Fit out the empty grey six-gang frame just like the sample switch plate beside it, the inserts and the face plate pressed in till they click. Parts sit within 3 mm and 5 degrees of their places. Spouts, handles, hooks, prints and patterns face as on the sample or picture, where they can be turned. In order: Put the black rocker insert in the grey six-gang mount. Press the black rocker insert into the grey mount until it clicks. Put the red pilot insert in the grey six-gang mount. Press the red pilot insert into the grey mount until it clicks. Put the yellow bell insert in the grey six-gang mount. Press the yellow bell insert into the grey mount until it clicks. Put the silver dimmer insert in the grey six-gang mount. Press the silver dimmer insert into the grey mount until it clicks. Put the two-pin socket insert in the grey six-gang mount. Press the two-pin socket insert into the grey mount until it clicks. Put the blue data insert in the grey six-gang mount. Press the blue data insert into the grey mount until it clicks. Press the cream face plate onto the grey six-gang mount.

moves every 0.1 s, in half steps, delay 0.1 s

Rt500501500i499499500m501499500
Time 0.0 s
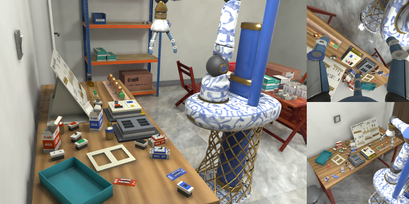C522 R510561575501600500549500413142t500418647i571541647m429541647e590491566

Rt500498499i496498501m504498501
Rt500499499i485491505m515491505
Ri485491505m515491505
Ri485491504m515491504
Rt500502500i484491503m516491503
Ri484491501m516491501
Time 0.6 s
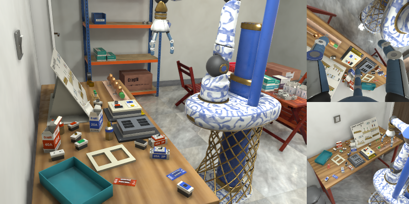C522 R510561575501600500549500413121t500418646i554531652m446531652e590491566

Rt500503500i484491500m516491500
Rt500505500i485491499m515491499
Rt500507501i485491498m515491498
Rt500510501i485492497m515492497
Rt500512500i487493497m513493497
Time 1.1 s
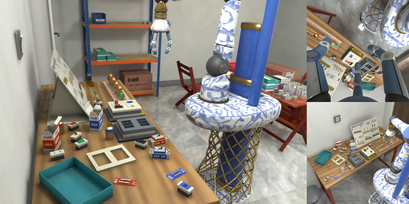C522 R510561575501600500549500413080t500425647i530517652m470517652e590491566

Ri488494498m512494498
Rt500505500i490494498m510494498
R498506489500508500500i490494498m510494498
R494514469500520500500i491495497m509495497
R491520453500530500500
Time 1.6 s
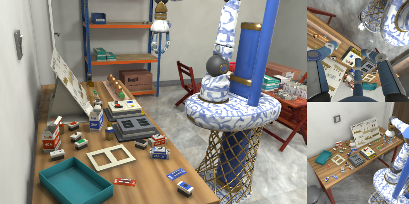C522 R509562572501600500543500410044t500436647i512507648m488507648e590491566

R487524443500536500500i497498499m503498499
R488526439500538500500
R488526439499538502500
R489526440497538501500
R489526440498538499500
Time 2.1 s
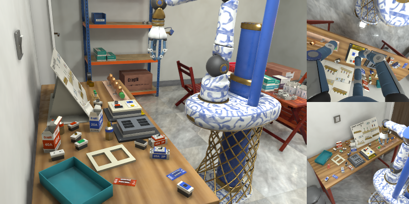C522 R506569556501600500511500401040t500436647i509505647m491505647e585490563

R488526439500538500500
R488526439499538502500
R488526439499540502500
R488526439498540499500
R488526439497538501500
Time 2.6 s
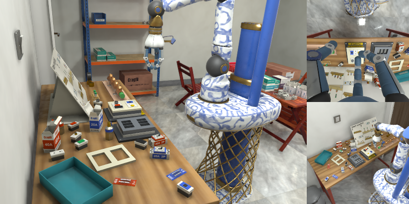C522 R503576540501600501475501403040t500436647i509505647m491505647e578490559

R487526441499538502500
R489526440500538500500
R488526439498538499500
R488526439497538501500
R488526442499540502500
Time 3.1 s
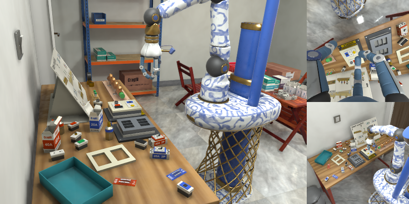C522 R500583524501600500443501418040t500436647i509505647m491505647e570491553

R488526442499540502500
R488526439500538500500
R488526439500538500500
R489526440499538502500
R489526440497538501500
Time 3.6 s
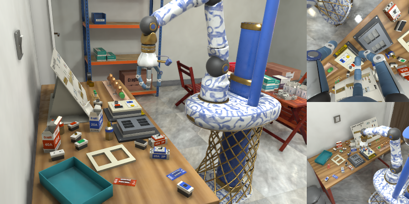C522 R497589510501600501420501440040t500436647i509505647m491505647e562493546

R488526439497538501500
R487526441500538500500
R489526440499538502500
R489526440497540501500
R488526439497540501500
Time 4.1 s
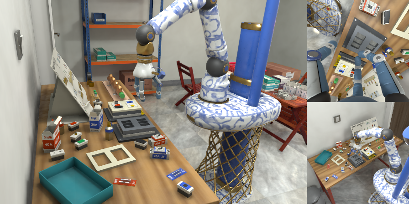C522 R493597492501600500403501475040t500436647i509505647m491505647e553499534

R487526441500538500500
R488526442500538500500
R488526442499538502500
R488528442499538502500
R489528445499538502500
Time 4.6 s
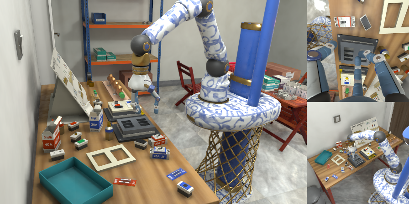C522 R490604477501600501401500510040t500436647i509505647m491505647e547507522

R491530446497538501500
R490532450497538501500
R491536456500538500500
R493540467500532500500
R497540479499524502500
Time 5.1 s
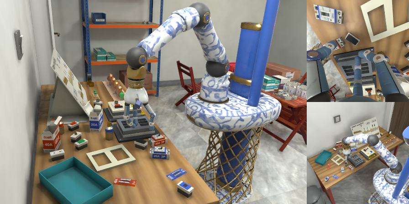C522 R488614464501600501410500543040t500436647i509505647m491505647e543516511

R498530492499514502500
hold
R500502500
hold
Rt500499500
R499506504500502500500
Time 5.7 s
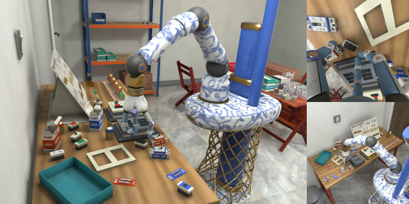C522 R487618463500600500412500548040t500436647i509505647m491505647e543518510

R497516508
R497526508
R499532504
R502530501
R501522498
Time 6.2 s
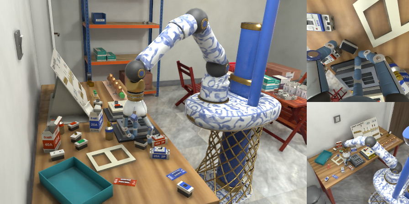C522 R487624464500600501413500549040t500436647i509505647m491505647e542519509

R501514498
R503510499
R503506499
hold
hold
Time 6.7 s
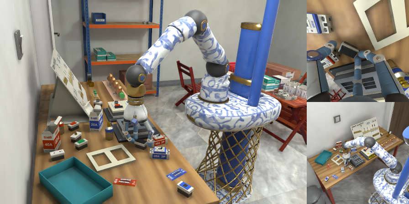C522 R488627464500600500413500549040t500436647i509505647m491505647e541521508

Rt500503500
Rt500514501
Rt500514501
Rt500514500
Rt500513499
Rt500515499
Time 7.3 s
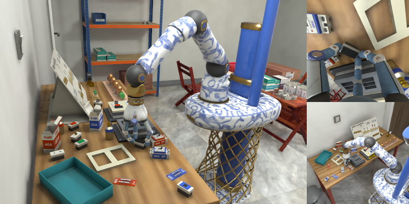C522 R488627464500600500413500549033t500448648i509506647m491506647e541521508

Rt500515498i500497499m500497499
Rt500515498i500493499m500493499
Rt500515498i499491498m501491498
Ri497491497m503491497
Rt500515497i496490496m504490496
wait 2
R499478502
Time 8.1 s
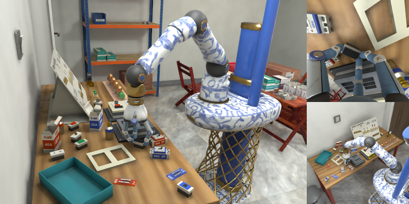C522 R488627464500600500413500549031t500452647i508508647m492508647e541521508

R499456502500498500500
R500442500497486501500
R500438500497470501500
R498440503500464500500
R496444507500462500500
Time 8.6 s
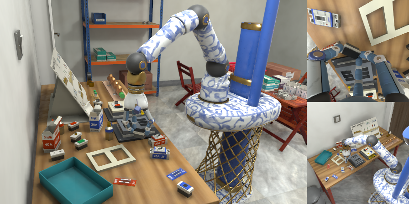C522 R487614464500600499407500536031t500452647i508508647m492508647e543516512

R488454518500462500500
R482464531499464502500
R473476540499464502500
R469486547499462502500
R467500550500462500500
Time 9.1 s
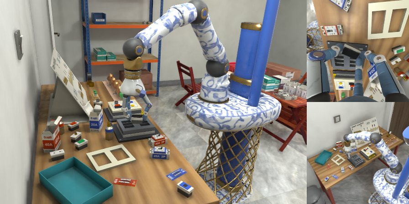C522 R483604471499600498400499503031t500452647i508508647m492508647e543511519

R469510549500464500500
R472522542499464502500
R478530533501466503500
R487536520501474503500
R496538509500484500500
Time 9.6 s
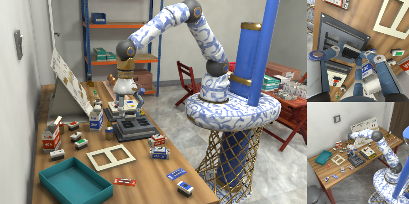C522 R476609482499600498404498470031t500452647i508508647m492508647e538511525

R501524503500492500500
R500508500
hold
hold
R500504500
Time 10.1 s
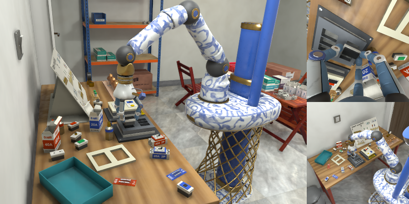C522 R476614482499600497406498465031t500452647i508508647m492508647e536512525

R499508502
R497512501
R500512500
R500512500
R500512500
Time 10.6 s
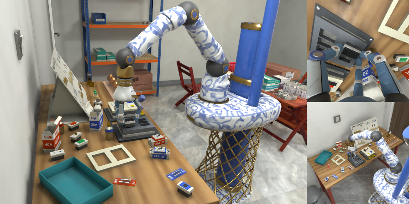C522 R475616483499600497406498465031t500452647i508508647m492508647e535513524

R500514500
R502514501
R502514501
R502514501
hold
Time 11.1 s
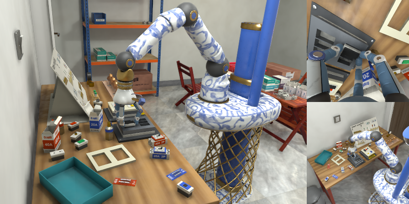C522 R475619483499600497406498465031t500452647i508508647m492508647e534514523

hold
Rt500490500i504502500m496502500
Rt500488500
Rt500488499
R503502499502502501500t500490499i504502500m496502500
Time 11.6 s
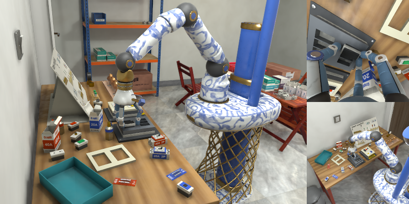C522 R475620483499600497406498465041t500443647i510510646m490510647e534515523

Rt500498500i504501500m496502500
R500500500500500500500t500501501i504501501m496501501
Rt500503501i500499501m499499501
Rt500502500i498499500m502498500
Rm503498501
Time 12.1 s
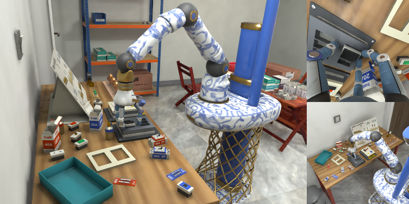C522 R476620483499600498406498466047t500440647i514511647m486511647e534515523

Ri498499500m504498501
Rm504498500
Rm504498499
R501498498m504498498
R499478497501500498500m501500498
R498460499503500499500m499501499
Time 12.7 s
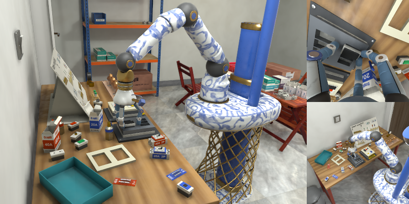C522 R475618482499600498406499466042t500441647i512510647m491509647e534514523

R506468502504500498500m497501500
R515488503504500498500t500501500i501499499m497500500
Rm498498500
Ri502499500
Rm499499500
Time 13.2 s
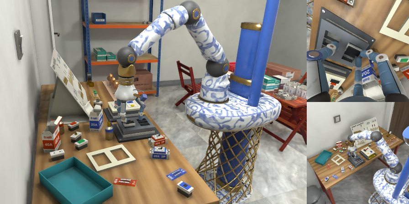C522 R477614483500600501406500466043t500442647i513508647m487508646e536513523

Ri501499500
Rt500513500i497497500m503497500
Rt500514500
Rt500513500i496498500m503498500
Rt500510500m503499500
Rt500509500i498499500
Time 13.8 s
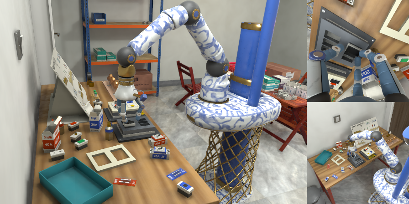C522 R477615483500600501406500466029t500456647i510506647m490506647e536513523

Rt500509500
Rt500509500
hold
hold
hold
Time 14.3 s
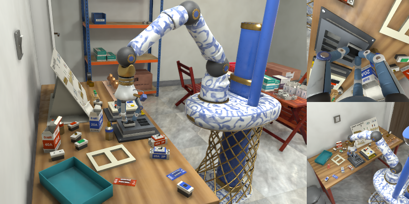C522 R477615483500600501406500466018t500468647i508505647m492505647e536513523

hold
R502504501
R502512501
R500518500
R502522501i501500500
R501526503t500501499i502500501
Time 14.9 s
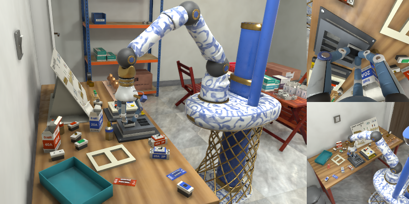C522 R477616483500600500406500466017t500469647i508505646m492505647e536513523

R501530503t500502499m499499500
R501526503
R502528501t500503499i501501501
Rt500504499
Rt500505500
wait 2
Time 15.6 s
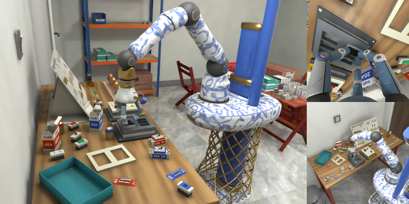C522 R477617483500600500406500466016t500470646i508504645m492504645e535514523

R499506502503500499500t500500501m499500501
R499482502
R499446502
R502414501
R502406501
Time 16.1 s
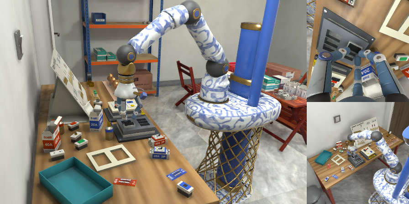C522 R477610483500600501406500466017t500470647i509505646m492504646e537512524

R500410500
R500426500t500500499
R500448500
R500474500
hold
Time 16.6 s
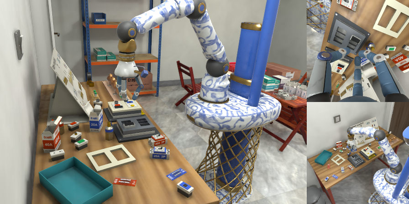C522 R477591483500600501406500466017t500470646i509505646m492504646e542507528

hold
hold
B501497501
B505489505
B510477511
R496500502 B516465516
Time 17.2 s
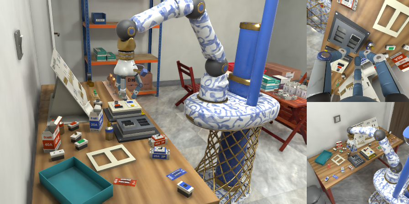C522 R476591484500600501406500465017t500470646i509505646m492504646e541507528

B521455520
B524448524
B526443527
B527441528
B527442527
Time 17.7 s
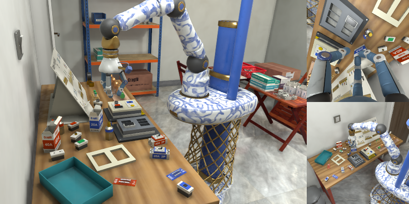C522 R457591491500600501410500456017t500470646i509505646m492504646e517507542

B525446525
B522452522
B518461518
B513471513
B508483508
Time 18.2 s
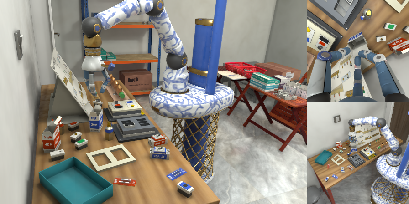C522 R442591495500600501414501450017t500470646i509505646m492504646e498507551

hold
hold
hold
hold
hold
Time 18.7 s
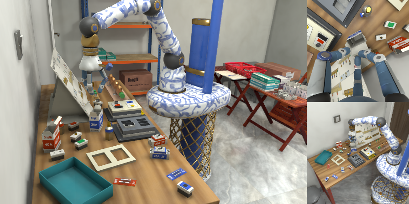C522 R441591495500600501414500449017t500470646i509505646m492504646e496507551

hold
E499500
E486506
E458519
E425533
E401544
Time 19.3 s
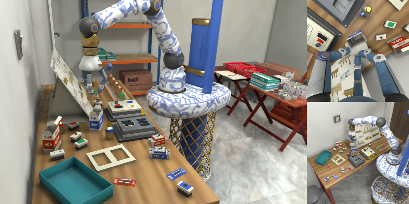C522 R441591495500600501414500449017t500470646i509505646m492504646e496507551

E396546
E413539
E445525
hold
hold
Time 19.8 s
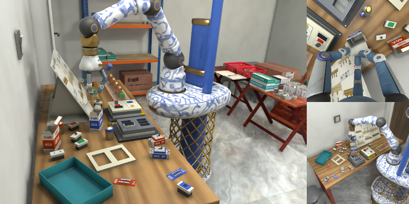C522 R441591495500600501414500449017t500470646i509505646m492504646e496507551

hold
hold
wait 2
R479502495500492500500
R455504490500482500500
R436510486500472500500
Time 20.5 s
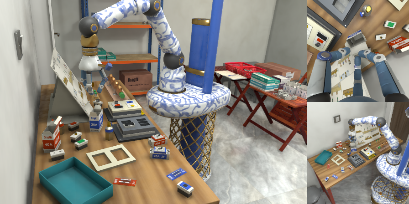C522 R438591495500600501416500446017t500470646i509505646m492504646e493510549

R426516482498468500500
R428528482498470500500
R434542483498474500500
R450554487500478502500
R465564490500484502500
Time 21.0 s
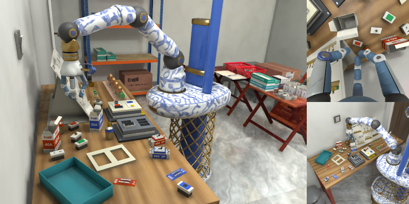C522 R420598490501600501433501426017t500470646i509505646m492504646e479525543

R482568496
R490568498498498502500
R496558499
R500546500
R500526500
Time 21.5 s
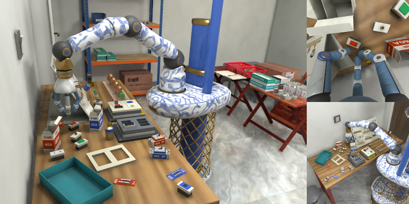C522 R417614489500600500437500422017t500470646i509505646m492504646e476530541

hold
hold
hold
Rt500488502i503503500m497502500
Rt500487502
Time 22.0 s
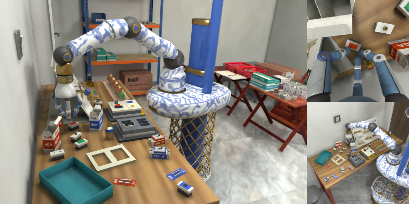C522 R417617489500600500437500423018t500470646i509505646m492504646e475531541

Rt500487502i503503500m497502500
Rt500489500i504502500m496502500
Rt500490500i504502500m496503500
Rt500491499i504502500m496503500
Rt500491499i504502500m495503501
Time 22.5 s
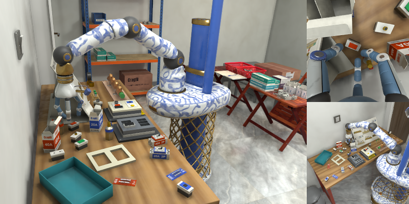C522 R417617489500600500437500423041t500448648i515509646m486508646e475531541

Rt500492498
hold
hold
R500510498500498500500t500499500
R501522496500496500500
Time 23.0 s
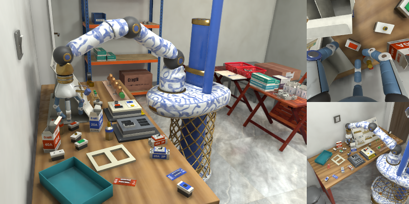C522 R417617489500600500437500422051t500440646i518510646m482510647e475531541

R501530496
R500530498
R500526500
R500522500
R500514500
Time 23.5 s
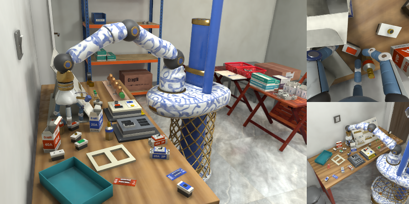C522 R417625489500600500438500421051t500440647i518510646m482510647e474534540

R500508500
R500504500
hold
hold
hold
Rt500514500i496498501m504498501
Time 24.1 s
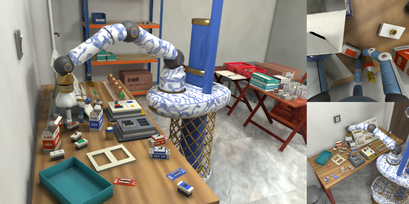C522 R417627489500600500438500421051t500440647i518510646m482510647e474535539

hold
Rt500513500
Rt500507500i496498500m504498500
Rt500510499i497497500m504497500
Rt500512499i498496500m503497500
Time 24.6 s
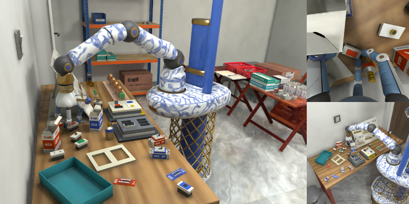C522 R417627489500600500438500421038t500453647i515510648m486509648e474535539

Rt500513498i498495500m503496500
Rt500514498i498493500m504495499
Rt500513497i497492499m503497499
Ri495491498m502499500
hold
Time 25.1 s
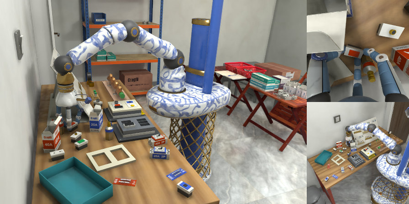C522 R417626489500600500438500421035t500459646i518513651m488506649e474535540

hold
R502502502500508500500
R501502504500520500500
R503502507500528500500
R505502507500532500500t500496501
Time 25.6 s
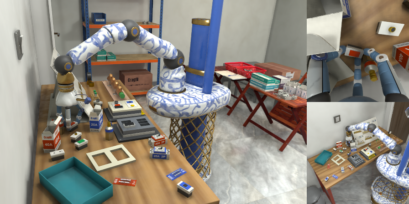C522 R417626489500600500431500427035t500460646i518514651m488507650e474534540

R504502509500534498500t500493501m502498499
R504502509502532498500t500492501m503497499
R505502505502524500500t500497500m505498499
R503502503500516500500t500504499m506499499
R502502502500510500500t500508499
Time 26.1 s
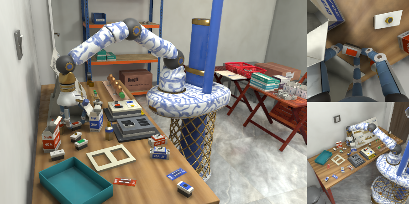C522 R418626491500600500415500448037t500451647i517507650m489503649e476533539

R500502502500504500500
hold
Rt500510499i495494498
Rt500496500i504502500m496502500
Rt500489500
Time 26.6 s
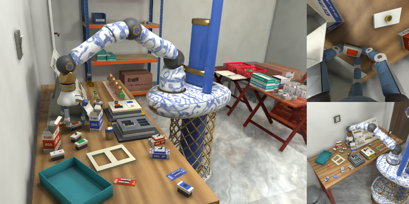C522 R418626491500600500413500450035t500454647i518508651m490504649e476532539

Rt500486500
Rt500489499i503503499m496502500
Rt500499500i503503500m497503500
Rt500504500i503503500m497503500
Rt500506500i503503499m497503500
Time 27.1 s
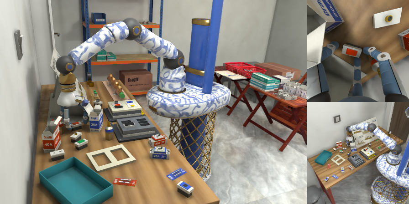C522 R418627491500600500413500450052t500441647i522511650m485507649e476533539

Ri503503499m497503500
Ri503503499m497503499
Ri503503499m497502499
Ri503502499m498501499
Ri502501499m500500499
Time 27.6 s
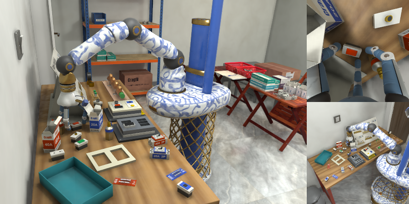C522 R418627491500600500413500450055t500446647i526515649m481511648e476533539

Ri500500498m501499498
R500498500500498500500m501499499
R499500496500488500500
R500500490500476500500
R501500488500472500500
R500500490500476500500
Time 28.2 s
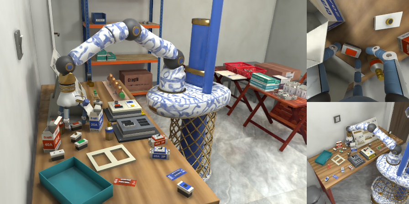C522 R418627490500600500418500443055t500446647i527515647m481510647e476533539

R499500494500486500500
hold
hold
hold
Ri496498501m504498500
hold
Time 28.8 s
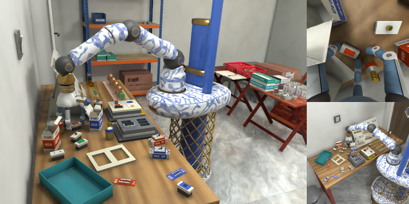C522 R418627489500600500425500434055t500446647i527515647m482510647e475534539

hold
Ri497498501m504498500
Ri497498501m504498500
Ri496498501
Ri496498501m504498500
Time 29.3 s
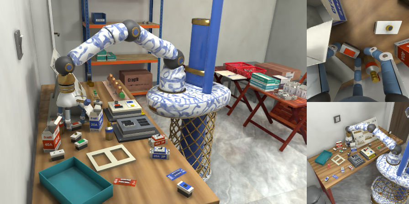C522 R418627489500600500425500434047t500446647i522512648m487507647e475534539

Ri496498501m504498500
Ri495497500
Ri494497499
Ri494496498m502498499
Ri494496498m502498498
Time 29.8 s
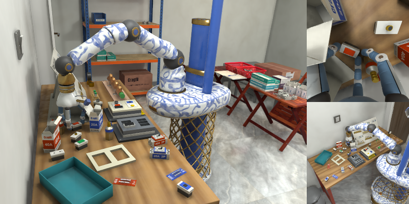C522 R418627489500600500425500434039t500445647i515509649m491506647e475534539

Rt500493500i495497498m502497498
Rt500491499m501497498
Rt500491499m499498499
Rt500498500m499501501
Rt500502501
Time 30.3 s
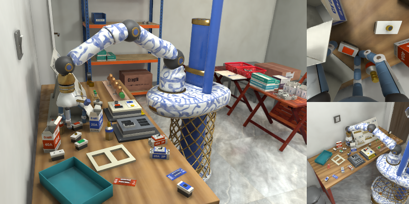C522 R418627489500600500425500434039t500436646i509505647m493503645e475534539

Rt500504501
hold
Rm500501500
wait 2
R504500499500492500500
R509500498500484500500
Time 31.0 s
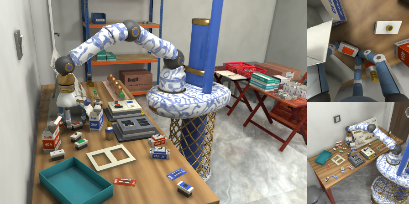C522 R418627489500600500425500433038t500440647i509505647m492505646e475534539

hold
R504500499500496500500
R502500500
hold
Rt500513500
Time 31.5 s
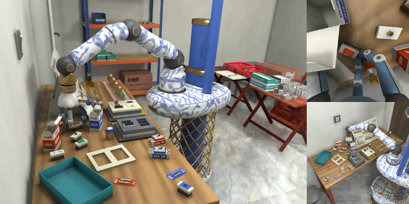C522 R419627488500600500430500428038t500440647i509505647m492505646e475534539

Rt500514500
Rt500514500
Rt500514499i499498500
Rt500514498i499496499m499496500
Rt500515498i498493499m499494500
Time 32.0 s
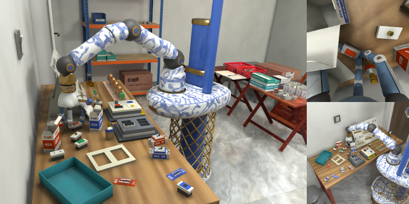C522 R419627489500600500430500428032t500451647i509508647m492508647e475533539

Rt500515498i498491498m500492500
Ri497491498m502491499
Ri496490496m503491497
hold
hold
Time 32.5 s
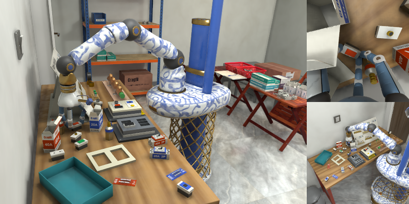C522 R419626488500600500430500428031t500452647i508508648m492508648e475533539

R496480501
R494454501
R492428500
R494410501
R500400500500504500500
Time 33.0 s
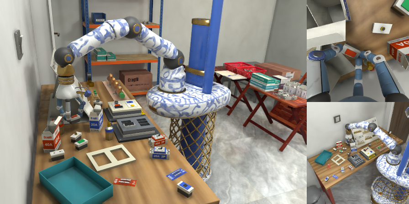C522 R418616489500600500430500428031t500452647i508508647m492507648e476531540

R508396500500510500500
R533406499500514500500
R559424501500518500500
R584454502500520500500
R598482499500518500500
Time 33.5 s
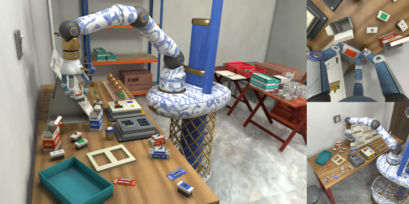C522 R426592488499600500422499437031t500452647i508508647m492507648e484520544

R605500499498516500500
R607506499498516500500
R606508501500516500500
R604512501500516498500
R600524500500516498500
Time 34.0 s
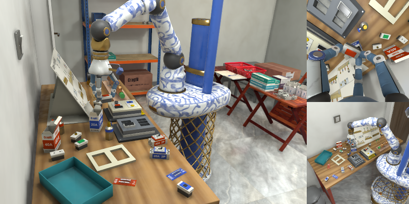C522 R457594488498600499413498451031t500452647i508508647m492507648e504504551

R592540500498518498500
R572560499498518500500
R549574501500516500500
R525570499500512498500
R508552500
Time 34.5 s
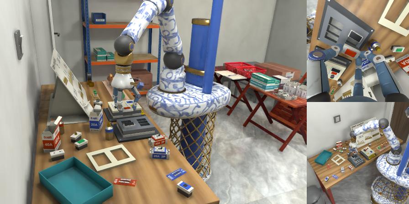C522 R473607488498600498407497464031t500452647i508508647m492507648e510502550

R500526502498502500500
hold
hold
hold
hold
hold
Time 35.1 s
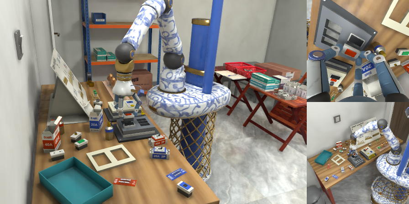C522 R474612488498600498406497465031t500452647i508508647m492507648e509504548

R498500498502500500500
R495500497504498501500
R496508499504498501500
R500516502
R500518500
R500514500
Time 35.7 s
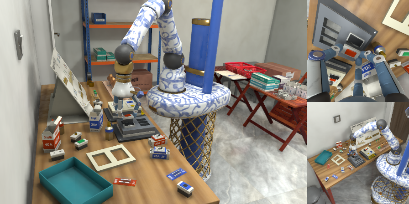C522 R473615488498600500407498464031t500452647i508508647m492507648e508505546

R500512500
R500512500
R502514500
R502516500
R502514500
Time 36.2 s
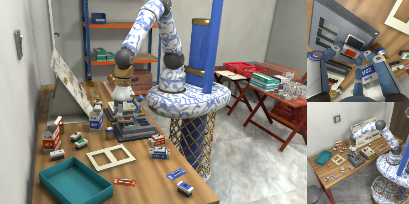C522 R473618488498600500407498464031t500452647i508508647m492507648e507506545

R500514500
hold
hold
Rt500490500i504502500m496502500
Rt500488499
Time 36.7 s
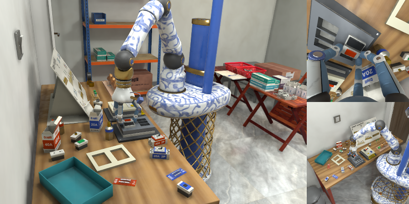C522 R473619488498600500407498464031t500452647i508507647m492507647e507507544

Rt500488499
Rt500490499i504502500m496502500
Rt500498500i502501500m499501500
Rt500501500i500500501
Rt500504500i500499500m500499500
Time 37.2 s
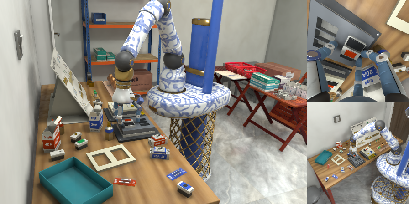C522 R473620488498600500407498464047t500438646i512510647m487510647e507507544

Ri500498500m500498500
Rt500502500i501498499
hold
Ri501498499
Ri501497500
R502496500i501497500
R500478500i501497500
R500462500500500498500
R505470503503502497500i499497499m500499499
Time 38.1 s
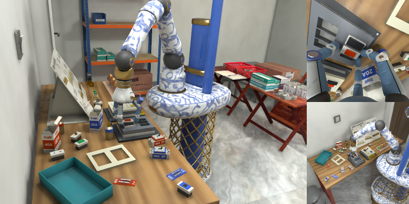C522 R473618488498600500407498464044t500441646i514508647m487509647e507506544

R513492505i499500500
Ri499502500
R504500501500500498500t500501500m499500500
hold
hold
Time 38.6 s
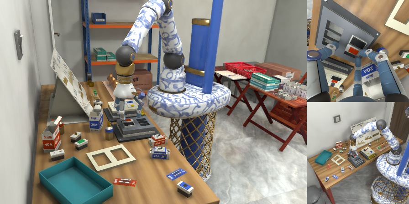C522 R475615488500600501406500465043t500441646i513507647m487508646e508505546

Rt500513500i496498500m504498500
hold
Rt500511500i496498500
Rt500509501m502498500
Rt500509501
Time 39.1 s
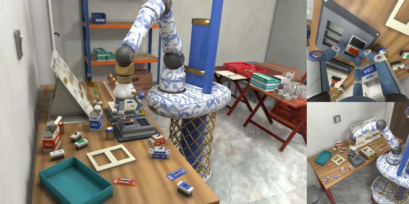C522 R475615488500600501406500465030t500454646i510506647m490506647e508505546

Rt500509500
Rt500508500
hold
Rt500503500
hold
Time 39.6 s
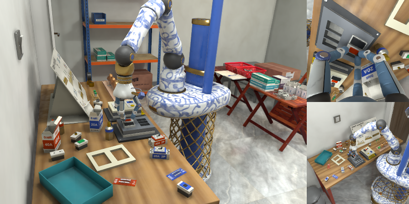C522 R475615488500600501406500465020t500467647i509505647m491505647e508505546

hold
R500506500
R502514500
R502520502
R502520502
R502526502
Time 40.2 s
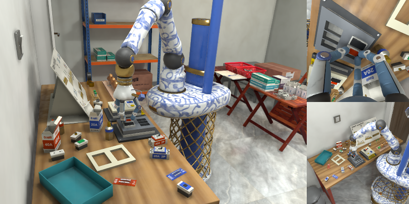C522 R475617488500600501406500465019t500468647i509505646m491505647e508506545

R500532502t500501499
R500532502t500502499
R500526502
Rm500501501
Rt500502500
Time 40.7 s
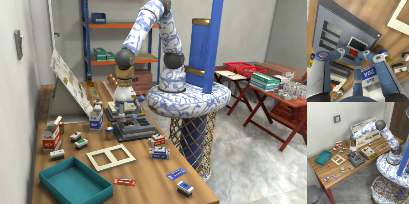C522 R475618488500600500406500465018t500467646i507504645m492504646e507506544

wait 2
R502502502
R499476506
R484450525
R467434548498502502500
R450442569496504499500
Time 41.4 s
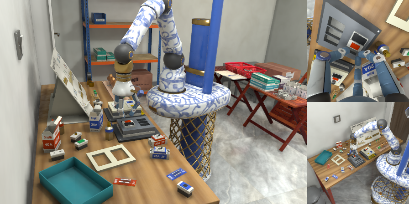C522 R473611492500600501406500465018t500469646i508505647m492505647e508504548

R441456581498504500500
R437464589498504500500
R437466591498504500500
R437468592498502500500
R437470591498502500500
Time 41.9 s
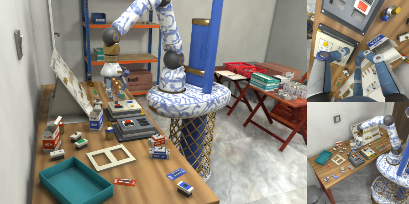C522 R456599516501600497405500469018t500469646i508505647m492505647e508496565

R437472591498504500500
R437472591498504500500
R435472590498504500500
R435476592498504500500
R435478592498504500500
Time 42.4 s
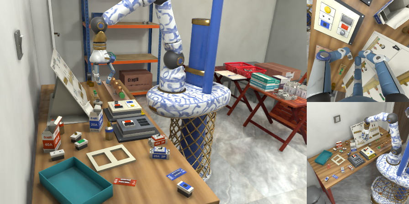C522 R440593538501600494404499472018t500469646i508505647m492505647e507495573

R437478592498502500500
R437480592498502502500
R435482592498504502500
R435484592498504500500
R435484592496504499500
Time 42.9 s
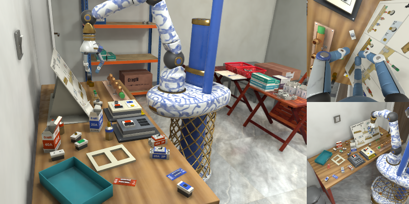C522 R422587565502600490403499475018t500469646i508505647m492505647e497497578

R434486594
R436488594498504500500
R437490592498504500500
R435490592496504499500
R434492594
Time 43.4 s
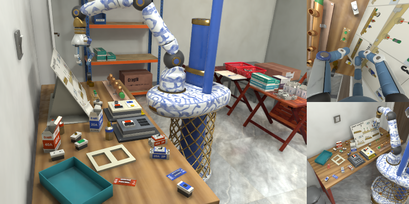C522 R407584587503599487403500477018t500469646i508505647m492505647e486503583

R434494594498502502500
R434496594498504502500
R437502592496504501500
R443522584496504499500
R452548567496504499500
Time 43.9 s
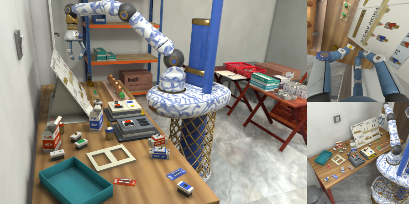C522 R390583611503599484402500480018t500469646i508505647m492505647e467518595

R471580539496504501500
R489602514498504502500
R498610502498504500500
R498608498498504500500
R500586500
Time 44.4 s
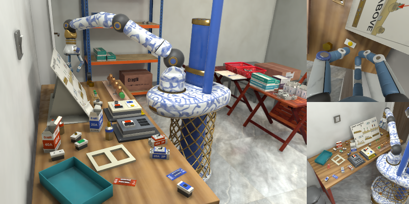C522 R384607619504598481401501483018t500469646i508505647m492505647e458532603

R502560498
R500530500500500502500
hold
hold
hold
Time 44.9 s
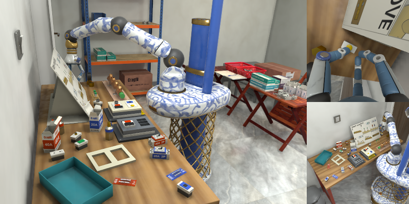C522 R384618618503598480401500484018t500469646i508505647m492505647e456536603

hold
R500500500t500489501
Rt500488502
Rt500488501
Rt500488501
Rt500488500
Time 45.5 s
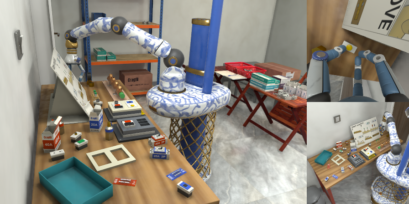C522 R384618618503598480401500484026t500458647i508505647m492505647e456536603

Rt500488500
Rt500488499
Rt500489499
hold
hold
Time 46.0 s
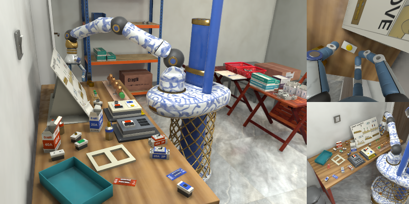C522 R384618618503598480401500484038t500439647i508505647m492505647e456536603

hold
R498510500
R498522500
R498532500
R498532500
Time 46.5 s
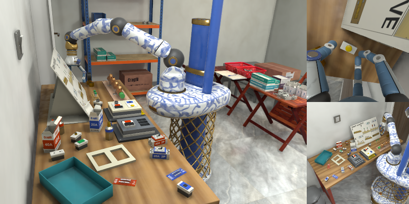C522 R384621618503598480401500484040t500436647i508505647m492505647e456537603

R500526500
R502520500
R502514500
R502508500
R502504500
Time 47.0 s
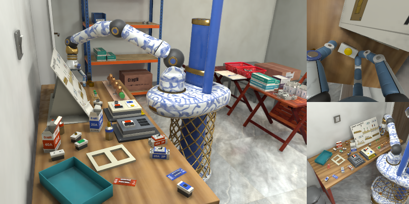C522 R384627618503598480401500484040t500436647i508505647m492505647e455539603

hold
hold
hold
Rt500514501
hold
Rt500514500
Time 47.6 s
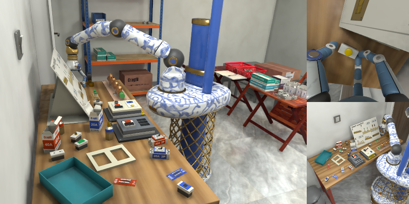C522 R384627618503598480401500484035t500443647i508505647m492505647e455539603

Rt500513499
Rt500515499i500498500m500498500
Rt500515498i500496499m499496499
Rt500515498i500493498m499493498
Rt500515498i499492498m500492498
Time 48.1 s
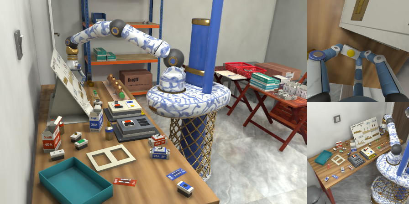C522 R384627618503598480401500484032t500452647i509508647m491508647e455539603

Ri498491497m502491497
Ri497491497m503491497
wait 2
R500474500
R500446500
R502416498500498500500
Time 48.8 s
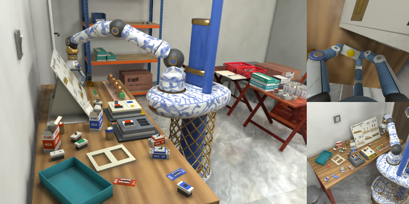C522 R384625618503598480401500484031t500452647i508508647m492508647e455539603

R502400498
R502388498498498500500
R503386497498496500500
R511390486
R525398471500496500500
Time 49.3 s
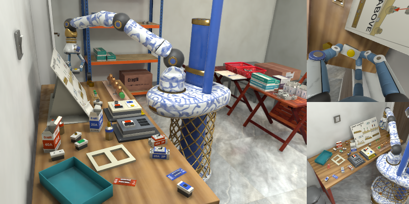C522 R385596618503598480402499482031t500452647i508508647m492508647e461529603

R542416450500496500500e542436460
R556438432500496500500e554424449
R565464420500496498500
R570482415498496498500
R572496414498496500500
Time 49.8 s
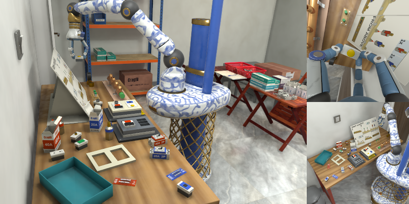C522 R396580604503598480402499479031t500452647i508508647m492508647e472513593

R573502412
R573504412
R571506411500496498500
R572508414
R573508412498496500500
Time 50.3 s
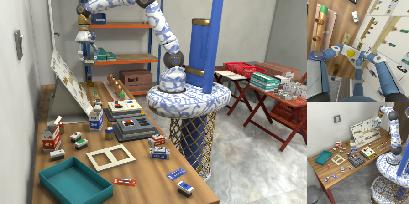C522 R415580581503598480403498476031t500452647i508508647m492508647e492499584

R572510414
R572512414
R570514413500496498500
R570516413
R570518413498496500500
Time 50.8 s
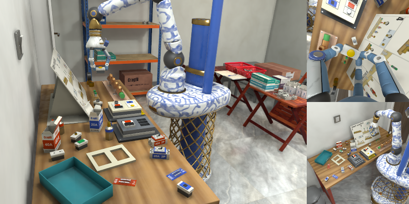C522 R436584555503598480404498473031t500452647i508508647m492508647e510493582

R570520415
R570522415498498500500
R570524415498496500500
R572524416
R572526416500496500500
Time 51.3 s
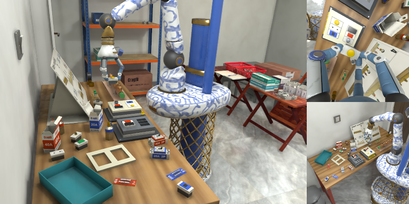C522 R453589535503598479404497471031t500452647i508508647m492508647e516492581

R570528415
R568530415498498500500
R570530415498498500500
R570532417498496500500
R570534417
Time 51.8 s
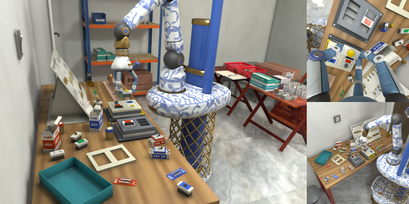C522 R471597512503598480405497469031t500452647i508508647m492508647e517492575

R567538419498496500500
R564544422
R557550429498498500500
R537548453498498500500
R517544479
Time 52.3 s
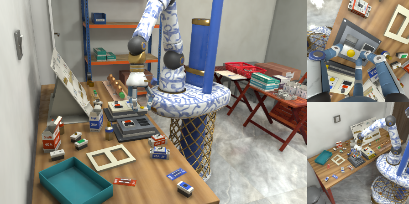C522 R489608492504598480406497466031t500452647i508508647m492508647e513496562

R503526495
hold
R498500502
hold
hold
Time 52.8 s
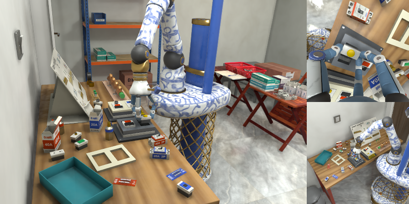C522 R491614489504598479406497466031t500452647i508508647m492508647e512498558

R500500500
R500502500
R500506498498500500500
R498508498
R498510500
R500510500
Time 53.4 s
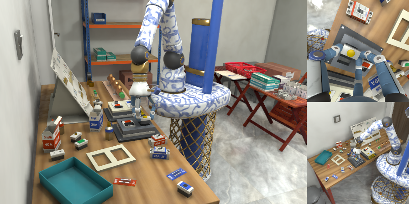C522 R491615489504598479406496466031t500452647i508508647m492508647e511499557

R502512500
R502514500
R500514500
R502510500
R502510500
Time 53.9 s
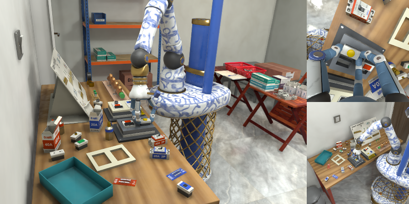C522 R491618489504598478406496466031t500452647i508508647m492508647e510500556

R500510500
R500508500
hold
hold
Rt500487500i504502500m496502500
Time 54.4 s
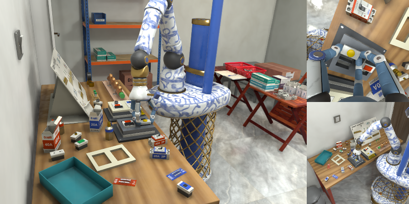C522 R491620489504598478406497466031t500452647i508508647m492508647e509500555

hold
Rt500488499
Rt500492499i504502500m496502500
Rt500499500i501501500m495502501
Rt500502500m495502501
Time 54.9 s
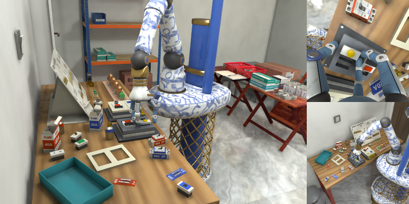C522 R491620489504598478406496466047t500438647i512510647m488510646e509500555

Ri499499500m496501502
Rt500502500m499499501
Rm502497500
Rm503497500
Rm503497500
Rm503498500
Rm502499500
R500490498506498501500m500500501
R498480498512498503500m498501501
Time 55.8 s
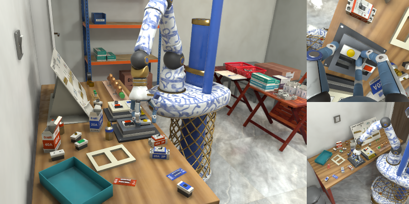C522 R491619489504598480406497465043t500441647i512509647m490509647e510500555

R498476498520500504500m497502500
R500478498524502503500m498501499
R507488497523500505500t500501500i501499500m498499499
R513496499520500504500
R511500498512500503500i501499500
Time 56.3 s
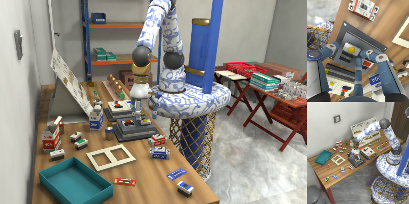C522 R492615489501600497406499465044t500441647i512509647m488509647e513501551

Rt500501500i501499500m499499500
hold
hold
Rt500513500i497498500m504498500
Rt500514499
Rt500513500i496498500m504498500
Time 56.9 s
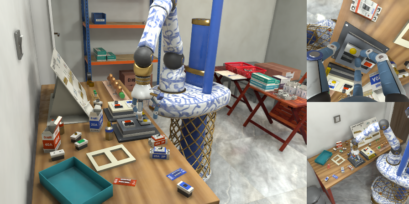C522 R492615489500600500406500465037t500449647i512507647m488507647e514502549

Rt500510500i497498500
Rt500509500m501499500
Rt500508500m501499500
hold
hold
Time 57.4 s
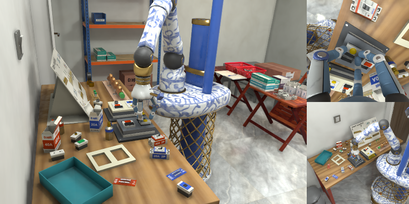C522 R492615489500600500406500465022t500463647i508505647m491505647e514502549

hold
hold
R500506500
R500512500
R502518502
R502520502
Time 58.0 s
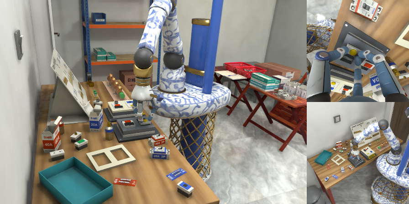C522 R492617488500600500406500465020t500466647i508505647m492505647e513502548

R502526502t500501500i501500500
R502530500502500500500
R502526500t500502500m499500501
R502528500t500503499
Rt500504499
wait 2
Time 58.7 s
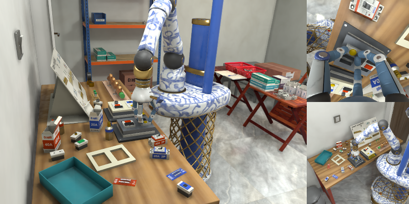C522 R492618489500600500406500465020t500465647i508504645m492504645e513503547

R502504502
R502482502
R494466507500490500500t500501500
R489460514500480500500t500498500
R480472524500470500500
R475484531500464500500
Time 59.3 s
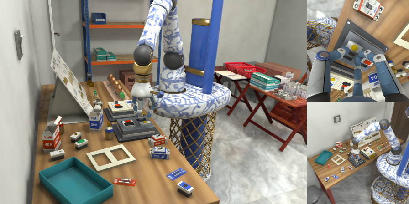C522 R491613490500600500409500459020t500467646i509505647m491505647e514501551

R469492536500462500500
R467496540500462500500
R467498540502462500500
R466498542502462500500
R464498541500462500500
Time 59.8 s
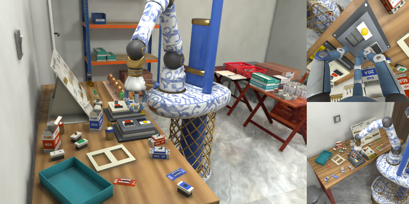C522 R484610500500600500428500430021t500466646i509505647m491505647e511498558

R464500541500462500500
R466500542500462502500
R466500542502462502500
R466498544502462500500
R464500543502462500500
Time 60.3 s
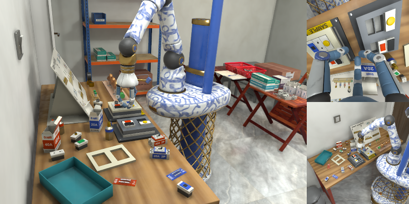C522 R475610511500600500457500410021t500466646i509505647m491505647e509496564

R466500542500464500500
R466500542500462500500
R466500542502462500500
R464500543502462500500
R464500543500462500500
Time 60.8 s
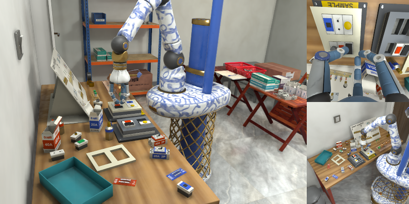C522 R465610523500600500493500400021t500466646i509505647m491505647e506496570

R464500543500462502500
R466500542502462502500
R466498542502462500500
R464498541500462500500
R464500541500462500500
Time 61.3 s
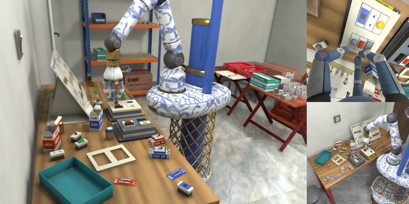C522 R456610533500600500525500403021t500466646i509505647m491505647e504496573

R466500542502462502500
R466502542502462502500
R469502540500462500500
R469504540500462500500
R469506538502462500500
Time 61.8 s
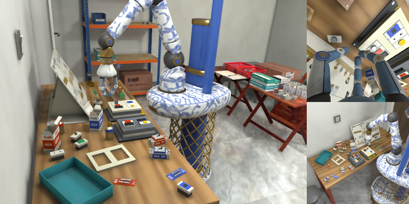C522 R447610545500600500559500420021t500466646i509505647m491505647e500496578

R470508534502462500500
R475514531500462500500
R479520528500464502500
R486526517500472502500
R492528508502480500500
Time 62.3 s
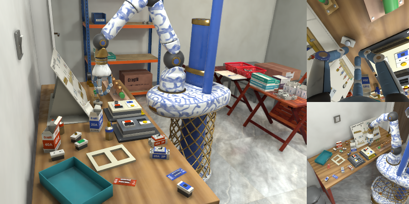C522 R440614553500600500581500442021t500466646i509505647m491505647e496498581

R497520503502490500500
hold
hold
hold
Rt500489501i499500500
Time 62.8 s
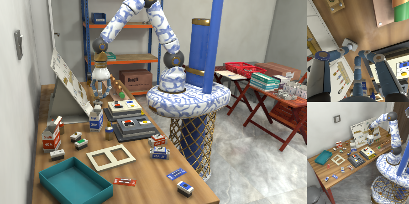C522 R439618554500600501586500449021t500466646i509505647m491505647e493499581

R500500500t500488501
Rt500488501
Rt500488500
Rt500488500
Rt500488499
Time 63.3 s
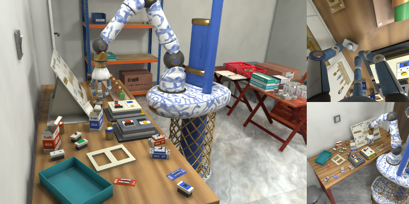C522 R439618554500600501586500449033t500447647i508505647m491505647e493499580

Rt500490499
Rt500492500
Rt500495500
hold
hold
R500510498
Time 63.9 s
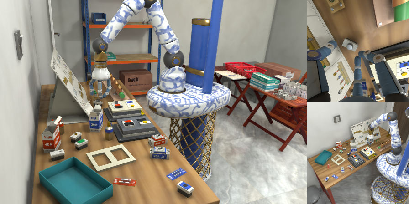C522 R439618554500600501586500449041t500435647i508505647m491505647e493499580

R500522498
R500530498
R502530500
R500526500
R498520500
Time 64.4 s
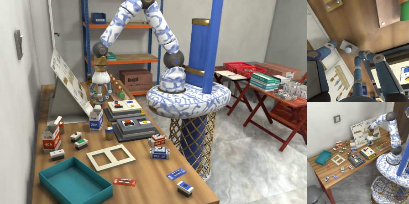C522 R440624554500600501586500449041t500435647i508505647m491505647e488502579

R498514502
R498508502
hold
hold
R500500500
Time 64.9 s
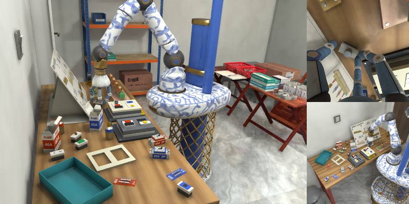C522 R439627554500600501586500449041t500435647i508505647m491505647e487503579

hold
Rt500512501
Rt500515501
Rt500514500
Rt500512499m501500500
Rt500515499m501499499
Rt500515499i501497500
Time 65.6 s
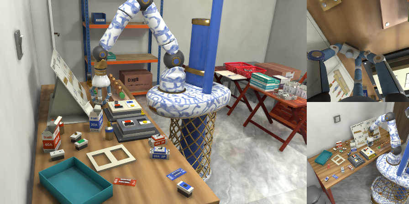C522 R439627554500600501586500449032t500449647i508507647m491507647e487503579

Rt500515498i501495499m501495498
Rt500515498i500492498m502491497
Ri498491497m503490497
Rt500515497i497490496m504490496
hold
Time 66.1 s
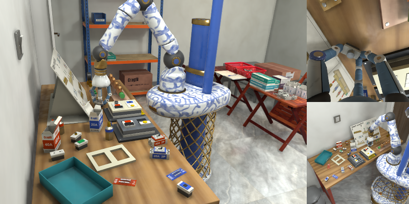C522 R439627554500600501586500449031t500452647i509508647m492508647e487503579

hold
R500476500500498500500
R502452498500496500500
R508428490500484500500
R517420477500472500500
R532430456500466500500
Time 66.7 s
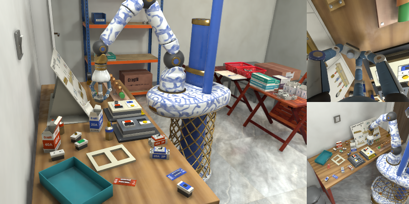C522 R440616552500600500590501456031t500452647i509508647m492508647e496498581

R547452437502464498500
R557474420502466498500
R562490413500468498500
R565498412500468498500
R565500412500470498500
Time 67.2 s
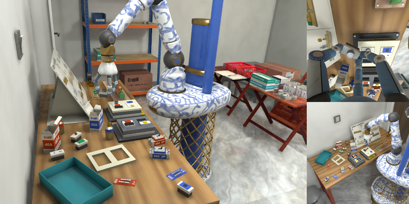C522 R454607534500600502599501486031t500452647i509508647m492508647e502496576

R565500412500470498500
R564500414500470498500
R562500413500470500500
R562502413498470500500
R562508415498468498500
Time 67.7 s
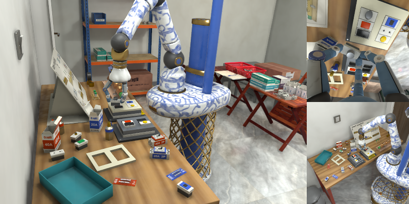C522 R469607513499600503599500511031t500452647i509508647m492508647e502497569

R556516422500470498500
R538526447500478498500
R520532476498486500500
R505522495498494500500
hold
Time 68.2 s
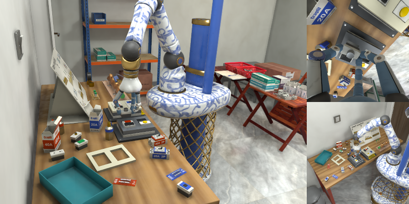C522 R480612497500600503594499533031t500452647i509508647m492508647e498502559

hold
hold
hold
R500508500498500500500
R498516500497502497500
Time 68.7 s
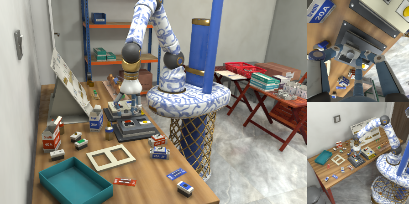C522 R481613497500600503594499534031t500452647i509508647m492508647e497503559

R498516500
R500514500
R500512500
R500512500
R500514502
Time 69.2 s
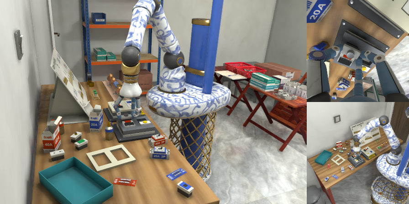C522 R480617497501600501594498533031t500452647i509508647m492508647e495504558

R502516502
R502514500
R502512500500500500500
R500508500
hold
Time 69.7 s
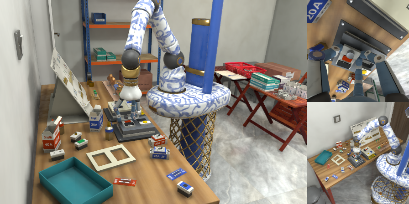C522 R481620497501600501594499533031t500452647i509507646m493508646e495505557

hold
Rt500490500i504502500m496502500
Rt500488500
R500504500t500488499
Rt500492499i504502500m496502500
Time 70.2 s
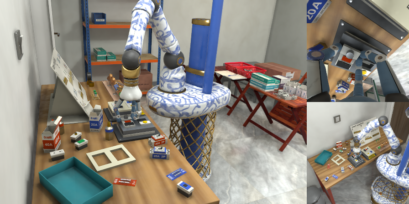C522 R481620497501600501594499533038t500445647i510508646m491509646e495505557

Rt500499500m496501500
Rt500503501i502501501m496501500
Ri500499501m499500501
Ri499498500
Rt500501500i498497500m501499500
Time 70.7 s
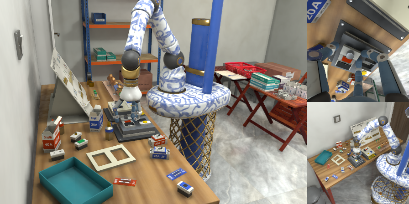C522 R481620497501600501594499533045t500442647i513509647m487510646e495505557

Ri497497500m501499500
Ri497499500m501499500
hold
R500498500
R502480500i500501500
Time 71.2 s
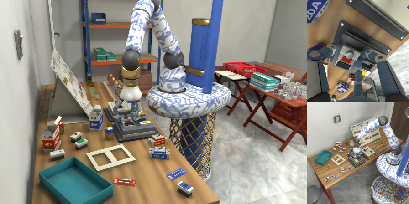C522 R481620497501600501594499533042t500442647i511508647m487510647e495505557

R502462500i501501499
R496470499498498502500
R486490499i502500500m499499500
hold
R494502499500498500500i501499501m499499500
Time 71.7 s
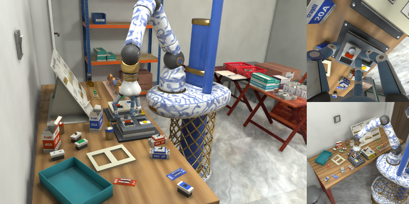C522 R479615497500600500594500534043t500442647i512509646m487509647e496503559

hold
R500500500m500499500
Rt500513499i497497500m503497500
Rt500514500i496497500
Rt500513499m504498500
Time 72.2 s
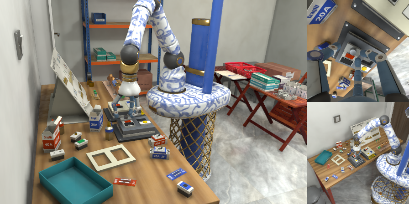C522 R479615496500600500594500535033t500452647i511506647m488506647e496503559

Rt500510500
Rm502499500
hold
hold
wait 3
R500506500
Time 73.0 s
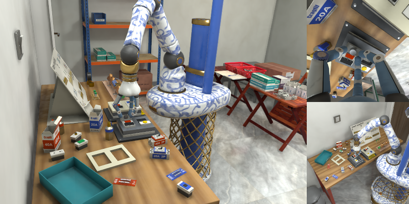C522 R479615496500600500594500535023t500462647i509505647m491505647e496503559

R500512500
R500518500
R502520500
R500526502
R500530502t500501500i499500500m499499501
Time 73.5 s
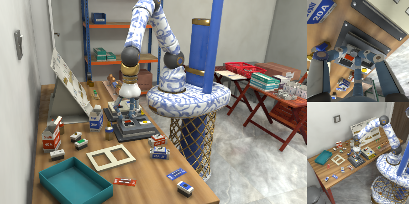C522 R479617496500600500594500535023t500462646i509505646m492505646e495504558

R498532502t500503500
R496532499t500504500m500500501
Rt500506500
Rt500507500
R498532502
R498532502
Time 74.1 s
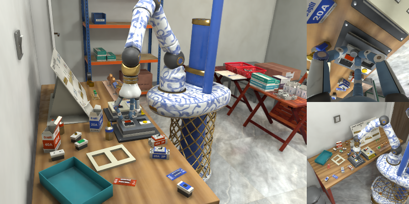C522 R479618496499600499594501535022t500463647i509505646m492505646e495504558

hold
R498528502
R500530502
R500534502
R500536502i501501502
Rm499501502
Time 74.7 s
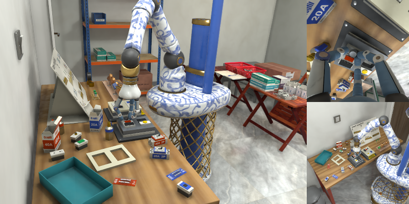C522 R479619496499600499594501535016t500466646i506503644m494503644e495504557

hold
hold
R500514502
R500490502
R500456502
R502426502
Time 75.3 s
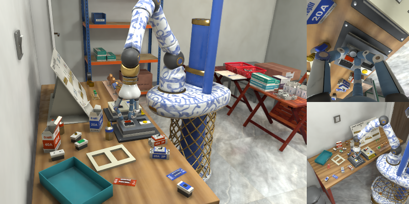C522 R479618496500600500594500535017t500466647i507503646m492503646e495504558

R502426500
R498446498
R498472500
R500492500
hold
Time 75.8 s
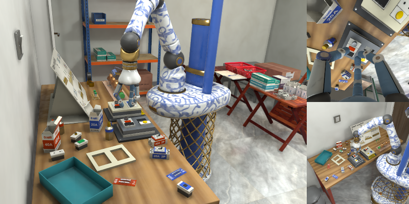C522 R479603497500600500594500535017t500468646i508504646m492504646e500500564

hold
hold
B502505502
B506515505
B510526508
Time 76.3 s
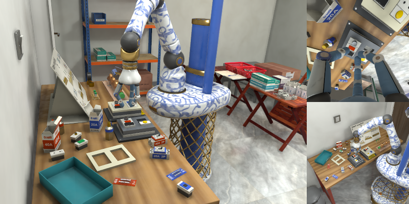C522 R480603495500600500594500535017t500468646i508504646m492504646e501500563

B514536511
B517544515
B520552517
B522558519
B523562520
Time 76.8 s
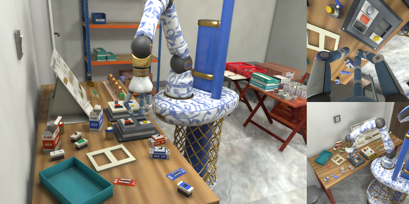C522 R495603466500600500591500540017t500468646i508504646m492504646e512500534

B524564521
B524563521
B523562521
B522559519
B520553517
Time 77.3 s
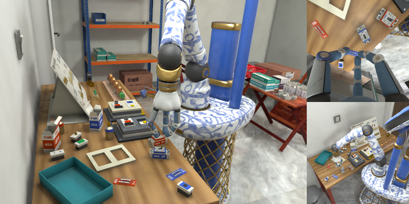C522 R516603433500600500588500547017t500468646i508504646m492504646e527500506

B518546515
B515538513
B511529510
B507518506
hold
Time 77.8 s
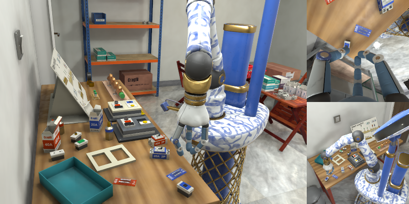C522 R532603411500600500586500551017t500468646i508504646m492504646e540500482

hold
hold
hold
hold
hold
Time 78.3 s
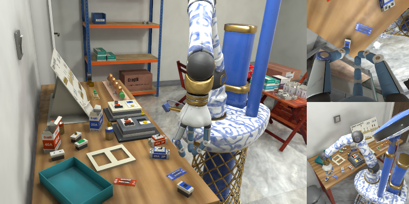C522 R532603410500600500586500551017t500468646i508504646m492504646e541500480

R478500506
R453502513502500501500
R426506521504500502500
R409506527505500504500
R399506529505500504500
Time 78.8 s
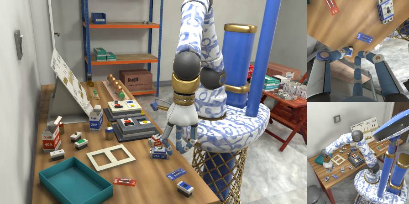C522 R521604414500600502586499551017t500468646i508504646m492504646e538500481

R396506530505500504500
R396508530505500504500
R396506530505500504500
R396506530505500504500
R396506530505500504500
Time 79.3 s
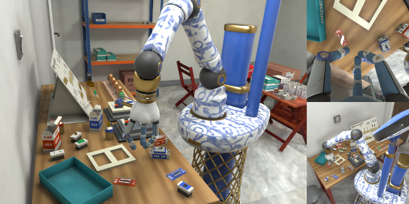C522 R493606422497600506586499551017t500468646i508504646m492504646e528504482

R396508530505500504500
R396506530505500504500
R396506530505500504500
R396506530506500507500
R398508531
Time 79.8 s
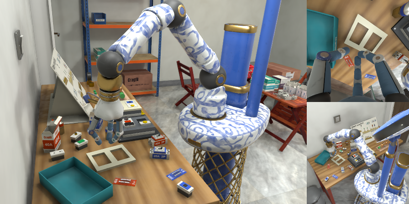C522 R466607430495599511586499551017t500468646i508504646m492504646e516512482

R399506529505500504500
R396508530505500504500
R397512528507498505500
R400520527506500507500
R409528525504500506500
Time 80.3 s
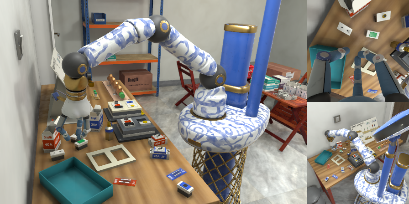C522 R438610438492598516586499551017t500468646i508504646m492504646e504525481

R441536516503500503500
R472540510503500503500
R491526501
hold
hold
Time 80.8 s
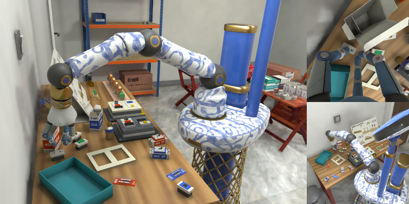C522 R427618442490598518586500551017t500468646i508504646m492504646e497537478

hold
hold
Rt500490500i501501500m499501500
Rt500488501
Rt500488501
Rt500488500
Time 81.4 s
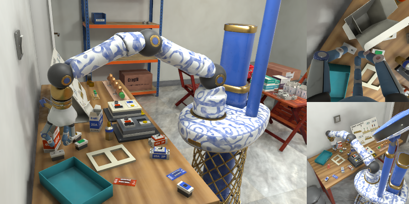C522 R427618441489598518586500551023t500461647i508505646m492505646e497537478

Rt500488500
Rt500488500
Rt500489499
Rt500491499
Rt500493500
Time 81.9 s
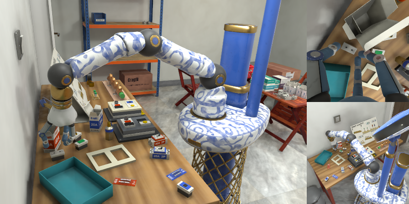C522 R427618441489598518586500551037t500441647i508505646m491505646e497537478

hold
hold
Rt500499500
R500502500
R504510500
R510522498
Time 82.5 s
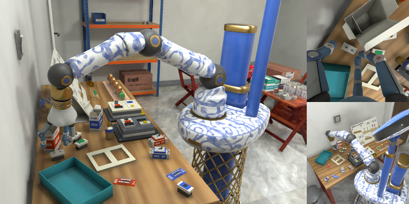C522 R428618441489598518586500551040t500435647i508505646m491505646e497537478

R507528499
R503530499
R500528500
R498522499
R496514498
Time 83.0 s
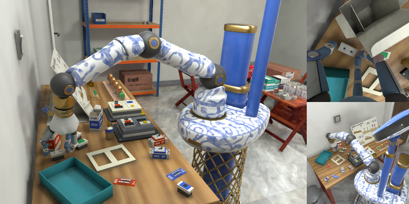C522 R429625441489598518586500551041t500435647i508505646m491505646e496539478

R498508499
hold
R500500500
hold
hold
Rt500512500
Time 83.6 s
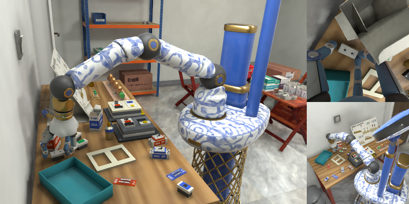C522 R428627441489598518586500551041t500435647i508505646m491505646e496540477

Rt500515501
Rt500514500
Rt500513499
Rt500514499i500499501m501499501
Rt500515499i500497501m501497501
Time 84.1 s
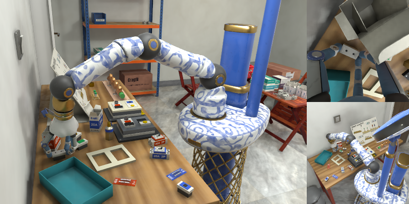C522 R428627441489598518586500551032t500450647i509507647m491508647e496540477

Rt500515498i500494500m501494500
Rt500515498i499492498m501491498
Ri498491497m502491497
hold
hold
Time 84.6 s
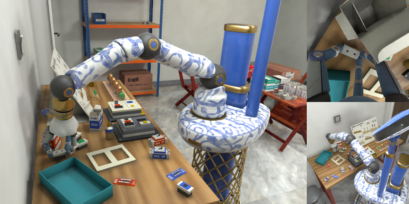C522 R428627441489598518586500551031t500452647i509508648m492508648e496540477

R500476500
R500450500
R502420501500502500500
R507408503497508501500
R518424503495520502500
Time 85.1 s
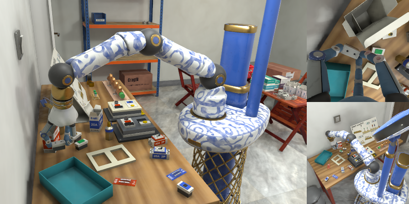C522 R429612441489598518587501549031t500452647i509508648m492508648e499534479

R531452504494530504500
R535476504492536503500
R535488504492538503500
R534494506492540503500
R534496508492540503500
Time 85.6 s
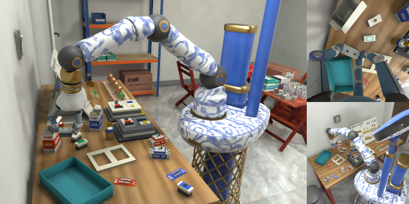C522 R436605442490598515597506523031t500452647i509508648m492508648e504525482

R533496509492538503500
R532496511492538503500
R532496511493538501500
R532496511493538501500
R529496514493538501500
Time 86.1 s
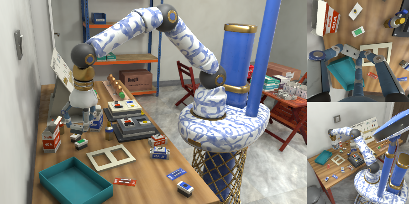C522 R445605444491599511599510487031t500452647i509508648m492508648e510516485

R528496516493538501500
R528496516493538501500
R528496516493538501500
R527498518494538500500
R526498520492538499500
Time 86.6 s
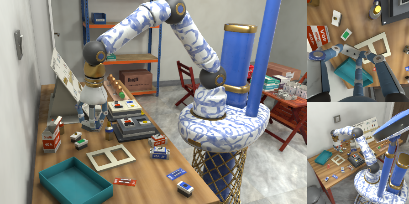C522 R453604448492599507588510453031t500452647i509508648m492508648e517509488

R526498520492538499500
R526496522494538500500
R523498523494538500500
R523498523494538500500
R525498523494538500500
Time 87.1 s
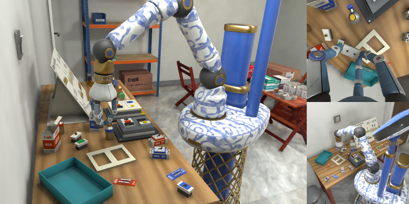C522 R460604454494600503566506425031t500452647i509508648m492508648e523504491

R525498523494538498500
R522498525494538498500
R522498525494538498500
R524498525494538498500
R521498526494538498500
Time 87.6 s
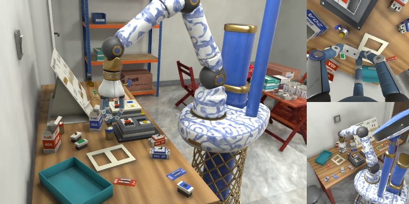C522 R467603461495600499532500405031t500452647i509508648m492508648e531499496

R521500528495540496500
R521498528495538496500
R521498528494538498500
R521498528494538498500
R521500528493538495500
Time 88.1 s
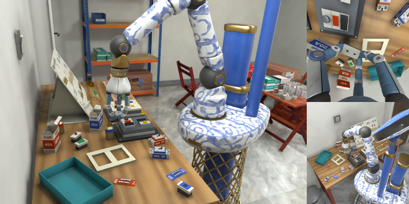C522 R472603467496600495500495400031t500452647i509508648m492508648e536496498

R520500530494538493500
R520500530496538494500
R520500530495538496500
R519500532495538496500
R519498532496538494500
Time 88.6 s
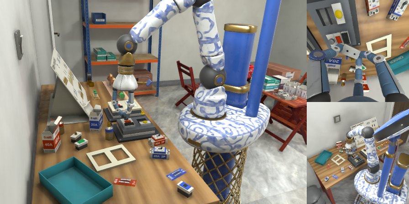C522 R477603475498600491465491407031t500452647i509508648m492508648e541494502

R517498531496538494500
R517500531494538493500
R519500532494538493500
R519500532497538492500
R519500532497538492500
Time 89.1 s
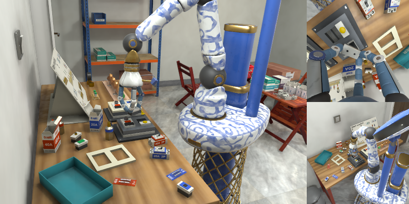C522 R483603484500599487432490428031t500452647i509508648m492508648e547492506

R517500531497538492500
R519500532497538492500
R519502532497538492500
R519516532497538492500
R516530528497534492500
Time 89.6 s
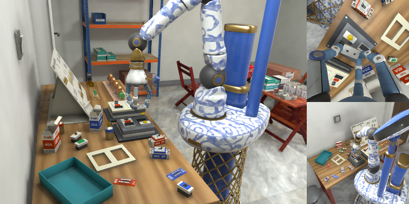C522 R488604492501599483410493456031t500452647i509508648m492508648e551492508

R509540519498522495500
R505542509
R501528503500502500500
hold
R500500500
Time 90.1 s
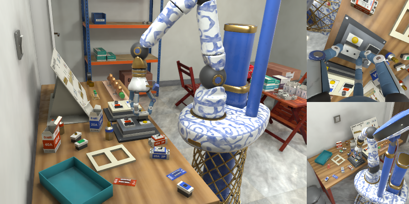C522 R489612495502598482406495466031t500452647i509508648m492508648e546493508

hold
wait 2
R501500498497502497500
R501502498492502492500
R501510498
R500518500
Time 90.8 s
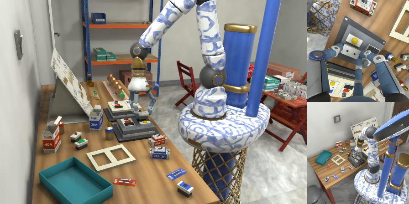C522 R489612494504598480406497467031t500452647i509508648m492508648e545493508

R500518500
R500516500
R500514500
R500512500
R500512500
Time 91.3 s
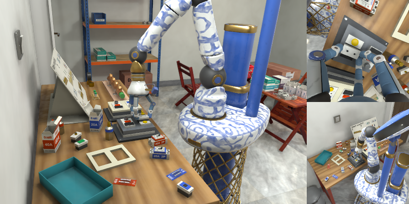C522 R489617494504598479406497467031t500452647i509508648m492508648e540494507

R502512501
R502510501
R500510500
R500506500
hold
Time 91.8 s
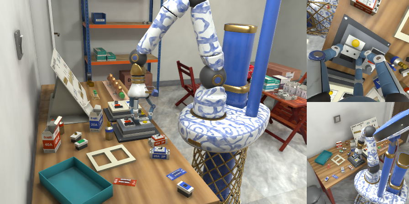C522 R490619494505598479406497467031t500452647i509508648m492508648e538495507

hold
Rt500487499i503502500m497502500
Rt500488499i504502500m496502500
Rt500488499
Rt500492500i504502501m496502501
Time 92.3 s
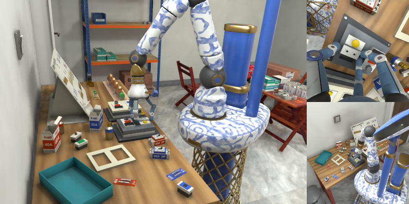C522 R490619494505598479406497467041t500442647i511509647m490510647e538495507

Rt500498500i501500500m497500501
Rt500502500i499499500m498499501
Ri498499500m501497501
Rt500502501i498499500m503496500
hold
Rm502496500
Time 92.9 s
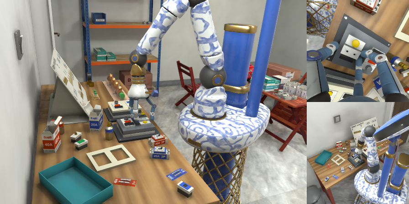C522 R489619494504598479406497467042t500441647i511509648m491509648e538495507

hold
Rm501497499
R501500498m499499499
R501492498506500500500m496500500
R499482497512500503500m496501500
R500476496518500503500m497501500
R502480496522500505500m500501500
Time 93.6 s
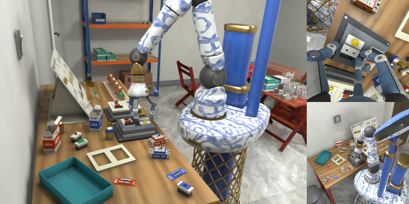C522 R489617494503599484406498466043t500441647i511509648m488509648e540494506

R508488497522498505500t500501499i501499499m500500499
R516496498520498504500i502499499m500499499
R512498498513500501500
Rm499499499
Ri501500500
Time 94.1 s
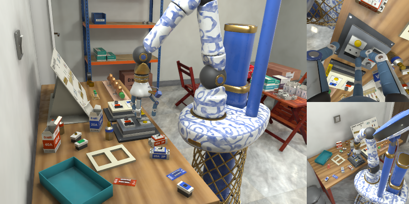C522 R491615494500600500406500466042t500442646i512508647m488508647e546493504

hold
Rt500513500i497497500m503497500
hold
Rt500512500i496497500
Rt500510500m502499500
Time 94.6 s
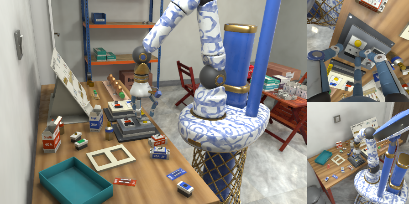C522 R491615494501600500406501466030t500454647i510506647m490506647e546493504

Rt500509500
Rt500509500
Rt500508500m501500500
hold
hold
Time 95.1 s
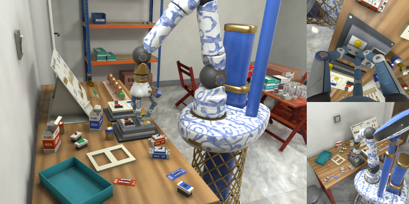C522 R491615494501600500406501466020t500466647i508505647m491505647e546493504

hold
hold
R500508500
R500516500
R502520501
R502520501
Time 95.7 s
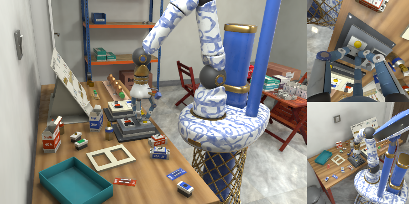C522 R491617494501600500406501466018t500468646i508504647m492505647e545493503

R502526501i501502500
R500526500
R500526500i502503502m499500501
R500528500i502504503
Ri501504502
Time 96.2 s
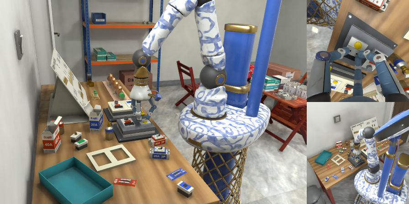C522 R491618494501600501406501466017t500468646i508504645m492505645e543494502

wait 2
R502506501
R502486496
R509464480499508502500i501500501
R519452456499518502500i500498500
R526466428499528502500
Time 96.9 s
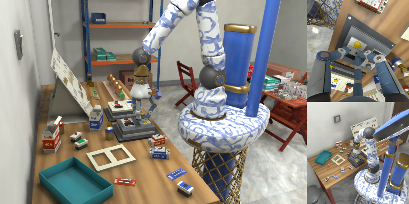C522 R493613491501600500405501470020t500468647i509506647m491505647e549492504

R532484409500532500500
R535494400500534500500
R536498398498532499500
R535500400498532499500
R535500400498532499500
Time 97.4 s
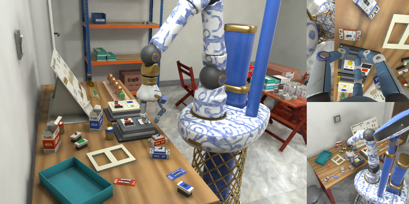C522 R500610470500600501400500495019t500468647i509505647m491505647e551492500

R536500398498532499500
R536500398498532499500
R535502400498534499500
R537502401498534499500
R535500400496532498500
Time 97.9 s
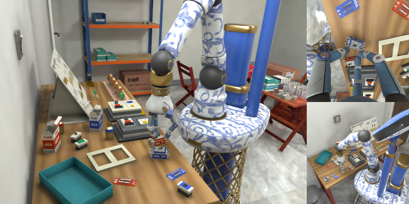C522 R510610441500600502404500528019t500468647i509505647m491505647e549495487

R535500400498532499500
R535502400497532501500
R537506401497534501500
R535514406498534499500
R529522415498534499500
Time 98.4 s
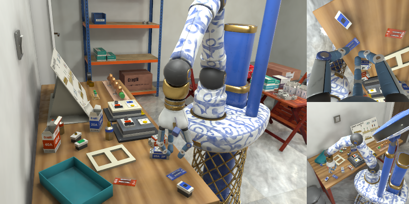C522 R519610417500600501415499552019t500468647i509505647m491505647e548500475

R520532443498526499500
R509534473497516501500
R501524492
R500508500498502499500
hold
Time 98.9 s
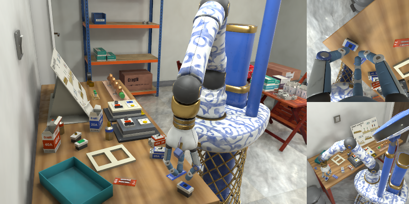C522 R523618404500600501427499568019t500468647i509505647m491505647e548506464

hold
hold
hold
Rt500488502
R500500500
Rt500488501
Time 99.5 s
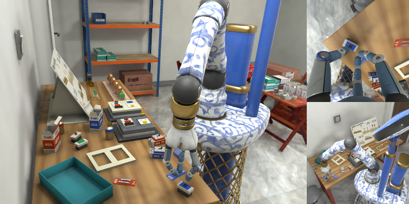C522 R523618404500600500427500568023t500462648i509505647m491505647e548506464

Rt500488500
Rt500488500
Rt500488500
Rt500488499
Rt500490498
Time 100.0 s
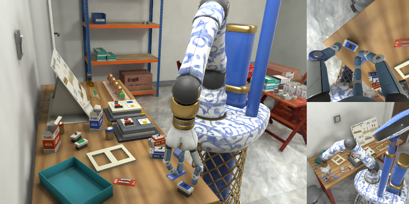C522 R523618404500600500427500568035t500443648i509505647m491505647e548506464

hold
hold
R498512504
R496522505500502500500
R497530503
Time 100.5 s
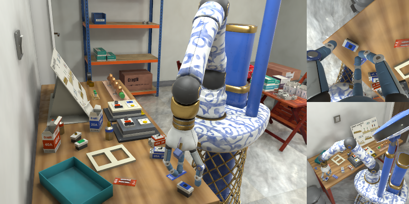C522 R523619405500600500427500568041t500435647i509505647m491505647e548507463

R499530502
R502526501
R503520499
R501514498
R501508498
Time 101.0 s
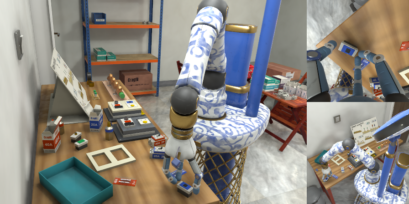C522 R523626405500600500427500569041t500435647i509505647m491505647e547509461

R501504498
hold
hold
hold
Rt500514501
hold
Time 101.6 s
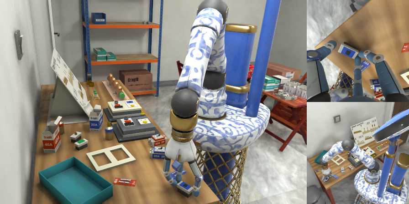C522 R523627404500600500427500569041t500435647i509505647m491505647e547509460

Rt500514501
Rt500513499
Rt500515498m501499499
Rt500515499i500497499m501497499
Rt500515498i500494498m501494498
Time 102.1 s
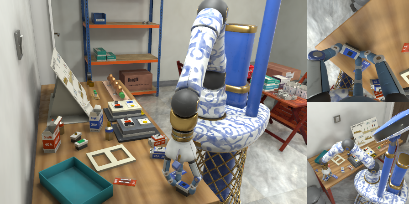C522 R523627404500600500427500569032t500451647i509508647m491508647e547509460

Rt500515498i499492497m502491497
Ri498491497m503491497
Rt500515497i496490496m504490496
hold
hold
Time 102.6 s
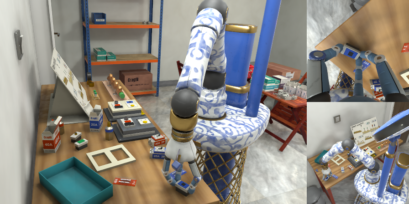C522 R523627404500600500427500569031t500452647i509508647m492508647e547509460

R499476502
R498448504500496500500
R494424519499482502500
R486416540499470502500
R474432567500464500500
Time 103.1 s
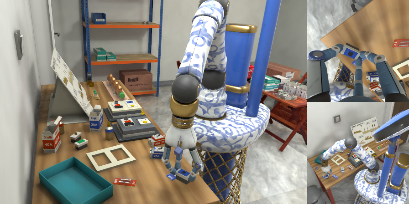C522 R522615407499600500422500562031t500452647i509508647m492508647e548505466

R466454587500464500500
R462476601500466500500
R460490607502468501500
R460498607502468501500
R460500607502470501500
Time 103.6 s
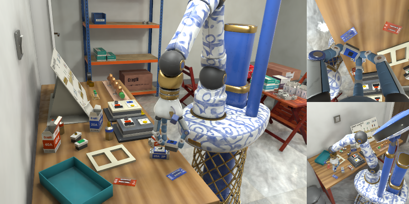C522 R513607431500600499406500535031t500452647i509508647m492508647e550496485

R459500609502470501500
R458500610502470501500
R457500608502470501500
R457500608502470501500
R458500606502470501500
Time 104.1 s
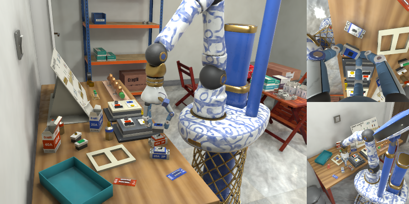C522 R503606459500600498400500508031t500452647i509508647m492508647e553492498

R460500607502470501500
R459502609502470501500
R457502608502470501500
R458508606501470503500
R462518597501470503500
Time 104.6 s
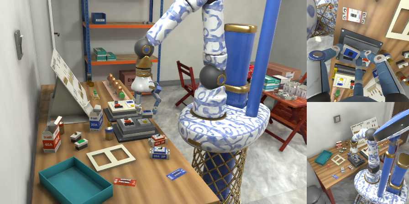C522 R492607487500600497402500480031t500452647i509508647m492508647e553491505

R474530567502476501500
R486536533504486502500
R495526511
hold
R499500502500500500500
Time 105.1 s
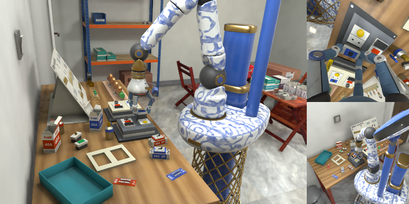C522 R488613499499600498406499466031t500452647i509508647m492508647e545493505

hold
hold
R499506497
R499514497
R498516499501500498500
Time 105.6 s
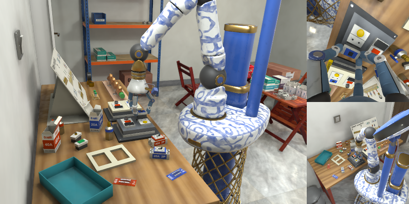C522 R488614499500600498406499466031t500452647i509508647m492508647e545493504

R498512499
R500512500
R500512500
R502514501
R502516501
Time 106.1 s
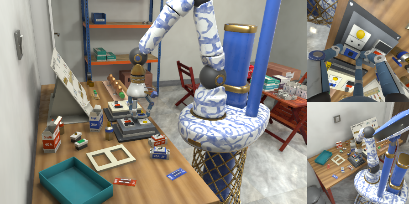C522 R488618499500600498406500466031t500452647i508508647m492508647e541494503

R502514501
R500514500
hold
hold
Rt500490500i504502500m496502500
Rt500488500
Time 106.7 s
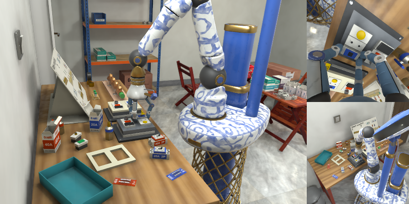C522 R488620499501600498406500466031t500452647i508508646m492508647e540495502

Rt500488499
Rt500492499i504502500m496502500
Rt500499500m495502501
Rt500503501i501500501m494502502
R500500500i499499501m496500503
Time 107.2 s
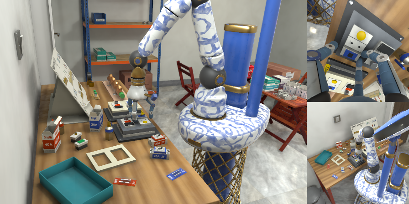C522 R488620499500600498406500466046t500439646i512510646m489510645e539495502

Rm499498501
Rt500501500i497498500m501497501
Rm502497501
Ri497499499m503497500
Ri499499499
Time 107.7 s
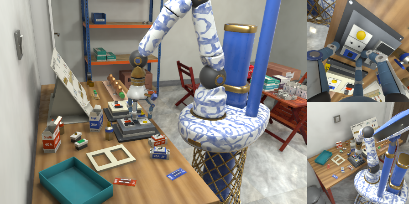C522 R488620499500600498406499466042t500442647i511509647m489509647e540495502

R501500498i500500499
R501478498i501500499m501499499
R501460498503500499500i502500500m500500499
R507468503504500500500i501500500m498502499
R511488505504500500500i501500501m498501500
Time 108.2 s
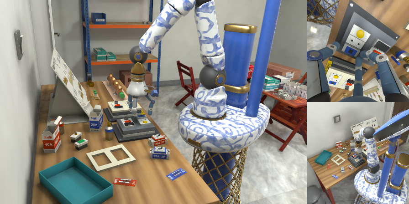C522 R488615499500600499406500466040t500442647i511509646m490508646e543494503

R509500504i501499501m497500501
Ri502499501
Ri501499500m498499500
Rm499499500
Rt500513500i497497500m503497500
Rt500514500
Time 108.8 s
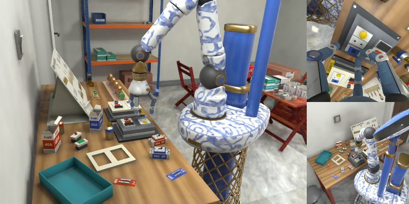C522 R489615500500600501406501466043t500442647i513508647m487508647e545493504

Rt500513500i496497500m504498500
Rt500511500
Rt500510500m502499500
Rt500509500
hold
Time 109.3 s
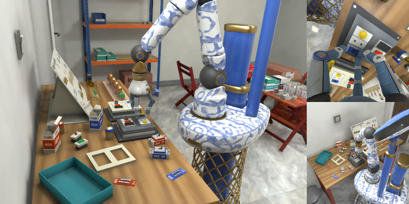C522 R489615500500600501406501466022t500464647i509505647m491505647e545493504

hold
hold
hold
R500506500
R500514500
R502520501
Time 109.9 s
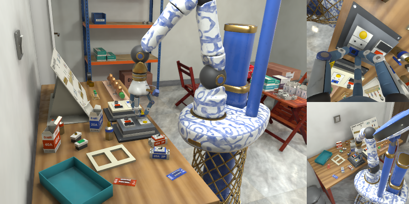C522 R489615500500600501406501466019t500467647i508505647m492505647e545493504

R504522502
R503528503t500501500
R501532503t500501499
R502530501t500502499
R503528499t500505498m499501501
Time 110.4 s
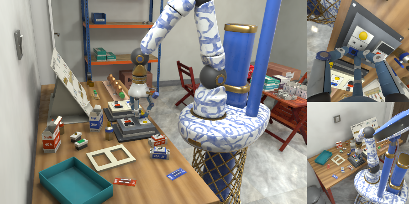C522 R489618500500600500406500466017t500466647i507502644m493503644e542494503

Rt500508498
Rt500510497i502503503
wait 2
R503502499t500506500i523515503m478513503
R502480496t500501500i530519502m469518502
R491458475500496500500t500493500i539523500m463521500
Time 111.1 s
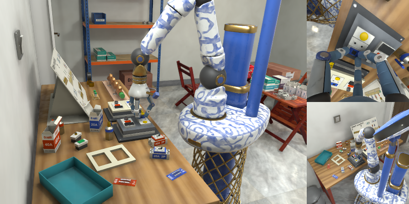C522 R489617500500600501406501466037t500470646i521512646m478513646e544494503

R482446449500494500500t500484501i524514500m478513500
R472458421500492500500t500482500i514508500m487508500
R466476405500492500500t500482500i509505501m491505501
R465488398498492499500t500482500i511506501m489506501
R465494397497492501500t500482500i513508501m486508501
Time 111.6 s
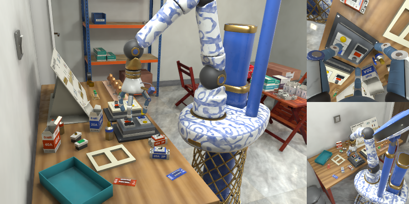C522 R483608482500600501408501460092t500447647i547527646m453527646e545494500

R463498398497492501500t500484500i515509500m485509500
R463504396498492499500t500485500i515509500m485509500
R463510398497492501500t500488500i513507499m487507499
R465516398499492502500
R469532409499492502500t500495500m497502500
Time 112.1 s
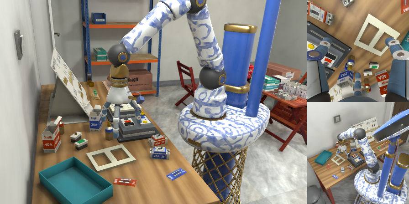C522 R473608455500600501411501454142t500422647i569540646m431540647e534500488

R472550421497490501500t500496499
R481554451t500498499e460536470
R491548481497496501500
R496528498
R500510500
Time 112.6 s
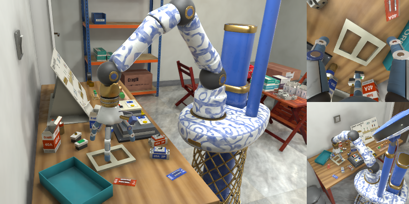C522 R468620441501600501414501449142t500418646i571541646m429541647e524509477

hold
hold
R497512501
R497524503
R497532501
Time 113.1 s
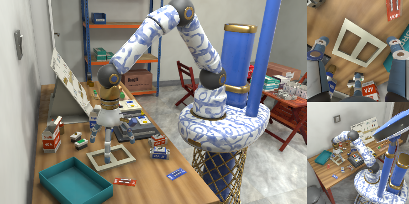C522 R468622441500600500414500449142t500418646i571541646m429541647e523510477

R500534500
R500530500
R499524502
R499516502
R500510500
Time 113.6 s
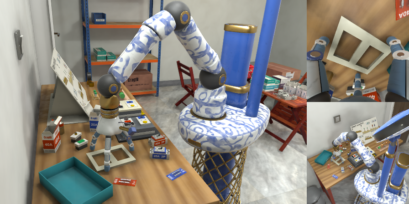C522 R468630441500600500414500449142t500418646i571541646m429541647e520513475

R500504500
hold
R500500500
hold
Rt500504501i496498501m502498500
Rt500510501i492495501m507496500
Rt500513500i489494500m510494500
Rt500510500i491495500m510494500
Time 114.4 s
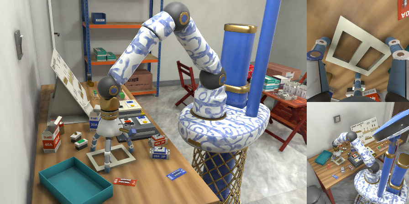C522 R468631441500600500414500449136t500424647i566538647m434538647e519514474

Rt500500501i497498502m503498502
Rt500506503i488493504m512493504
Rt500514504i479488505m521488505
Rt500515503i478488503m522488504
Rt500515503i479489503
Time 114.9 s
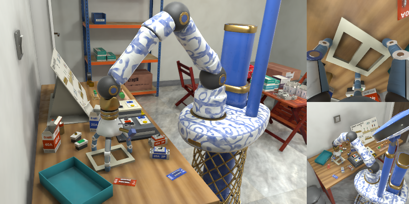C522 R468630441500600500414500449130t500427648i563535648m436536648e519514474

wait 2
R500480500
R502456501
R503426508499504502500
R508410518500506500500
R515414541500508500500
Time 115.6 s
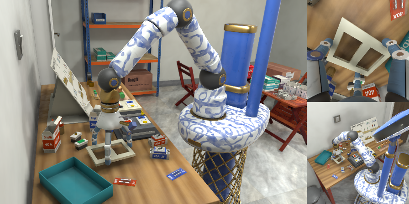C522 R468622442500600500414500449130t500427648i563535648m436536648e523510477

R525428565500508500500
R530448584500508500500
R534466595501508498500
R534484599501508498500
R536494600501506498500
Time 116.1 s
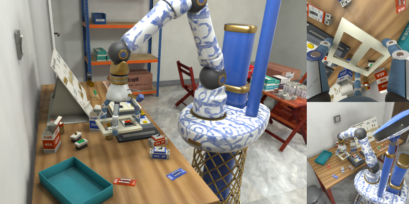C522 R474605459499600499410499456129t500427648i563535648m436536648e536498491

R536504600501506498500
R536512600501506498500
R535522597501508498500
R531528587501506498500
R521534559501504498500
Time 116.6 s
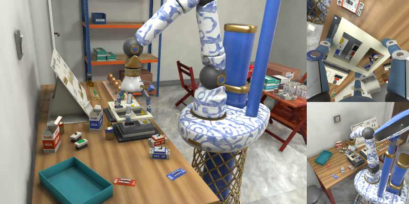C522 R484607485500600498408499461129t500427648i563535648m436536648e546493502

R510534528t500514502i478490503m522490503
R503522508502502501500
hold
hold
R500500500
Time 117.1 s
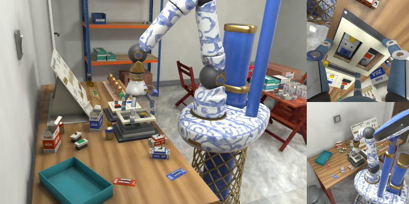C522 R487613493500600499407499464129t500427648i563536648m436536648e544493503

hold
R500504500501500498500
R499508497502500496500
R499512497
R501512498
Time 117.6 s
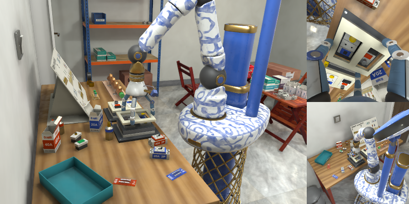C522 R487614493501600499407501464129t500427648i563536648m436536648e543494502

R500512500
R500512500
R500510500
R502506501
R500506500
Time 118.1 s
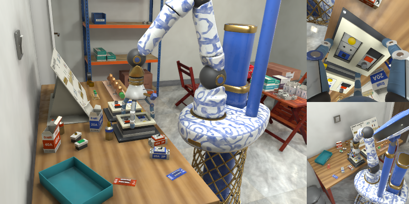C522 R487618493502600499407501464129t500427648i563536648m436536648e540495501

R500506500
R500504500
hold
hold
hold
R499506502t500516502i473487503m527488503
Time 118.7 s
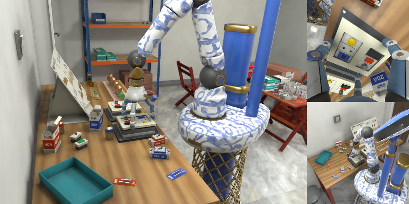C522 R487619493502600499407501464129t500427648i563536648m436536648e540495501

R499514502i472487503m528487503
R500520500t500517502
R500520500t500516502
R500524500
R500528500t500517503i473485503m526485504
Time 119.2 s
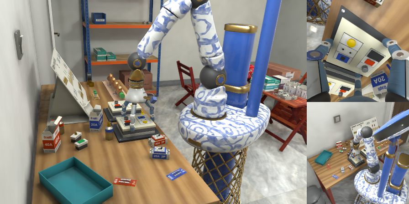C522 R487621493501600499407501464129t500428648i563536648m437537648e538495500

hold
R498520499
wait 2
R500510500t500509502i486494503m513494503
R500504500t500501500i500500501m500501500
R500504500t500499500i501500500m499501500
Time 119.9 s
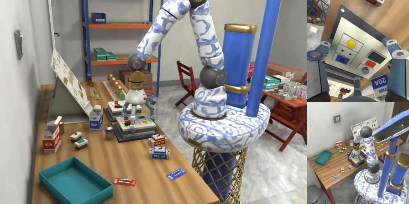C522 R487622493502600499407501464128t500428648i564534648m437534648e537496500

R500498500t500498500i501500500m499501500
R500480500t500498500i501501500m499501500
R500458500t500498500m498501500
R500440500t500493500i504504500m496503500
R502432501t500494499i504504499m496504499
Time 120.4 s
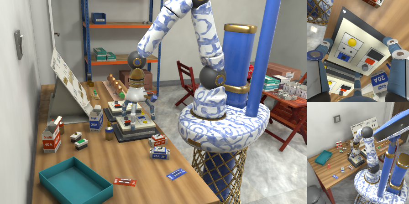C522 R487617493501600499407501464136t500424648i567536647m434536648e543494502

R508422501t500495499i503504499
R510416502m498502499
R510428502
R507448503m499501500
R506472502
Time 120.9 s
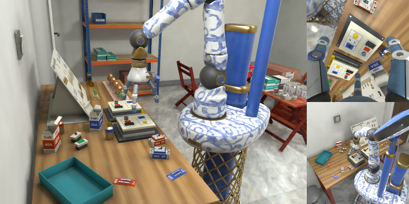C522 R489598493501600499407501464142t500418647i571540647m430540647e555491507

R502490501
hold
hold
hold
hold
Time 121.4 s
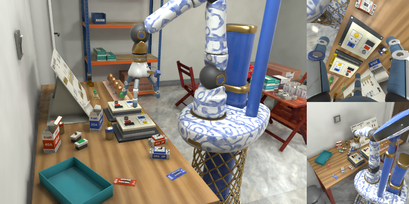C522 R490595494502600499407501464142t500418647i571540647m429541647e557491509

hold
hold
hold
hold
hold
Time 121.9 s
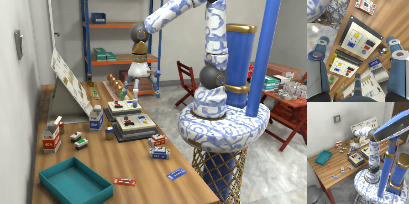C522 R490595494502600499407501464142t500418647i571540647m429541647e557491509

hold
hold
hold
hold
hold
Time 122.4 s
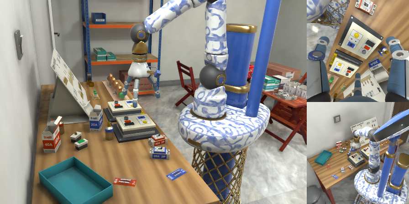C522 R490595494502600499407501464142t500418647i571540647m429541647e557491509

done
